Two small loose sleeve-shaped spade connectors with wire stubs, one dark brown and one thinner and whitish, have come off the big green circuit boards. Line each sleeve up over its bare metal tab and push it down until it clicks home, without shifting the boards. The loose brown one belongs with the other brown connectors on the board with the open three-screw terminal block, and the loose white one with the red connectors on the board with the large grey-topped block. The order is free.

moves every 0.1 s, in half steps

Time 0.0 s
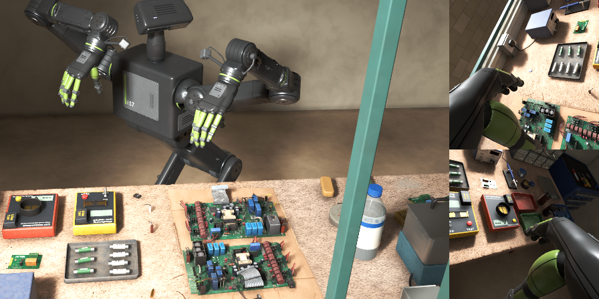C530 R408712684500600500442499419096t515488623i521606624m504606625r487607622l472604602e361670751 L501698615500600500558500581096t515512623i521394624m504394625r487393622l472396602e555694680

R498498502 L498498502
Lm500502500
Li498500500m500519499r500511501l500502501
Li496500500m500544485r500542494l502524507
Li495500500m501555462r502563467l506554496
Lm502541456r503551448l507561468
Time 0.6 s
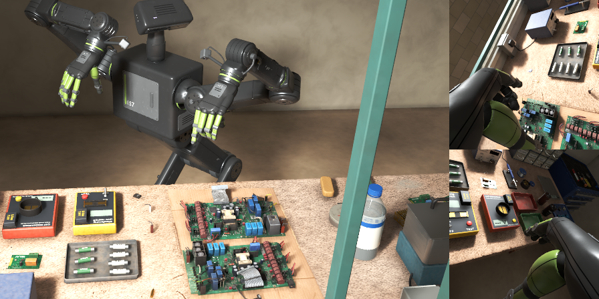C530 R407712684500600500442499419096t515488623i521606624m504606625r487607622l472604602e361670752 L501699615500600500558500581076t515512623i517395624m505447600r488449603l476437606e555694680

Li498500500m502518469l505539455
Lm501504487l501511465
Lm500501494l500499483
Lt500499500i500501500m500500495r500500495
R498500498500500498500 L496502501t500496501i500504501l501500497
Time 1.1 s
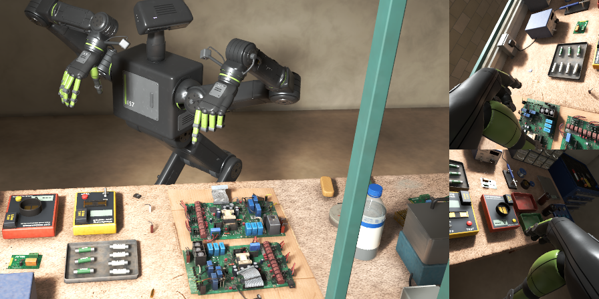C530 R408712684500600500442499419096t515488623i521606624m504606625r487607622l472604602e361670752 L501699615500600500558500581070t515511623i516396624m506456575r490460568l478461560e555694680

R499502494501500496500 L492506501498498500500t500482504i500518504m500501497r500500496l501500497
R500506488503500491500 L484516503496498503500t500497501i500502501m500500499l500500499
R501510482504498489500 L478526502495496505500t500499500i500499500
R500512476504498485500 L474532502495494505500t500502499i500498499r500499500
R501512471503498483500 L474534500494494503500t500489502i500513502m500500499r500499498l500500499
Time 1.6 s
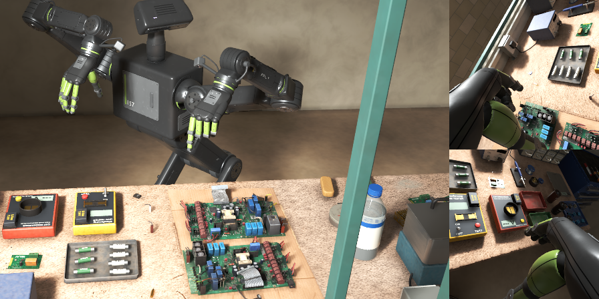C530 R408714679510599503443508418096t515488623i521606624m504606625r487607622l472604602e359673748 L496705615497600496555505583059t515504625i516403626m506456574r490460566l478461559e557700678

R501514471505498483500 L474536502494496503500t500497500i500503500m500500501r500499500l500500501
R501514471505500483500 L474536502495496505500t500487501i500511501m500500499r500500499l501500499
R501512471505500483500 L476536502497494505500t500503498i500497498m500500501r500500501l501500501
R501512471503498483500 L476536502497494505500t500502499i500498499
R501514471503498483500 L474536502494496503500t500503498i500497498l500500501
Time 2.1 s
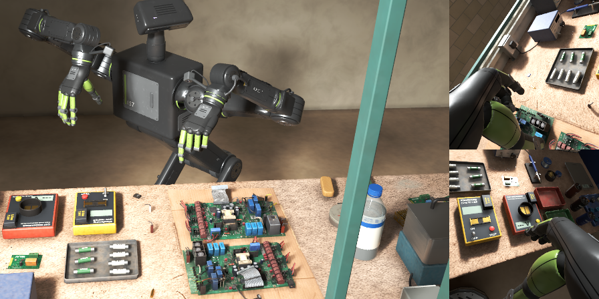C530 R410718671525596508446520418096t515488623i521606624m504606625r487607622l472604602e357679742 L489716615493599491551511585051t515499625i515408626m506456574r490460566l479461559e558710675

R501514471505498483500 L474536502494496503500t500497500i500504500
R501512471505498483500 L476536502494496503500t500481500i500519500m500500498r500500498l500500498
R501512471503498483500 L476536502495496505500t500499499i500503496m500500501r500500501l500500499
R501514471503500483500 L476536504495494505500t500499493i500500492m500500501r500500501l500500501e468596455
R503514471505500483500e502522477 L476538502496494503500t500504492i500495492m500500501l500500501e470578468
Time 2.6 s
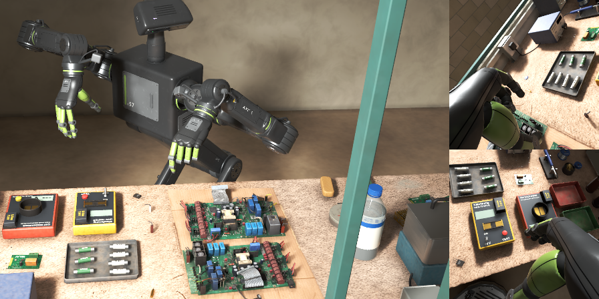C530 R411722662540591513452533419096t515488623i521606624m504606625r487607622l472604602e357686736 L483726614490598485547518587040t516491621i516416620m506456574r490460566l479461559e554729666

R504514473505498483500 L478538504496496503500t499500493i499500492e477564482
R502512473503498483500 L480536503494496503500t500496493i500502495
R502516473505498483500 L478540504494496503500t501488497i501511498m500500498r500500498l500500499
R504514473505500483500 L478538504494494503500t500497495i501504493m501500500r499500500l501500500
R504514473503500483500 L478536504t500497493i500502493m500500501
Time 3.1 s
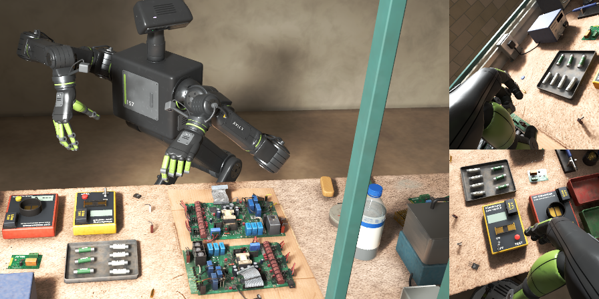C530 R413726654554582518459544420096t515488623i521606624m504606625r487607622l472604602e357693730 L477737614487597481542523588029t516484613i516424611m507456574r490460566l479461559e549744663

R504514473503498483500 L480536503496496503500i500499494m500500501r500500501l500500501
R504512473505498483500 L480538503494496503500t500498496i500502499
R504514473505500483500 L480540503494496503500t501496498i501505500
R504514473503500483500 L478538504494496503500
R504514473503498483500 L478538504494496503500t501496499i501503499
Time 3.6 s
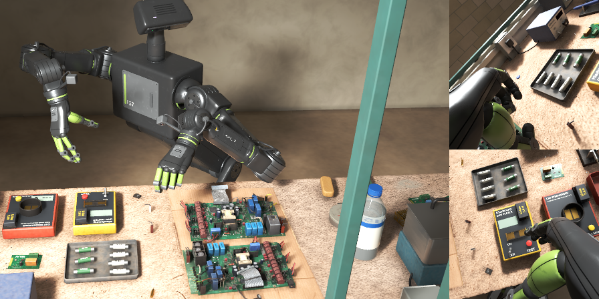C530 R414729646566572522468554422096t515488623i521606624m504606625r487607622l472604602e360701724 L471747614485596476538528588024t516481607i517427608m506456574r490460566l478461560e547753665

R504514475505498483500 L480538503494496501500t501490498i501509497m500500497r500500498l501500498
R504514473505498483500 L480540503494496501500t500497500i500505500m500501500r500501500l501500500
R504514473505498483500 L480540503496496503500i500504501m500500501r500501500
R504514473506500485500 L480538503496496503500t500500501i500502502r500500501l500500501
R504514475503500483500 L484538503496496503500t501498500i501504501
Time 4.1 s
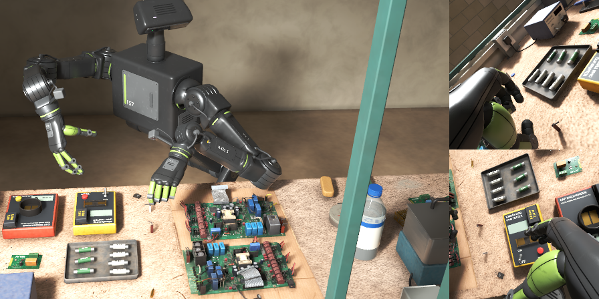C530 R416733638576559527478562425096t515488623i521606624m504606625r487607622l472604602e366708717 L466759614484595471535532588015t517476607i517434608m506457574r490460566l479461560e545761667

R504514475503500483500 L486540502496496503500t501496500i501505500
R504514473506498485500 L492542503t500495500
R504512475506498485500 L496540503t500496500i500502500
R505510483502500488500 L500534502t500497500
R502506489501500492500 L499526504500500500500t501497500
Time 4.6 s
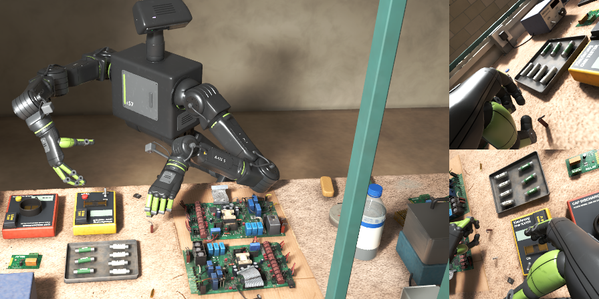C530 R416736631583548530488567427096t515488623i521606624m504606625r487607622l472604602e376713710 L464768613484594469534534588008t517470606i518438608m506456575r490460566l479461560e545767672

R504502497501500496500 L501516508t500498499i500504499m500500499r500500499l500500499
R505496507500500500500 L505496505500500500500t501494497i501508496m500500497r500500497l500500497
Lt501490495i502511494l501500497
Lt501491496i502508496m500500497r500500497
Lt501494498i501503499m500500497r500500497l501499497
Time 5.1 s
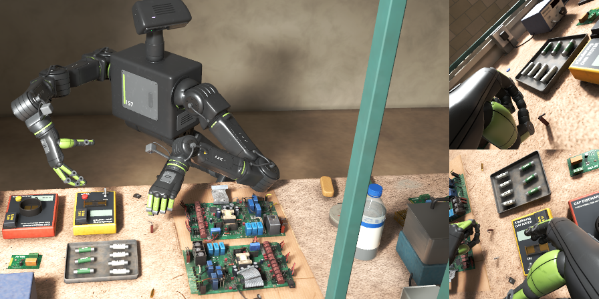C530 R417736631583547530489567427096t515488623i521606624m504606625r487607622l472604602e378714710 L465768613485594469533535588000t519460602i520448603m506456571r490460563l479461557e545768673

Lt500496499m500500497r500500497
L500498502500500500500m500500497r500500497l500500498
Lm500500497r500500497l500500498e506490497
Lm500500497l500500498e512480496
R502498502 Lm500500497r500499497l500499498e513476496
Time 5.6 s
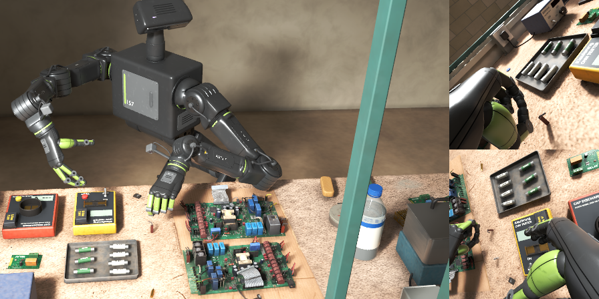C530 R417736631583547530488567427096t515488623i521606624m504606625r487607622l472604602e378714709 L465768613485594469533534588000t518459603i520447604m506456566r491460559l479460553e546766673

R501498504 L500498502m500500497l500499498
Lm500499498
Lm500499498r499499499l500499499
R499498504 Lm500499499
Lt499508504i498494504m500500502r500499502l500500501
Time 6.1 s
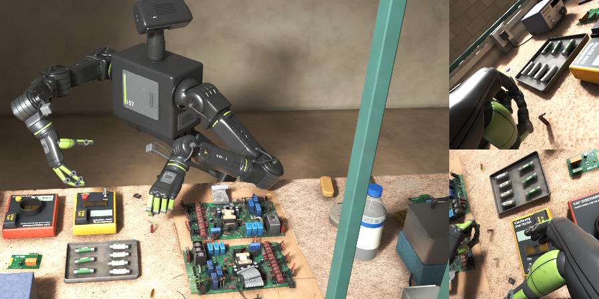C530 R417736631583547530488567427096t515488623i521606624m504606625r487607622l472604602e378714710 L465768613485594469534534588000t518459603i520447604m506455563r490459556l478459551e547764672

L500498502t499509504i498491504m500501508r500501507l501502506
Lt499508503
R499498504 Lm500500506l500501504
Lm500500505r500500502l500500502
Lm500500502r500500502l500500502
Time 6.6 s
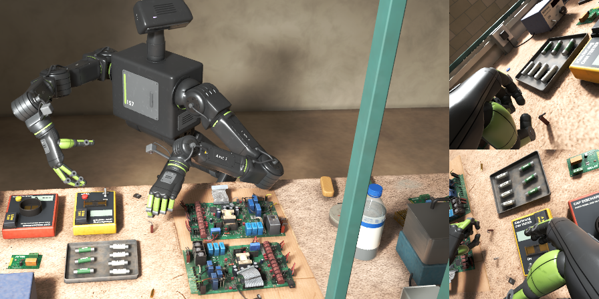C530 R417736631583547530488567427096t515488623i521606624m504606625r487607622l472604602e378714710 L465768613485594469533534588005t517467606i518438608m506456573r490460564l479461557e547764672

Re496496501 Lm500500502r500500502e501494508
R501500504e492492501 Lr500500502l500500502e502490512
Re492490501 L498500502e503488516
Re492490501 Le503488516
Re492486501 L500498502e503486518
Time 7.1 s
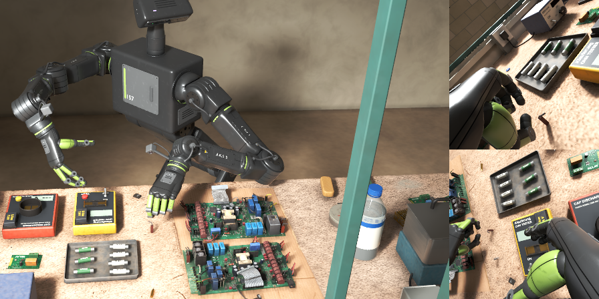C530 R417736631583547530488568427096t515488623i521606624m504606625r487607622l472604602e375712710 L465768613485594469534534588006t517468606i518438608m506456574r490460566l478461560e547761675

Re492486501 Le501484520
Re492484501 L501498504e502480522
Re494482501 L501500504e502478522
R499500504e496482501 Le502478522
Re496484501 Le499478520
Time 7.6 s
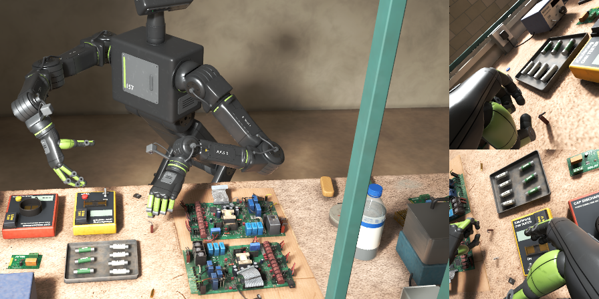C530 R417736631583547530489568427096t515488623i521606624m504606625r487607622l472604602e373707711 L465768613485594469533534588006t517468606i518438608m506456574r490460566l478461560e548756680

Re498482500 L501498504e499478520
Re500482500 L501498504e499476520
Re502482500 Le497476521
R501498504e502482500 Le497474519
Re502480500 L501498504e497474519
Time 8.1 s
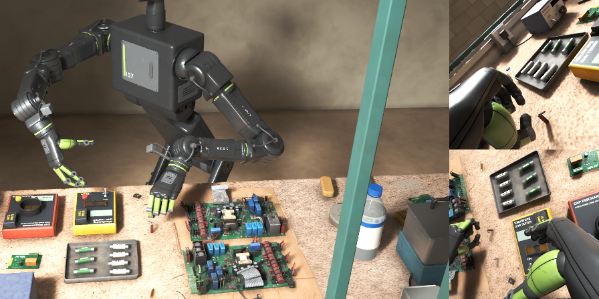C530 R417736631583547530489567427096t515488623i521606624m504606625r487607622l472604602e372702711 L465769613485594469533534588006t517468606i518438608m506456574r490460566l478461560e547749685

R501498504e504482499 Le497476517
Re506484499 Le496480513
Re506488499 Le495484509
R501496504
Re504494499 Le498492502
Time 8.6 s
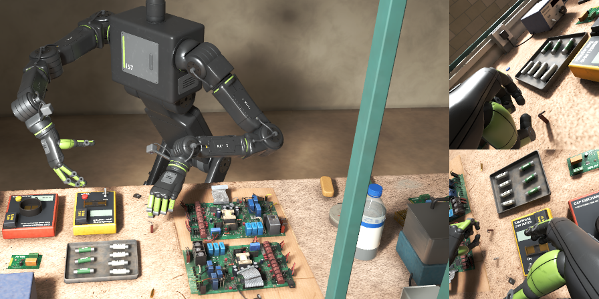C530 R417736630583547530489568427096t515488623i521606624m504606625r487607622l472604602e372698711 L465769613485594469533534588006t517468606i518438608m506456574r490460566l478461560e547745689

L501496504
hold
hold
hold
L498496502
L494504503
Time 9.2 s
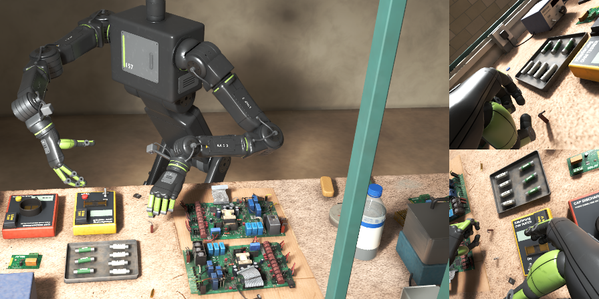C530 R417736631583547530488568427096t515488623i521606624m504606625r487607622l472604602e372698711 L465769613485594469533534588006t517468606i518438608m506456574r490460566l478461560e547744689

L490514502
L486518502
L486518502500500500500
L488518502
L492516499
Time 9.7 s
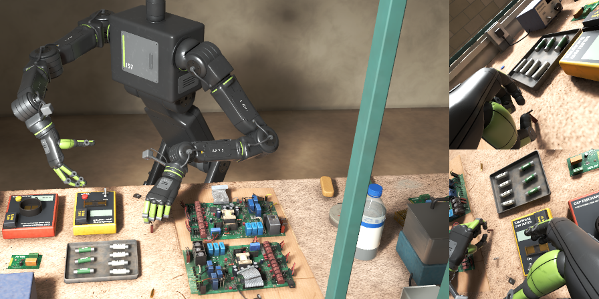C530 R417736630583547530488567427096t515488623i521606624m504606625r487607622l472604602e372698711 L462774613484594469533534588006t517468606i518438608m506456574r490460566l478461560e543748690

L496512499
L498510500
hold
L500500502
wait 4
L499494504
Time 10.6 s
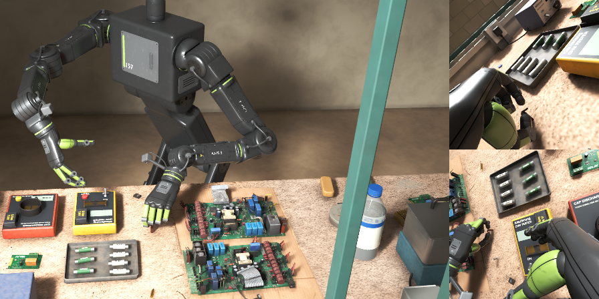C530 R417736630583547530488567427096t515488623i521606624m504606625r487607622l472604602e372698711 L461776612484594469533534588006t517468606i518438608m506456574r490460566l478461560e542749691

hold
hold
L500496502
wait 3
L498500502t500495500i500505500
hold
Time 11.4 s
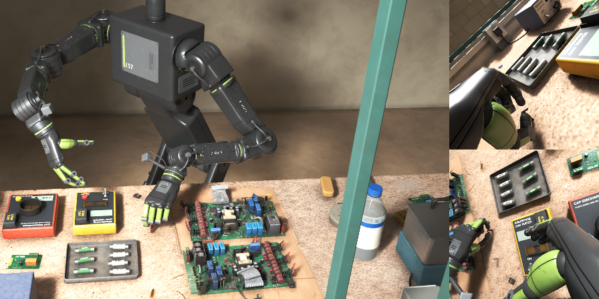C530 R417736630583547530488567427096t515488623i521606624m504606625r487607622l472604602e372698711 L461776612484594469533534588002t517466606i518440608m506456574r490460566l478461560e542749690

L500500502i500505500
L500498502i501505500
Li501505500
Lt500499500i501505500
Lt500498500i500504499
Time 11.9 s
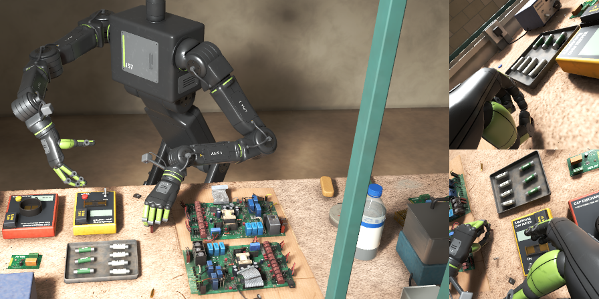C530 R417736630583547530488567427096t515488623i521606624m504606625r487607622l472604602e372698711 L461776612484594469533534588000t517463607i519447609m506456574r490460566l478461560e542749691

Lt501501500i500501500
Lt500498498i500502498m500500499r500500499l501500499
Lt501498498i501503498m500500497r500500497l501500497
Lt500496498
Lm500500497r500500497
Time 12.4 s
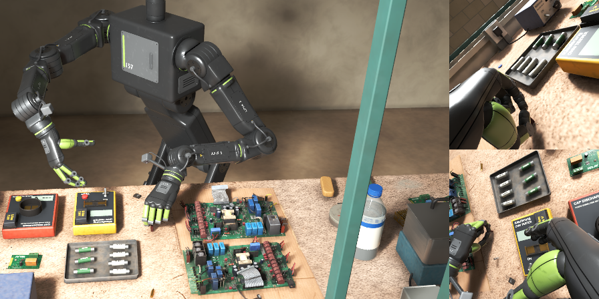C530 R417736630583547530488567427096t515488623i521606624m504606625r487607622l472604602e372698711 L461776612484594469533534588000t517462606i520448607m507456571r490460563l479461557e542749690

Lm500500497r500500497l500500498
L500496502m500500497l500500498
L500494502t501498499m500500497r500499498l500500498
hold
Lr500499498l500499499
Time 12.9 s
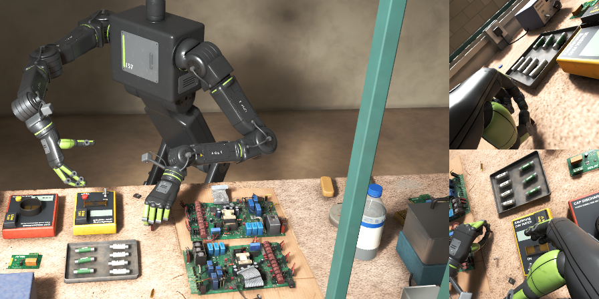C530 R417736630583547530488567427096t515488623i521606624m504606625r487607622l472604602e372698711 L461776612484594469533534588000t518462606i520448607m507456567r490459560l479461555e542749690

hold
hold
L499494504t501495498i501505497
L499492504t501491495i501509494m500499499r500499499l500500499
L500488502t501489494i501511493m500499498r500499498l500499498
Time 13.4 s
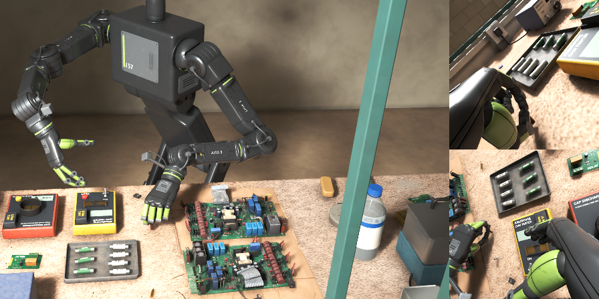C530 R417736630583547530488567427096t515488623i521606624m504606625r487607622l472604602e372698711 L461775612484594469533534588000t518461605i521450607m507456566r490458559l478460553e542749690

L500484502t501489494i501510494m500500497
L498480502t502489494m500500497r499499498l500499498
L498478502t503490495i501508496
L498478502t502494497i500505498
L498482502t502495498i500504499m500499499r500499499
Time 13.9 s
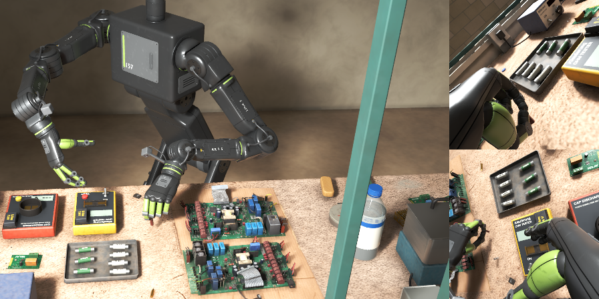C530 R417736630583547530488567427096t515488623i521606624m504606625r487607622l472604602e372698711 L461771612484594469533534588000t516461606i519450607m507455563r490457556l478458551e543747688

L500488502
Li501504498
Lt502494497
hold
Le503492495
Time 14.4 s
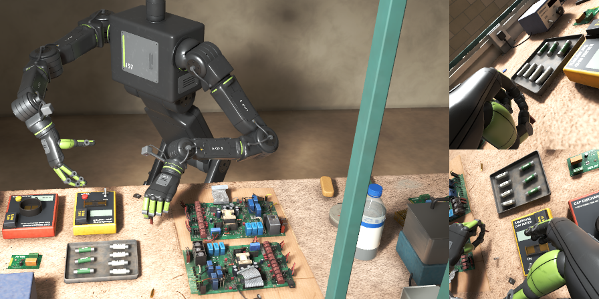C530 R417736630583547530488567427096t515488623i521606624m504606625r487607622l472604602e372698711 L461770612484594469533534588000t517461606i520450607m507455562r490457556l478458551e543747688

L498496502e515472481
Le525452466
Le528444459
Le523442458
L499496504e520442460
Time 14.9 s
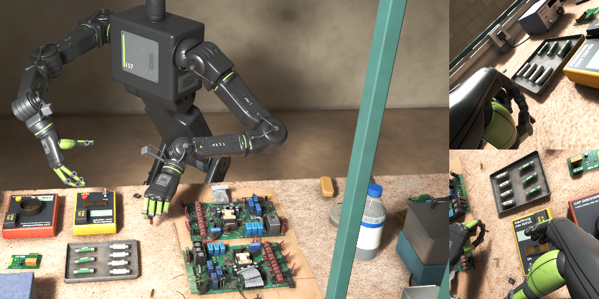C530 R417736630583547530488568427096t515488623i521606624m504606625r487607622l472604602e372698711 L461770612485594469533534588000t517461606i520450607m507455562r490457556l478458551e548735680

Le514442461
Le508458472
hold
hold
L500496502
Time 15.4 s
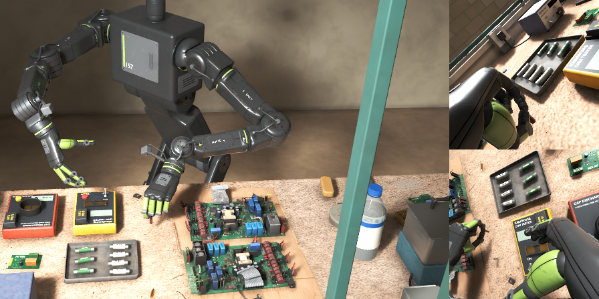C530 R417736630583547530488567427096t515488623i521606624m504606625r487607622l472604602e372698711 L461770612485594469533534588000t517461606i520450607m507455562r490457556l478458551e550727674

L504488497
L509478492498496500500
L519464483494490501500
L532458474492486499500
L541462465492480499500
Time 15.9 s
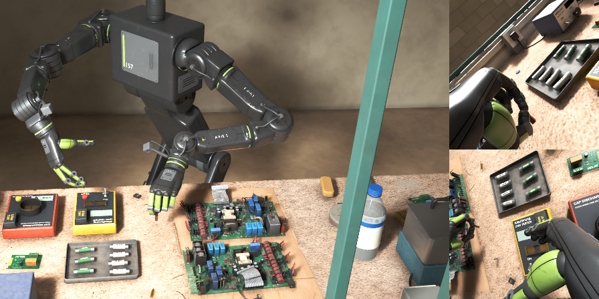C530 R417736630583547530488567427096t515488623i521606624m504606625r487607622l472604602e372698711 L467762607487593464526538589000t517461606i520450607m507455562r490457556l478458551e552723673

L548472458489476498500
L553484453487474496500e502496500
L557492450487474496500
L557500450487474496500
L551506455487476496500
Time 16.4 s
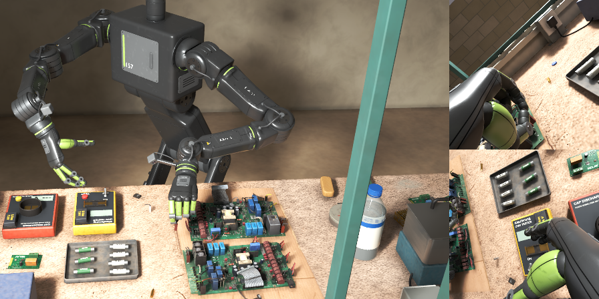C530 R417736630583547530488567427096t515488623i521606624m504606625r487607622l472604602e372698711 L482760593499588453506547588000t517461606i520450607m507455562r490457556l478458551e552722674

L541512465489480496500t503493496
L529514477493486497500i500503499
L514514489496492499500
L506512499t502494497
L500506502
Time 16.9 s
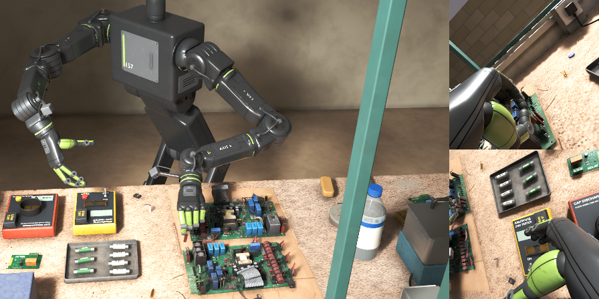C530 R417736630583547530488567427096t515488623i521606624m504606625r487607622l472604602e372698711 L487764588504586449499551586000t518461606i519450608m507455562r490457556l478458551e550728675

hold
hold
hold
L501498504496506490500
L503500504493512483500
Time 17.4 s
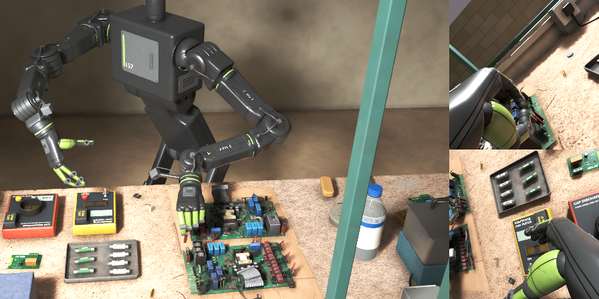C530 R417736630583547530488567427096t515488623i521606624m504606625r487607622l472604602e372698711 L487765588507585448503552585000t518461606i519450608m507455562r490457556l478458551e550728675

L503502506491514481500
L501506504491512485500
L501514504496508490500
L501520504
L501520504500500500500e496510503
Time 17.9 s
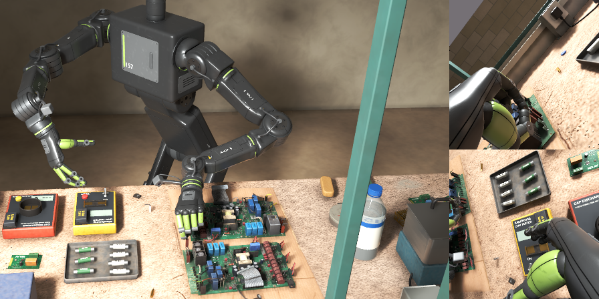C530 R417736630583547530488567427096t515488623i521606624m504606625r487607622l472604602e372698711 L488769588511582444515555582000t518461606i519450608m507455562r490457556l478458551e551728676

L499518504e494510501
L498510502
L500502502
hold
hold
L498498502497502496500
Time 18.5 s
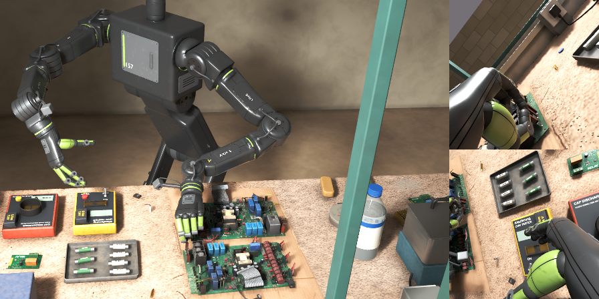C530 R417736630583547530488567427096t515488623i521606624m504606625r487607622l472604602e372698711 L488771588511582444514555582000t518461606i519450608m507455562r490457556l478458551e551729677

L498500502497504494500
hold
hold
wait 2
L499500504
hold
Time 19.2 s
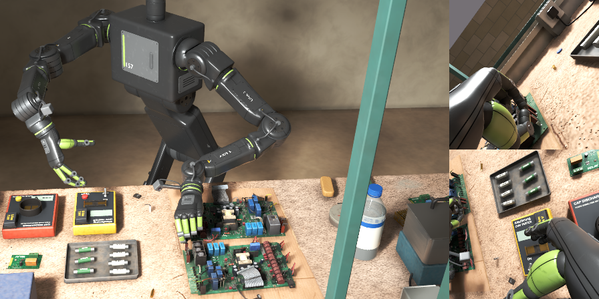C530 R417736630583547530488567427096t515488623i521606624m504606625r487607622l472604602e372698711 L488771588512581442517555581000t518461606i519450608m507455562r490457556l478458551e550729677

L500500502
L500500502
hold
hold
L500500502
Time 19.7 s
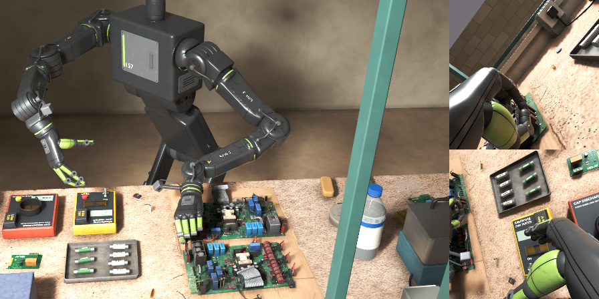C530 R417736631583547530488567427096t515488623i521606624m504606625r487607622l472604602e372698711 L488772588511581442517555581000t518461606i519449608m507455562r490457556l478458551e550730677

hold
Lt501493497i501505498
Lt501491495i501506496
L500500502t501490495i502508496
L500502502t502489494i502509495
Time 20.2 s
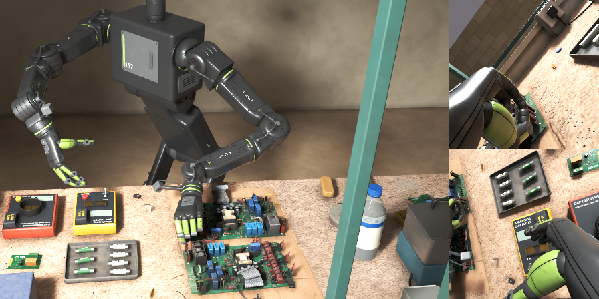C530 R417736630583547530488567427096t515488623i521606624m504606625r487607622l472604602e372698711 L488772588511581442517555581000t517460606i519450607m507455562r490457556l478458551e550730677

L500502502t502491495i502507497
L500504502t502490494i502508496
Lt502489493i502509495
Lt502488493i502510495
Li502510494
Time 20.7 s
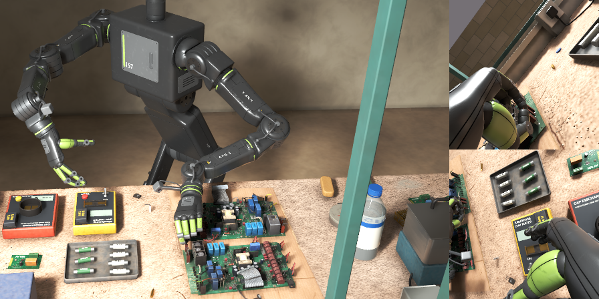C530 R417736631583547530488567427096t515488623i521606624m504606625r487607622l472604602e372698711 L487772588511581442517556581000t517460606i519450607m507455562r490457556l478458551e550730677

hold
hold
L502504502502496500500
L503506504500492500500
R499498504 L501508504500488500500
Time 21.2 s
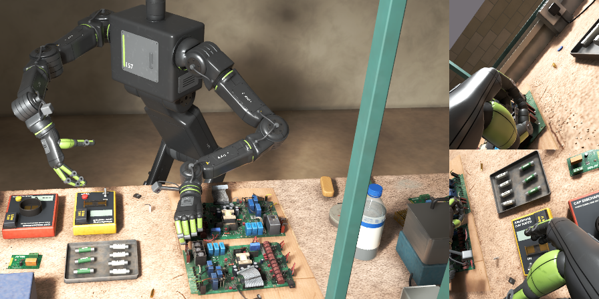C530 R417736631583547530488567427096t515488623i521606624m504606625r487607622l472604602e372698711 L488773588514581443514556582000t517460606i520450607m507455562r490457556l478458551e549731677

L501508504500490500500
L502508502500494500500
hold
hold
L503510504502496500500
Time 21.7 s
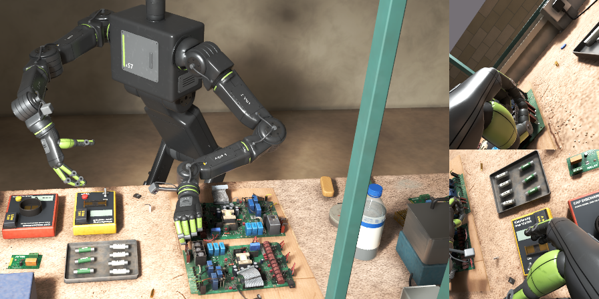C530 R417736631583547530488567427096t515488623i521606624m504606625r487607622l472604602e372698711 L488773588516581443511556582000t517460605i520450607m507455562r490457556l478458551e547734677

L503510504500494500500
L503512504500494500500
L503514504500494500500
hold
L503514504502498500500
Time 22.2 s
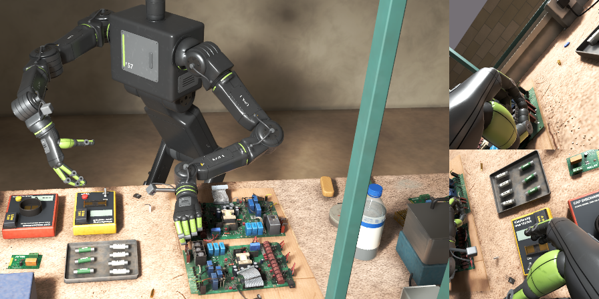C530 R417736631583547530488567427096t515488623i521606624m504606625r487607622l472604602e372698711 L488773588518580443507557582000t517459605i520449606m507455562r490457556l478458551e546736678

hold
hold
L504514501502496500500
L504516501502494500500
L503518504502494500500i502510496
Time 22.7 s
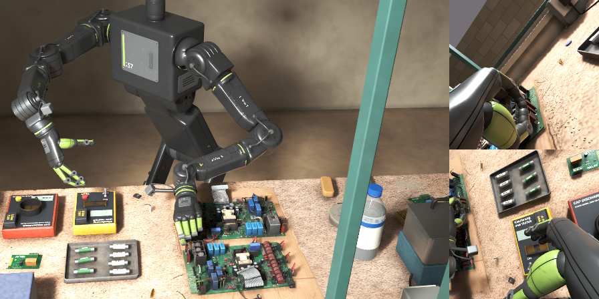C530 R417736631583547530488567427096t515488623i521606624m504606625r487607622l472604602e372698711 L488773587519580443504557582000t517459605i520449606m507455562r490457556l478458551e545737678

Lt502489494
L505518503502496500500
hold
hold
L505520503
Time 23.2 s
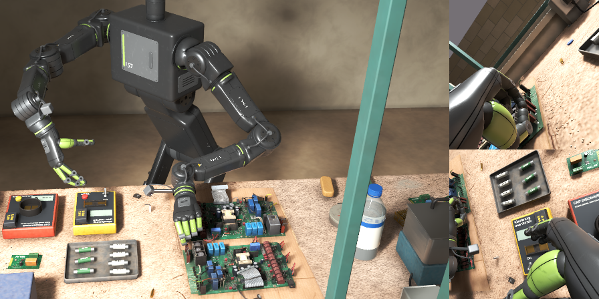C530 R417736631583547530488567427096t515488623i521606624m504606625r487607622l472604602e372698711 L488773588520580443502557582000t517459605i519449606m507455562r490457556l478458551e544738678

L505522503
L505524503502500498500i502512494
L505524503
hold
Li502512494
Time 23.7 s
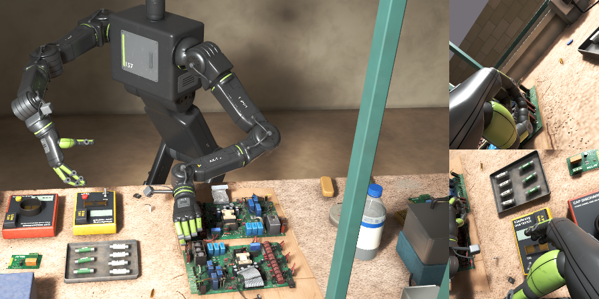C530 R416736631583547530489567427096t515488623i521606624m504606625r487607622l472604602e372698711 L488773587520580443503558581000t517459605i520449606m507455562r490457556l478458551e543739678

hold
hold
L507524505
L509526505502500502500
L509526505
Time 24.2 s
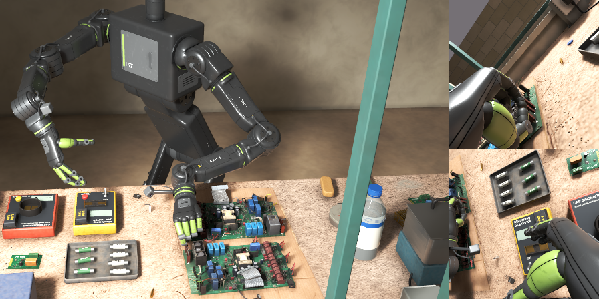C530 R416736631583547530489567427096t515488623i521606624m504606625r487607622l472604602e372698711 L488773588519579442503558581000t517459604i520448606m507455562r490457556l478458551e544739678

L509528505
hold
hold
L507528503
L509530503
L509532503
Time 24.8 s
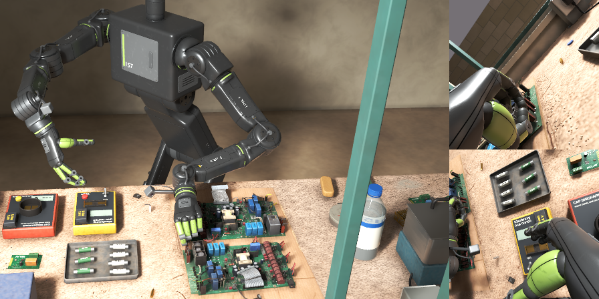C530 R416736631583547530489567427096t515488623i521606624m504606625r487607622l472604602e372698711 L488774588519579442503559581000t517459604i520448605m507455562r490457556l478458551e544739678

L509534503
hold
hold
hold
Lt502488493
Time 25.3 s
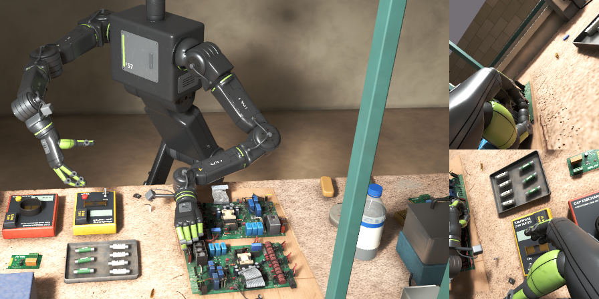C530 R417736631583547530488568427096t515488623i521606624m504606625r487607622l472604602e372698711 L489778588519580443503557582000t517460606i520450607m507454562r490457556l478458551e544740679

hold
L500498502
L496494503
L496492503t502490494i502509494m500500499r500500499l500499499
L498488502t501495497i501504497m500499497r500499498l500499498
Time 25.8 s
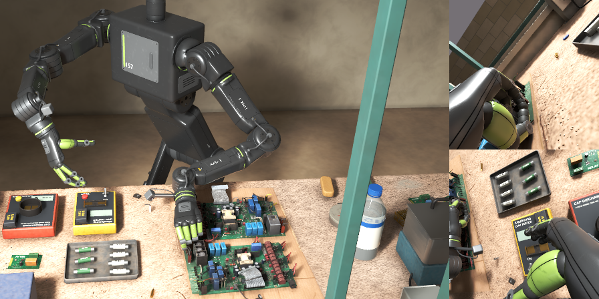C530 R417736630583547530488568427096t515488623i521606624m504606625r487607622l472604602e372698711 L488777588519580444503557582000t517460606i519450607m507454562r490457555l478458550e543740679

L498484502t500500499i500500499m500500499l500499499
L498484502m500501501r500500501l500501501
L498488502t501502499i500497500m500501505r500502503l500500502
R501498504 L498492502t500506500i499492501m500500507r500504505l502503504
L500492502t501508501i499489501m500501507r500503508l501503507
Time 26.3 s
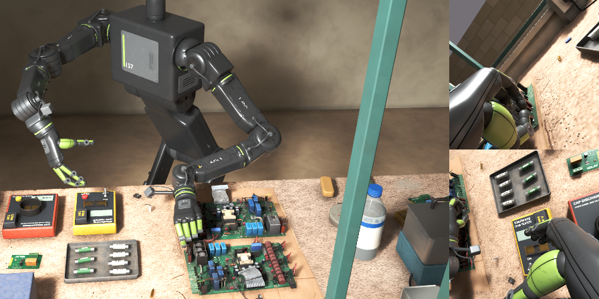C530 R417736631583547530488567427096t515488623i521606624m504606625r487607622l472604602e372698711 L488775588519580444503557582000t517464605i519444607m507455566r490459559l478459553e544739678

L500490502t500507501m500502508r500501505l501502505
L500490502m499501507r500500503
L500488502t500501500r500500502l500500502
L498488502m500500502r500500502
L499488504t500499500i499500500r500500502e503492493
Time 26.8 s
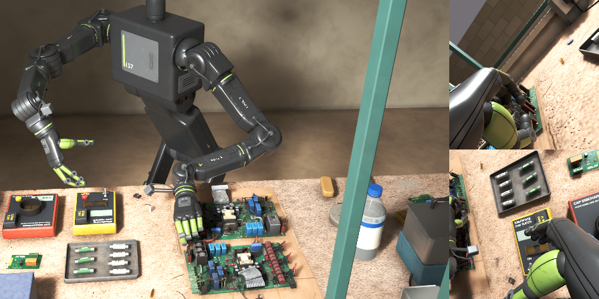C530 R417736631583547530488567427096t515488623i521606624m504606625r487607622l472604602e372698711 L488773588519580444503557582007t517469606i518437608m506456574r490460564l478461558e544738678

L499488506r500500502l501500502
L499488508
L497488509
L497488509
L497490507
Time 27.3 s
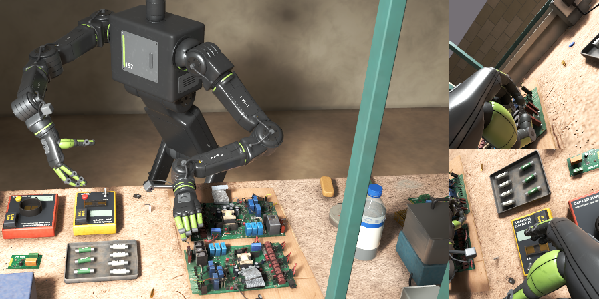C530 R417736631583547530488567427096t515488623i521606624m504606625r487607622l472604602e372698711 L488770589519580444503557582006t517468606i518437608m506457574r490460566l479461560e545737677

hold
hold
hold
R498498511496500501500 L501488504
R495500519494498501500 L499476504
R487502531490498502500 L492462511506500501500
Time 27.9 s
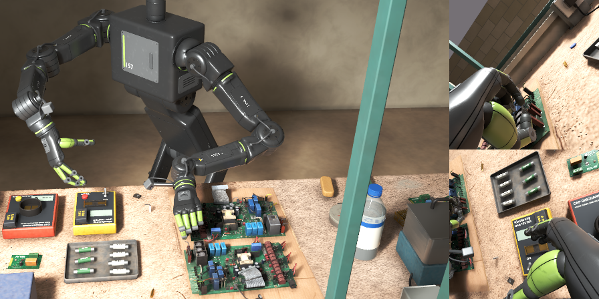C530 R417736631583548530488566426096t515488623i521606624m504606625r487607622l472604602e368698713 L488769589519580444503557582006t517468606i518437608m506457574r490460566l479461560e546736677

R484504541486500500500 L484454523514500502500
R483504547482500501500 L474454537523502502500
R484504551480498501500 L467460546531504501500
R484504553480496499500 L464468551535504500500
R484506553480498499500 L464472551536502500500e475498470
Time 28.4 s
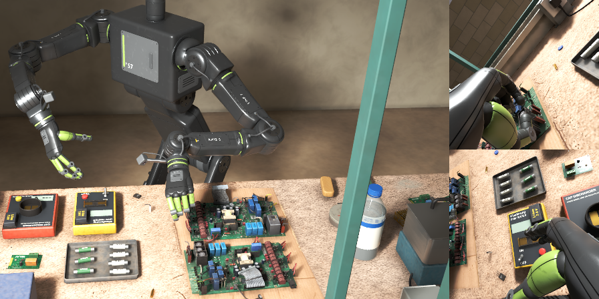C530 R412738644582553522489553416096t515488623i521606624m504606625r487607622l472604602e350702727 L481758600517591463504537593006t517468606i518437608m506457574r490460566l479461560e544732672

R482506552482498501500 L462478553536502500500
R482506552482498501500 L462482553536504500500
R482506552480496499500 L462488553536504498500
R484506553480496499500 L464490551534502498500
R483504554482498501500 L462496551534502498500
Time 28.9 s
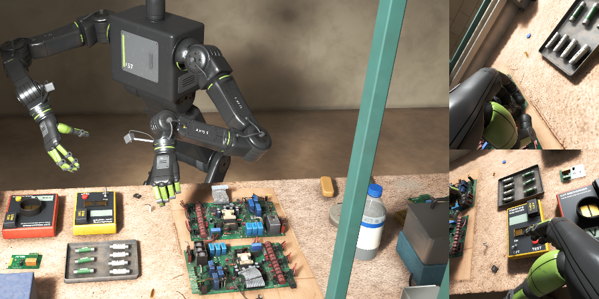C530 R408741657581556514491536407096t515488623i521606624m504606625r487607622l472604602e338706743 L471755614518598494507505600006t517468606i518437608m506457574r490460566l479461560e533735665

R482506552482498501500 L462502553536504496500e451506472
R484506551480498501500 L462506553536504496500e458492468
R484506553480498499500 L462510551536502496500e470474464
R484504553482498499500 L462516551536502494500e476464463
R484506551482498501500 L466522550534502494500e478466467
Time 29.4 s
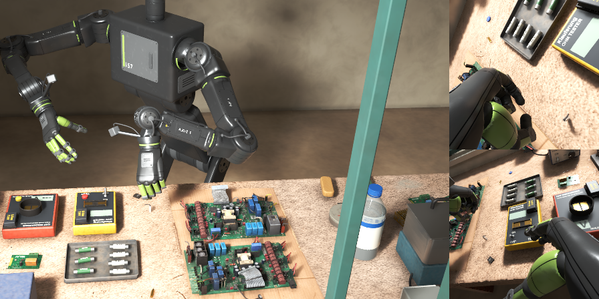C530 R404742669581558505492520402096t515488623i521606624m504606625r487607622l472604602e332709760 L462757628522595522509475597006t517468606i518437608m506457574r490460566l479461560e523732656

R484508549482498501500 L473534543528502495500e484478478
R485506545484498501500 L481546532520502497500e492486489
R489502534488498500500 L489546518e499488494
R495502521492498499500 L497536507504500499500e505490495
R500500510 L500520502e504494497
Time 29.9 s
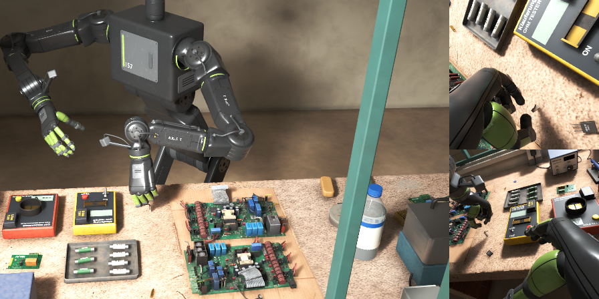C530 R400744679581559498493506400096t515488623i521606624m504606625r487607622l472604602e329712773 L457769636526588539509457590006t517468606i518437608m506457574r490460566l479461560e522727653

R501498504
hold
hold
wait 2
R501498504
R501496504
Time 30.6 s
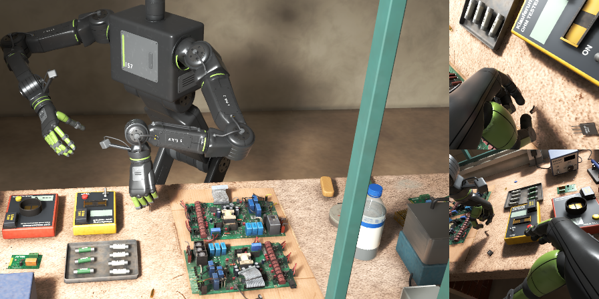C530 R400744680581559498493506400096t515488623i521606624m504606625r487607622l472604602e329712774 L457770636526588540509457590006t517468606i518437608m506457574r490460566l479461560e522727653

hold
hold
hold
L502510502
L506522501500502502500
L509526503
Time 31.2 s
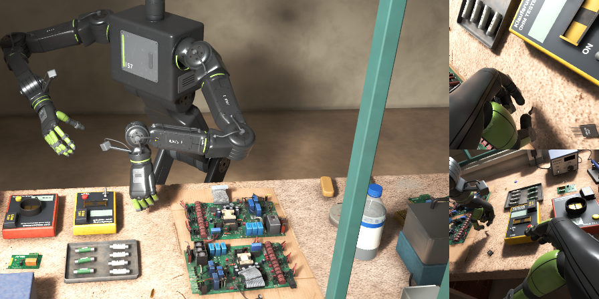C530 R400744680581559498493506400096t515488623i521606624m504606625r487607622l472604602e329712774 L457772636526588540510457590006t517468606i518437608m506457574r490460566l479461560e523727653

L507524505
L505520507
L505514507
L503506506
hold
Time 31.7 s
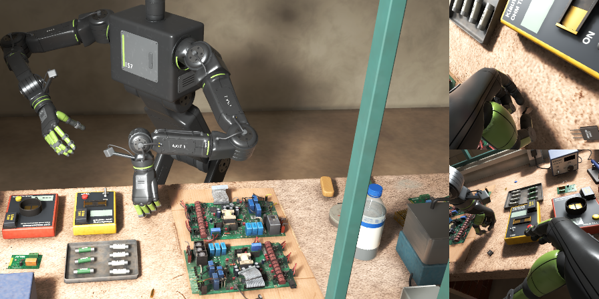C530 R400744680581559498493506400096t515488623i521606624m504606625r487607622l472604602e329712774 L459777637526588540510457590006t517468606i518437608m506457574r490460566l479461560e525728655

hold
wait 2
L498498502t500496500i501505500
hold
Lt500496500
Li500505500
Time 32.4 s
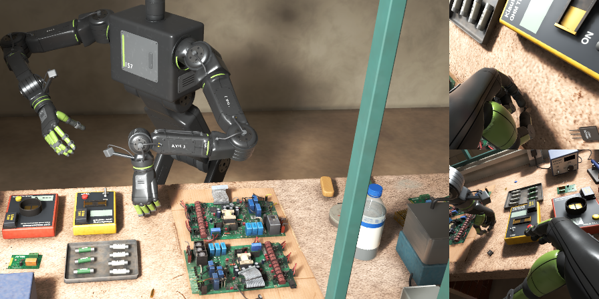C530 R400744680581559498493506400096t515488623i521606624m504606625r487607622l472604602e329712774 L459777637526588540510457590000t518464606i519442608m506457574r490460566l479461560e524729655

hold
Lt500499500i500505500
Lt500502500i500501499
Lt501499499i501503498m500500498r500500498l500500498
Lt501498499i501503498m500500497r500500497
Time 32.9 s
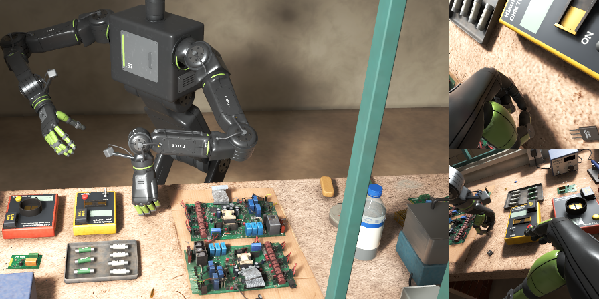C530 R400744680581559498493506400096t515488623i521606624m504606625r487607622l472604602e329712774 L459777637526588540510457590000t518464606i519447607m507457573r490460565l479461559e524729655

Lt500497499m500500497r500500497l500500497
Lm500500497r500500497
L500496502i500502499m500500497r500500497l501500498
L500494502m500500497l501499498
Lm500500497r500499498l500499498
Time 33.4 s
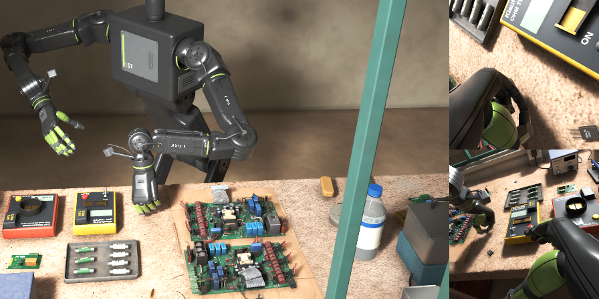C530 R400744680581559498493506400096t515488623i521606624m504606625r487607622l472604602e329712774 L459777637526588540510457590000t518462606i519448607m507457568r490460561l479460555e524729655

Lt500498499i500502500m500499498
Lr500499498l500499499
hold
Lt501497499i501503499l500500499
hold
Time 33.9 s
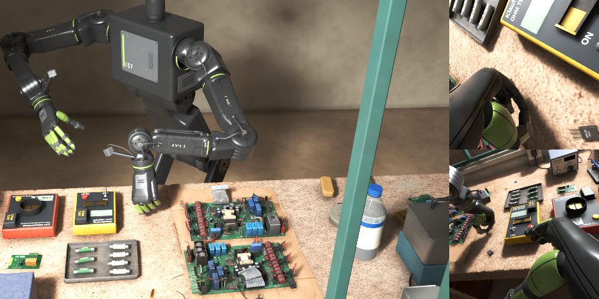C530 R400744680581559498493506400096t515488623i521606624m504606625r487607622l472604602e329712774 L459777637526588540510457590000t518462606i520449608m507456567r490459559l478459554e524728655

hold
hold
Li500503498
hold
hold
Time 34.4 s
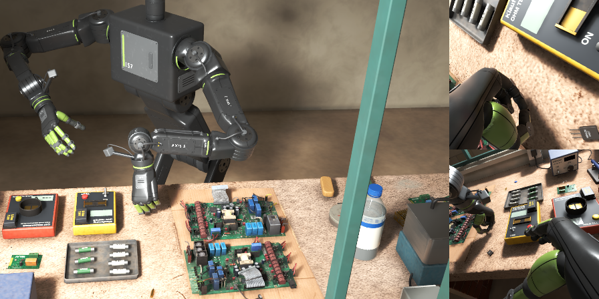C530 R400744680581559498493506400096t515488623i521606624m504606625r487607622l472604602e329712774 L459777637526588540510457590000t518462606i519449608m507456567r490459559l478459553e524728655

Lt501497499i501504498m500500501r500500501l501500501
L500494502m500501502r500500502l501501502
L500488502m500501503r500500503l500501503
L500484502t500496499
L500482502m500500502r500500502
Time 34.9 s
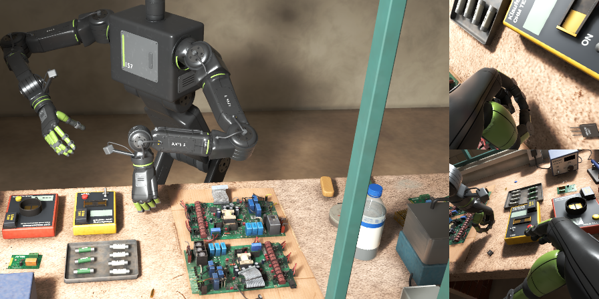C530 R400744680581559498493506400096t515488623i521606624m504606625r487607622l472604602e329712774 L459775637525588539510457590000t518461606i520450608m507457570r490459562l478461556e524728654

L502478502
L500478502
L500482502
L500488502
hold
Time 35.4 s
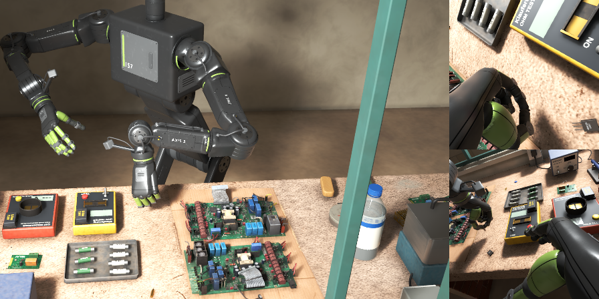C530 R400744680581559498493506400096t515488623i521606624m504606625r487607622l472604602e329712774 L459771637526588539510457590000t518461606i520450608m507457570r490459563l478461557e524727654

hold
hold
L506494501500506500500
L516486499500512500500
L530476497500522502500
L540470497502530502500
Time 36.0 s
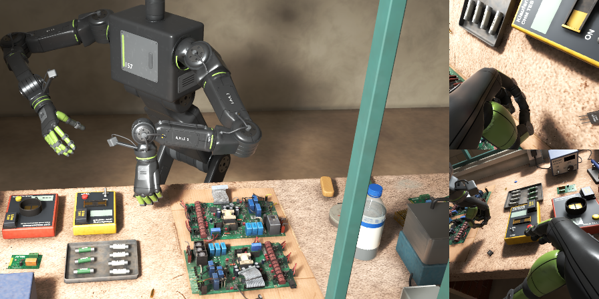C530 R400744680581559498493506400096t515488623i521606624m504606625r487607622l472604602e329712774 L461769637528588538516457589000t518461606i520450608m507457570r490459563l478461557e528724654

L544464497502534502500
L546464496503536504500
L548466496503536504500
L548470496502536502500
L546478496502536502500
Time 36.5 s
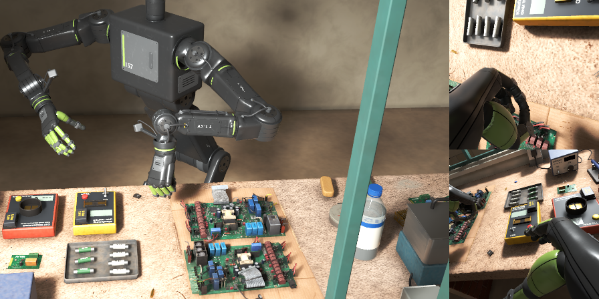C530 R400744680581559498493506400096t515488623i521606624m504606625r487607622l472604602e329712774 L475760635539588528547455576000t518461606i520450608m507457570r490459563l478461557e542711658

L546486498502536502500
L548490498502536502500
R502498502 L550492498502536502500
R508496499502500500500 L548492496502536502500
R517494495506502499500 L548494496502536500500
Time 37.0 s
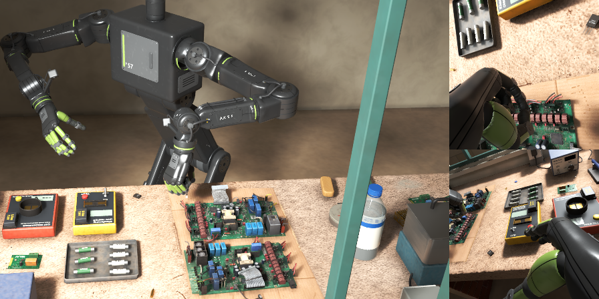C530 R401744680581559498493506400096t515488623i521606624m504606625r487607622l472604602e329712773 L488758633545588516570454555000t518461606i520450608m507457570r490459563l478461557e554696666

R532490487512502496500 L548494496502536500500
R545486478517504493500 L548494498502538500500
R554484473519504495500 L548496498502538500500t502497498i500504497
R556482472521504494500 L548496498502536500500
R559482474521506492500 L550496498502536500500
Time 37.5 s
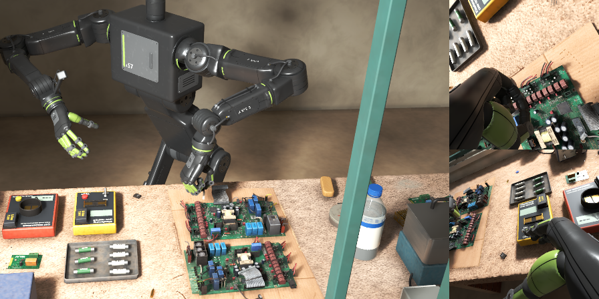C530 R411741674583555504492520402096t515488623i521606624m504606625r487607622l472604602e332709759 L500758631549587503583453530000t518461606i520450608m507457570r490459563l478461557e559681673

R559482474521506492500 L550494498504536499500
R559482474521504492500 L549496500504538499500
R559482474521504492500 L548496498502538500500
R556482472521506492500 L548496498502536498500
R558484472521506494500e536482437 L548496498502536498500
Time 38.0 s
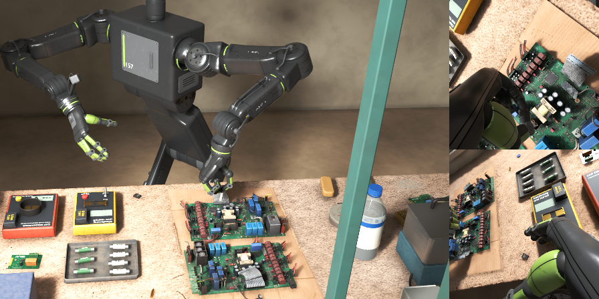C530 R427737667587548511490540409096t515488623i521606624m504606625r487607622l472604602e339706742 L513757630548587489588452499000t519462606i520450608m507457570r490459563l478461557e561672679

R559484474521504494500e539478439 L548498498502538498500
R559482474521504492500 L550498498502538498500
R559482474521506492500 L551498500502538498500
R559482474521506492500 L551498500502538498500
R557482474521504492500 L549498500502538498500
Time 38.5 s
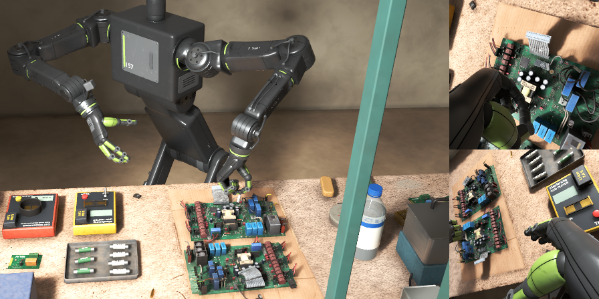C530 R445732658591538517489561421096t515488623i521606624m504606625r487607622l472604602e351702726 L528758628542587473580450466000t519462606i520450608m507457570r490459563l478461557e562668684

R557482474521504492500 L550498498501536496500
R559484476521504492500 L550498498501536496500
R559484476519506493500 L548500498502538498500
R559482474519506493500 L550500498500538498500
R559482474521504492500 L550498498499536496500
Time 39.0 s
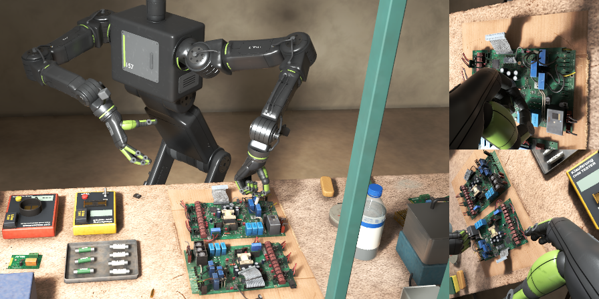C530 R461728651594528520491576435096t515488623i521606624m504606625r487607622l472604602e366701715 L541758626533586461563449441000t519462606i520450608m507457570r490459563l478461557e563667687

R559484476521504492500e569478462 L551500500499536496500
R557484476521506494500e569472466 L551502500501538496500
R553484477519506495500e568482472 L550502498499536496500
R549486480519504493500 L548502496500534498500
R536488486513504496500 L538508498500528498500
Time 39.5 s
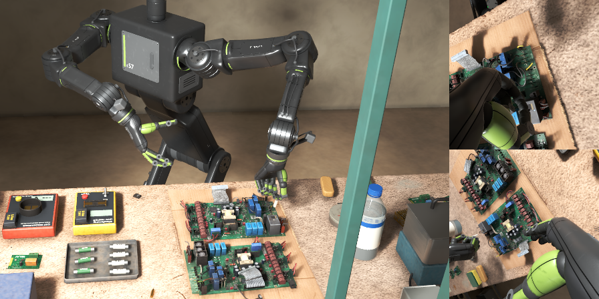C530 R476724644596518521494588452096t515488623i521606624m504606625r487607622l472604602e383697707 L555759625521585452538448424000t519462606i520450608m507457570r490459563l478461557e564667689

R523492494508502497500 L526514500500520498500
R510494498 L512516502500512498500
L503512504
L498506502
hold
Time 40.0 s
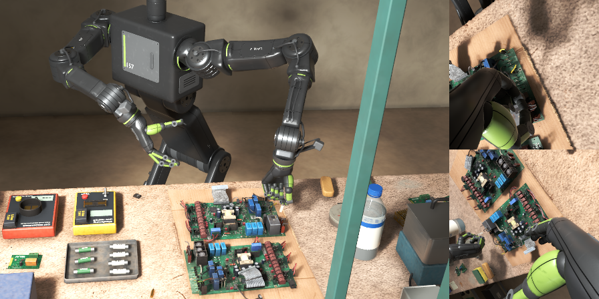C530 R479723642597516521495589455096t515488623i521606624m504606625r487607622l472604602e388697706 L558763624516585450530447420000t519462606i520450608m507457570r490459563l478461557e564669688

L501498504
hold
hold
Lt500496499i501504497
L498496502
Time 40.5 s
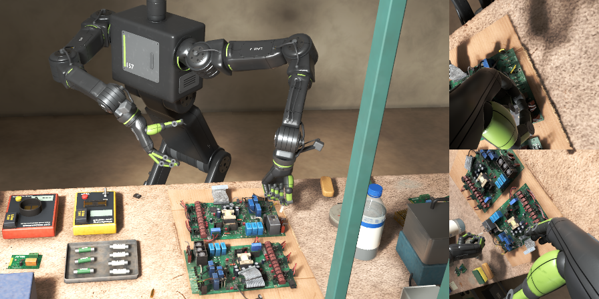C530 R480723642596516521495589455096t515488623i521606624m504606625r487607622l472604602e388697706 L558763624516585450530447420000t519462606i520450608m507457570r490459563l478461557e564669688

R497496505
L499496504i500505496
L499496504t500495498i500506496
hold
hold
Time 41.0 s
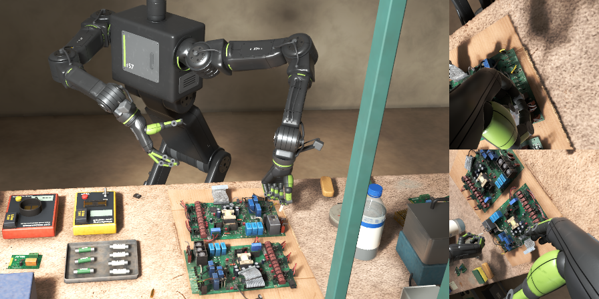C530 R479723642596516521495589455096t515488623i521606624m504606625r487607622l472604602e387697706 L558763624516585450530447420000t518461606i519449608m507457570r490459563l478461557e564669688

L488502500496498487500
L479506497493498473500
L473508498491498467500
R498498502 L475510498491498469500
L484512499493498483500
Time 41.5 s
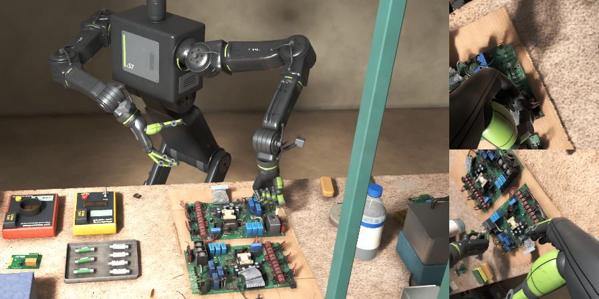C530 R479723642597516521495589455096t515488623i521606624m504606625r487607622l472604602e387697706 L554765623535576446519438424000t518461606i519449608m507457570r490459563l478461557e562669683

L494510501
L501504504
L501500504500500500500
hold
hold
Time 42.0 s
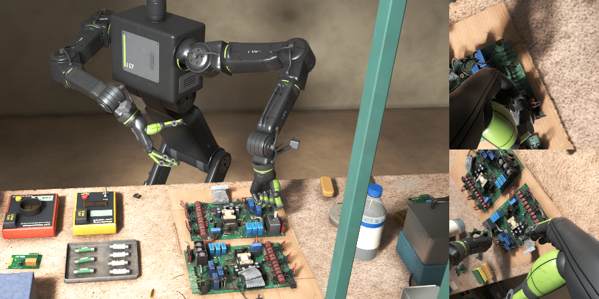C530 R479723642596516521495589455096t515488623i521606624m504606625r487607622l472604602e387697706 L554767623537575445518436425000t518461606i519449608m507457570r490459563l478461557e562670682

L498498502
L499500504
L501500504
L501502504
hold
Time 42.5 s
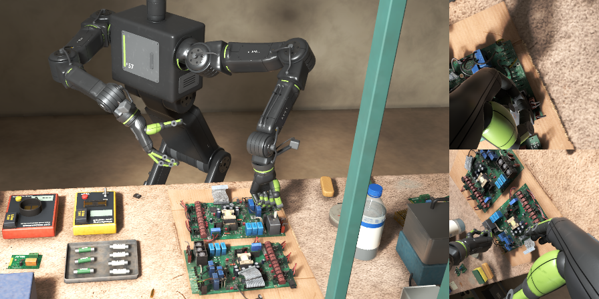C530 R479723642597516521495589455096t515488623i521606624m504606625r487607622l472604602e387697706 L554767623537575445518436425000t518461606i519450608m507457570r490459563l478461557e562670682

Lt501494498i502507495m500500499r500500499
L498500502
Lt501493497i502508494l501500499
Lt501492497
Lt501492496i502509493m500500499r499500499
L498500502502500500500t501491496m500499498r499500498l500499499
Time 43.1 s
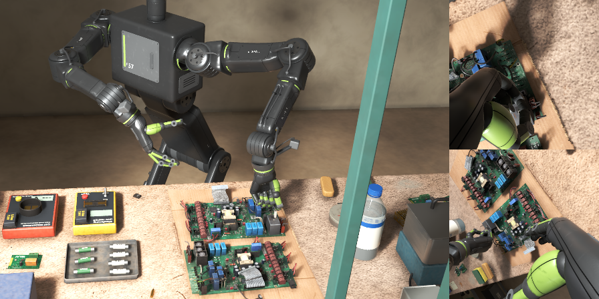C530 R479723642596516521495589455096t515488623i521606624m504606625r487607622l472604602e388697706 L554767623537575445518436425000t518461606i519450608m507457569r490459561l479461556e562670682

L498500502508500501500t501490495i502510492m500500497l500499498
L500500502516500501500t501491496i502510493m500500497r500499497
L500500502521500503500t501492497i502508494m500500497l500499498
L500500502523500502500t500494497m500500497r500499497l500499498
L498500502523500502500t500494498i501506495m500499498l500499498
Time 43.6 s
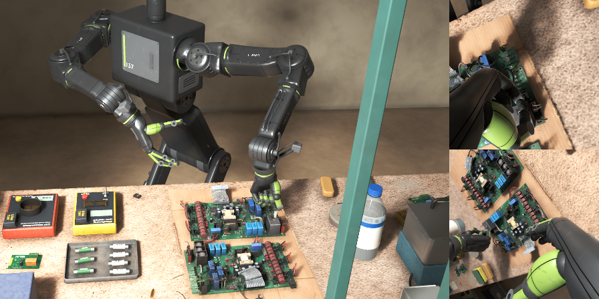C530 R479723642597516521495589455096t515488623i521606624m504606625r487607622l472604602e388697706 L554767623536583458519449416000t518461606i519450608m507456564r490458557l478459553e561675679

L498500502520500501500t500495498m500499498r500499498l500499498
L498500502514500500500i501506496
Lt499497500i498506496
Lm500500501r500500501l501501501
hold
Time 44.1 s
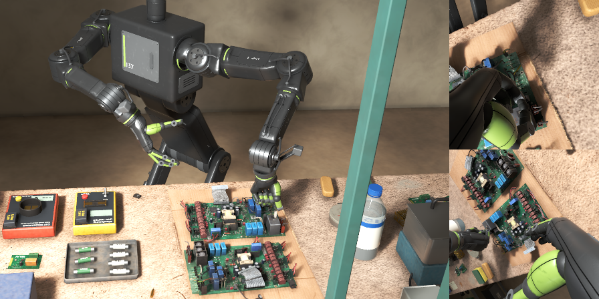C530 R479723642596516521495589455096t515488623i521606624m504606625r487607622l472604602e388697706 L554767623536587465519456412000t518462606i519450608m507455563r490457557l478459552e560678676

L499502504500500502500t500496499i501505496
L498502502509500503500
L498502502516500501500
L498502500520500501500
L498502502521500503500
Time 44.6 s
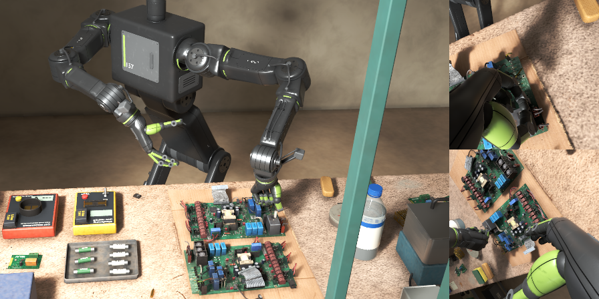C530 R479723642597516521495589455096t515488623i521606624m504606625r487607622l472604602e388697706 L554767624535590475519467408000t519462607i521450608m507455564r490457557l478459552e559682674

R501498504 L498502502521500503500
L498502502518500501500
L498502502512500500500
hold
hold
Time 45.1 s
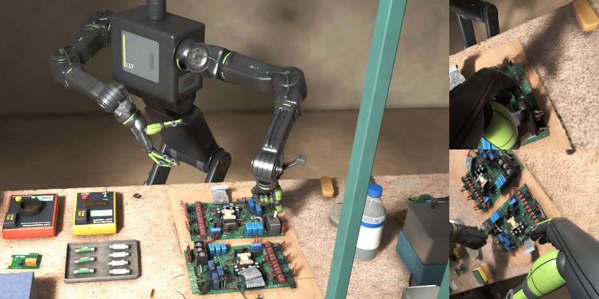C530 R479723642596516521495589455096t515488623i521606624m504606625r487607622l472604602e387697706 L554767624534593485520477405000t519462606i521450608m507455564r490457557l478459552e558688671

Lt500493497i500507495m500500501
Lt501490495i501510493m500501502r500501502l500500501
Lt501489495m500501503l500501502
Li502511492r500501502
Lt502488495
Lt502488494
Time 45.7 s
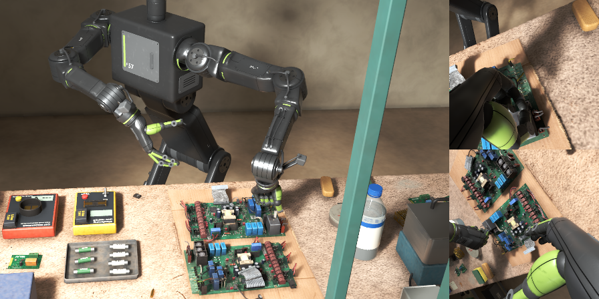C530 R479723642596516521495589455096t515488623i521606624m504606625r487607622l472604602e387697706 L554767624534593485520477405000t518462606i519450608m507456567r490459560l478460554e558688671

R499498504502500500500 Lt502487494i503512491
R497502505504502499500 L498498502
R495506505508502497500 L498496502t502486493i503513490
R491512508515502493500 L498492502
R487516510521504490500 L501488504t502485492i503514488
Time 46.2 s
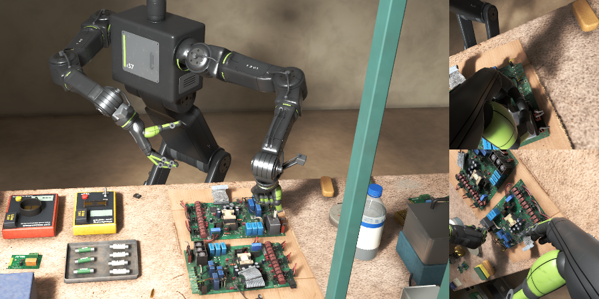C530 R478725643597511520497593463096t515488623i521606624m504606625r487607622l472604602e387699706 L554766624534593485520478405000t518461606i519449608m507456567r490459560l478460554e558688671

R484520511525506490500 L503490508t502485491i503515487
R484522511526506488500 L506494509
R484522513526504488500 L508498511t503484490i504516486m500500499r500499499
R484524513528504487500 L510498511500500498500
R484524511528506487500 L510498511t503483489i504517485l501499499
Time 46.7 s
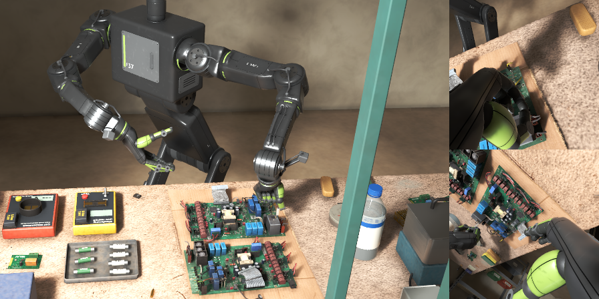C530 R474731644599495516507599488096t515488623i521606624m504606625r487607622l472604602e386707707 L556766625535593485519477405000t518461606i519449608m507456566r490458559l478460554e558686672

R486522511527506490500 L510498509
R486520512525504490500 L508498509t503482489i505518485
R486518512523504490500 L506498509
R487514510517504493500 L503498508t503481487i505519483m500499499r500500499
R493508507511502494500
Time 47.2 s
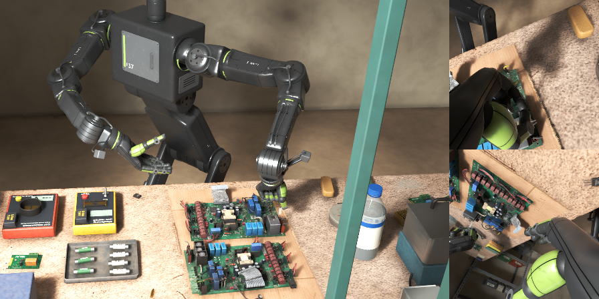C530 R470735646598485510514599507096t515488623i521606624m504606625r487607622l472604602e385713709 L557766627535593485519477405000t518461606i519449608m507456566r490458559l479459553e559684673

Lt503480486i505520482l500500499
hold
Lt503479486i505520481m500500499
Lt503478485i505521480
L498498502500500498500
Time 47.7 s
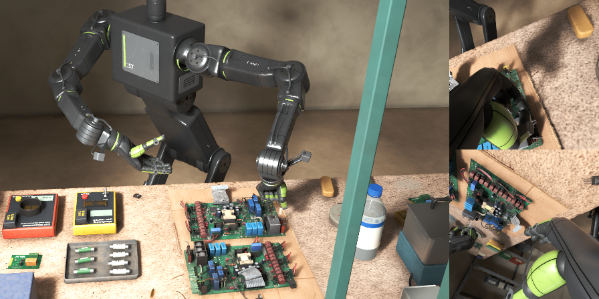C530 R470736646598483510516598509096t515488623i521606624m504606625r487607622l472604602e385714709 L557766627535593485519477405000t518461606i519449608m507455564r490458558l479459552e559684673

L498504502497496494500t504477484i506522479r499499499
L498510502497494492500
L499514504497496494500
L499514504t504476483i506523478m500500499r500500499l500499499
L499512504
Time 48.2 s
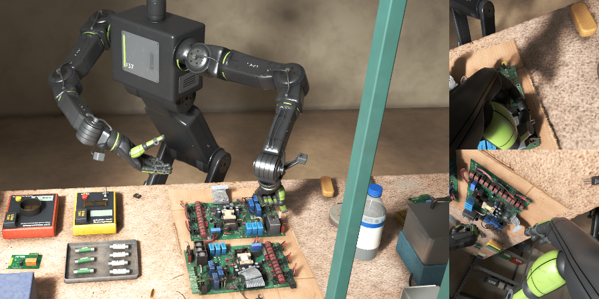C530 R470736646598483510516598509096t515488623i521606624m504606625r487607622l472604602e385714709 L557769627539591484521475406000t518461607i519449608m507455564r490457557l478458552e558686672

L498512502t504475482i506523477
L498510502
L498508502
hold
hold
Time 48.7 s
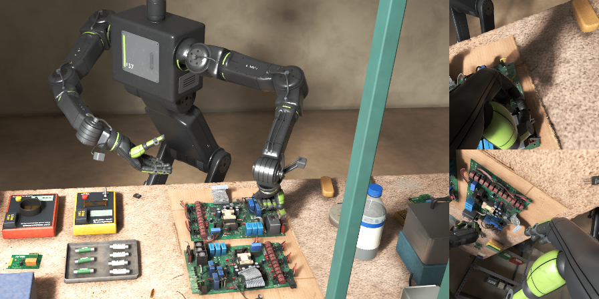C530 R470736646598483510516598509096t515488623i521606624m504606625r487607622l472604602e385714709 L557772627539591484521475406000t518461607i519449608m507455563r490457556l478458551e558687671

hold
L498498502
hold
L498500502
L500500502
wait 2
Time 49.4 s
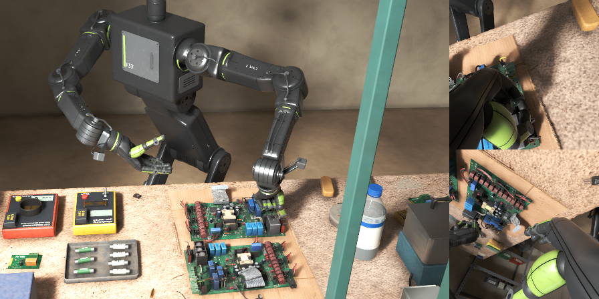C530 R470736646598483510516598509096t515488623i521606624m504606625r487607622l472604602e385714709 L557773626539591484521475406000t518461607i519449608m507455563r490457556l478458551e558688671

hold
L498498502
hold
Li506524476m499500499
hold
L499498504
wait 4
L501498504
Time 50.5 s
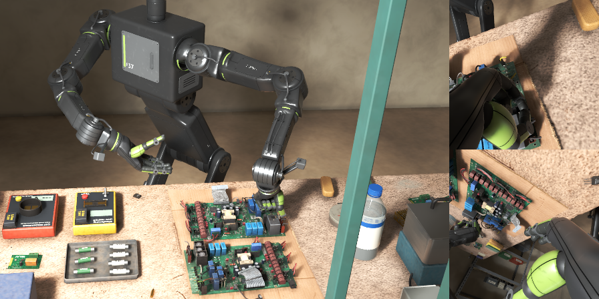C530 R470736646598483510516598509096t515488623i521606624m504606625r487607622l472604602e385714709 L557773626539591484521475406000t518461607i519449608m506455563r490457556l478458551e558688671

L501500504
hold
L498502502
hold
hold
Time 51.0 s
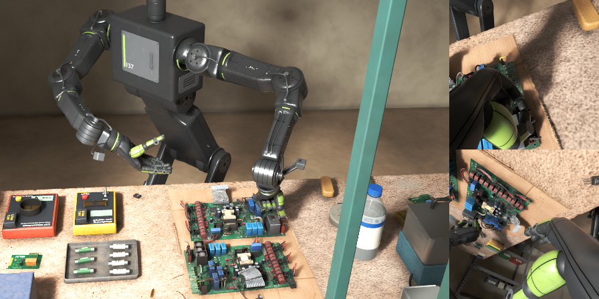C530 R470736646598483510516598509096t515488623i521606624m504606625r487607622l472604602e386714709 L557773626539591484521475406000t518461607i519449608m506455563r490457556l478458551e558688671

hold
L498504502
hold
L499506504
hold
hold
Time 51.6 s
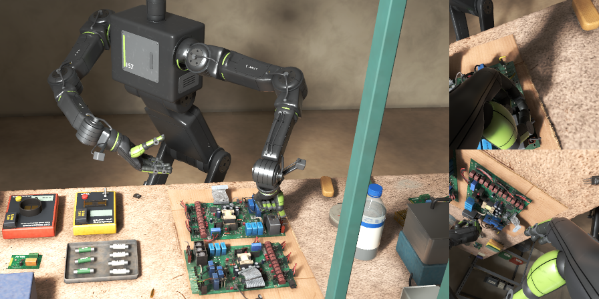C530 R470736646598483510516598509096t515488623i521606624m504606625r487607622l472604602e386714709 L557773627539591484521475406000t518461607i519449608m506455563r490457556l478458551e558688671

hold
L498506500
L498508500
L496510503502500500500
L496510503
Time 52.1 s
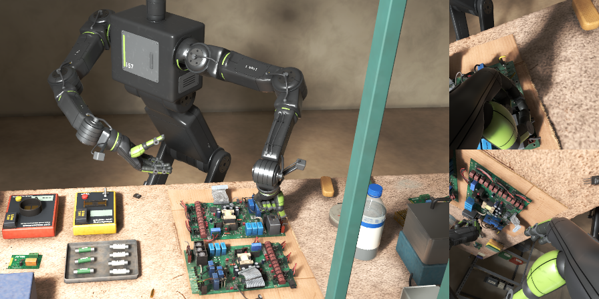C530 R470736646598483510516598509096t515488623i521606624m504606625r487607622l472604602e386714709 L557774627539591485521475406000t518461606i519449608m506455563r490457556l478458551e557689670

hold
hold
L496512501
L496514501
L494514501
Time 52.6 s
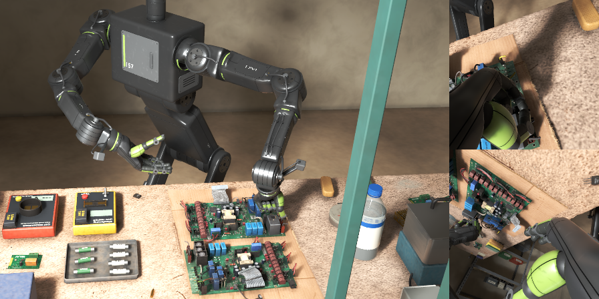C530 R470736646598483510516598509096t515488623i521606624m504606625r487607622l472604602e386714709 L557774626540591485521475406000t518461606i519449608m506455563r490457556l478458551e557689670

L494516501502500500500
Lt504474480i506523479
hold
hold
L494518501
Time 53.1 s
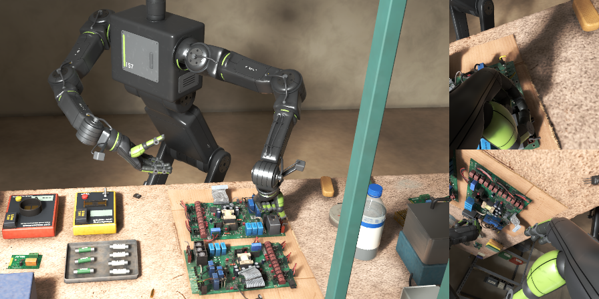C530 R470736646598483510516598509096t515488623i521606624m504606625r487607622l472604602e386714709 L557774626540590486522476405000t518461606i519449607m506455563r490457556l478458551e557690670

hold
L494520501
L494520501
hold
hold
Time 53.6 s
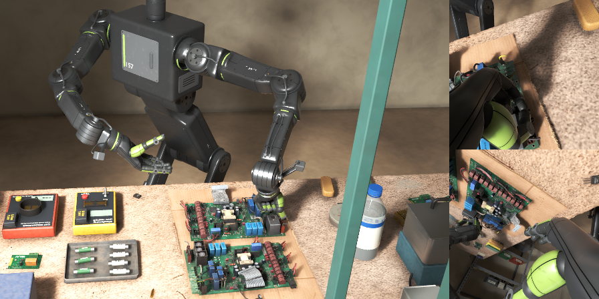C530 R470736646598483510516598509096t515488623i521606624m504606625r487607622l472604602e386714709 L557774626540590486522475406000t518462606i519449607m506455563r490457556l478458551e557691670

L492522499
hold
L492524499502502500500
hold
L490524502
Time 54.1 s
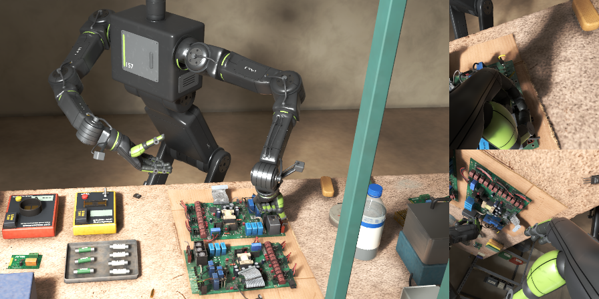C530 R470736646598483510516598509096t515488623i521606624m504606625r487607622l472604602e386714709 L557775626541590486521476405000t519462605i519450607m506455563r490457556l478458551e557691669

hold
hold
Lt503474482i505522481
hold
L490524500
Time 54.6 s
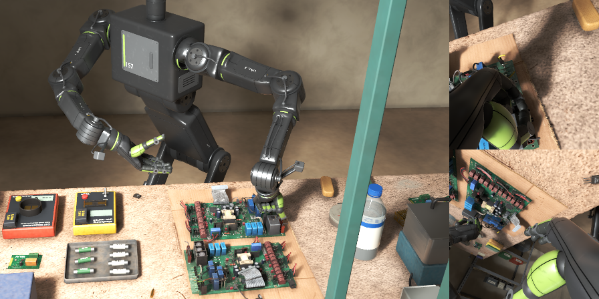C530 R470736646598483510516598509096t515488623i521606624m504606625r487607622l472604602e386714709 L557775626541590486521476405000t519462605i520450607m506455563r490457556l478458551e557691669

L490526500
L490528500
L488528502
L488528502500502502500
hold
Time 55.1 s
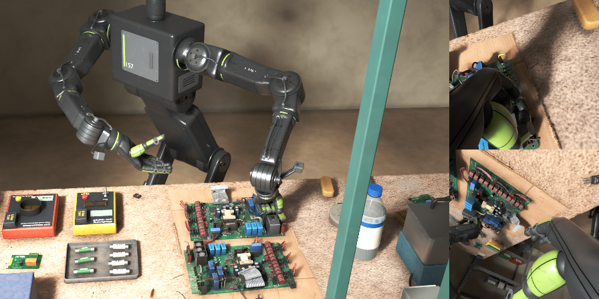C530 R470736646598483510516598509096t515488623i521606624m504606625r487607622l472604602e386714709 L557776626541590486521475405000t519462605i520450607m506455563r490457556l478458551e557692669

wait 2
L492518501
L492514501
L494508501
L496504503500500500500
L496500503
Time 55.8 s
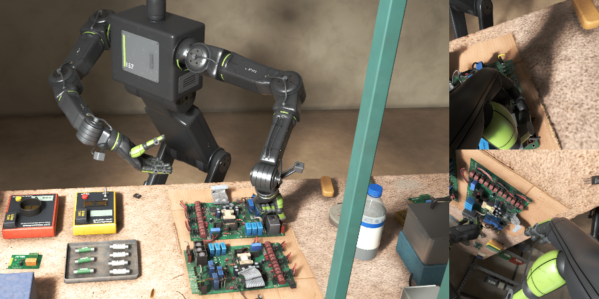C530 R470736646598483510516598509096t515488623i521606624m504606625r487607622l472604602e386714709 L557775626541590486521476405000t518462606i520450607m506455563r490457556l478458551e557691669

L498496502
hold
R499498504 L499498504t502480486i504518485
L499498504t501493496i502507496
Lt500501500i500499500
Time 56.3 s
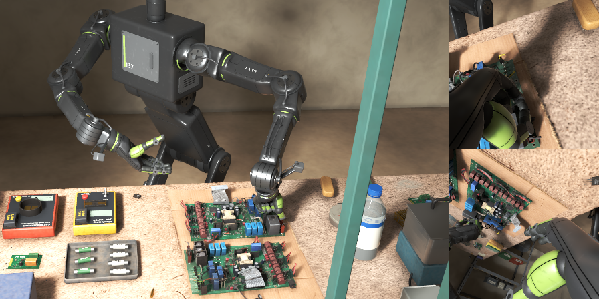C530 R470736646598483510516598509096t515488623i521606624m504606625r487607622l472604602e385714709 L557775626541590486521476405000t518461606i520449608m506455563r490457556l478458551e557690670

Lt500504500i500497500
Lt499506501i498495500
Lt499510500i498489500m500501505r500501502l501502502
L498496502t499507501m500501506r500502507l500501503
Lt500505501m500500506l501502505
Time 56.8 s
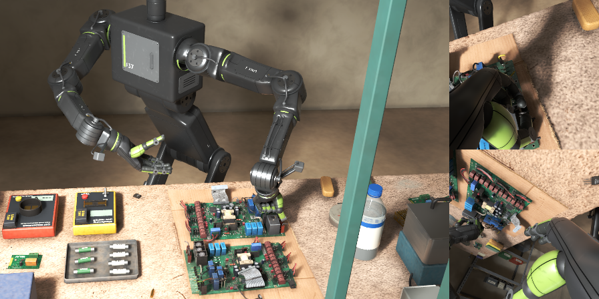C530 R470736646598483510516598509096t515488623i521606624m504606625r487607622l472604602e385714709 L557775626541590486521476405006t518470606i519441608m506456566r490459559l478459553e557690670

Lt500502500i499496500m500500506r500501504l500501503
L495494505i499497500m500500503r500500502
L493490505i499498500m500500504r500500502l500500502
L493486505t500498500i499499500m500500504r500500502
L493482505t500497500r500500502
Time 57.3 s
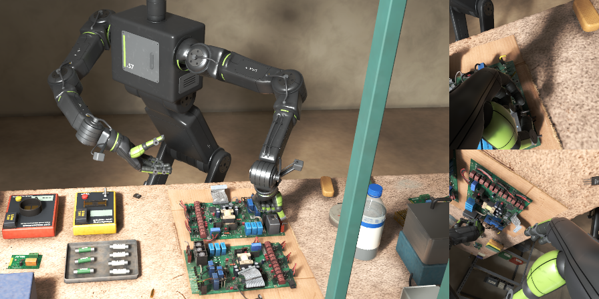C530 R470736646598483510516598509096t515488623i521606624m504606625r487607622l472604602e385714709 L556773627541590486521476405009t518471606i518436608m506457573r490460565l478460557e557690670

R501498504 L495468505i500501500l500500502
L494454503t500498500i500502500
L498444502
L498442502l501500501
L500460502
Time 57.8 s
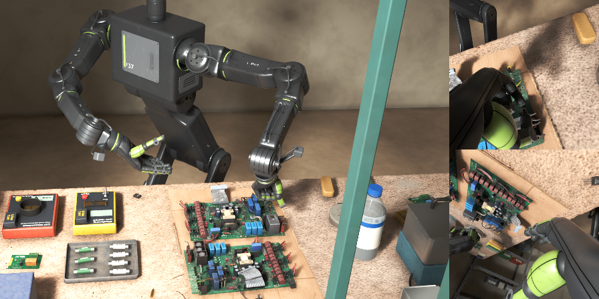C530 R470736646598483510516598509096t515488623i521606624m504606625r487607622l472604602e385714709 L555762627541590486521475405006t518468606i518437608m506457574r490460566l478461559e559684673

hold
hold
hold
hold
hold
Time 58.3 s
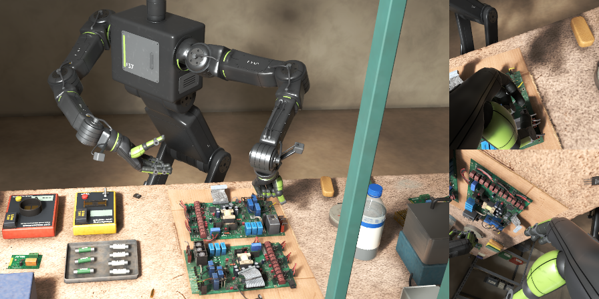C530 R470736646598483510516598509096t515488623i521606624m504606625r487607622l472604602e386714709 L555760627541590486521476405005t518468606i518438608m506457574r490460566l479461560e559684673

L499496504
hold
hold
hold
hold
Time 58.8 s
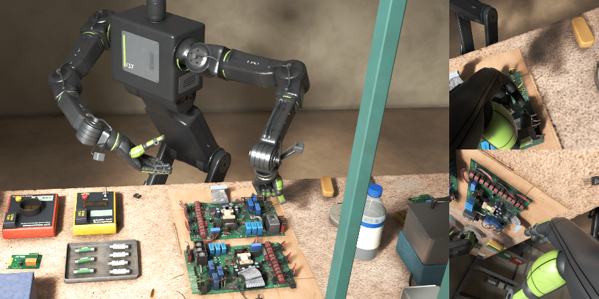C530 R470736646598483510516598509096t515488623i521606624m504606625r487607622l472604602e385714709 L555760627541590486521476405005t518468606i518438608m506457574r490460566l479461560e559683673

done
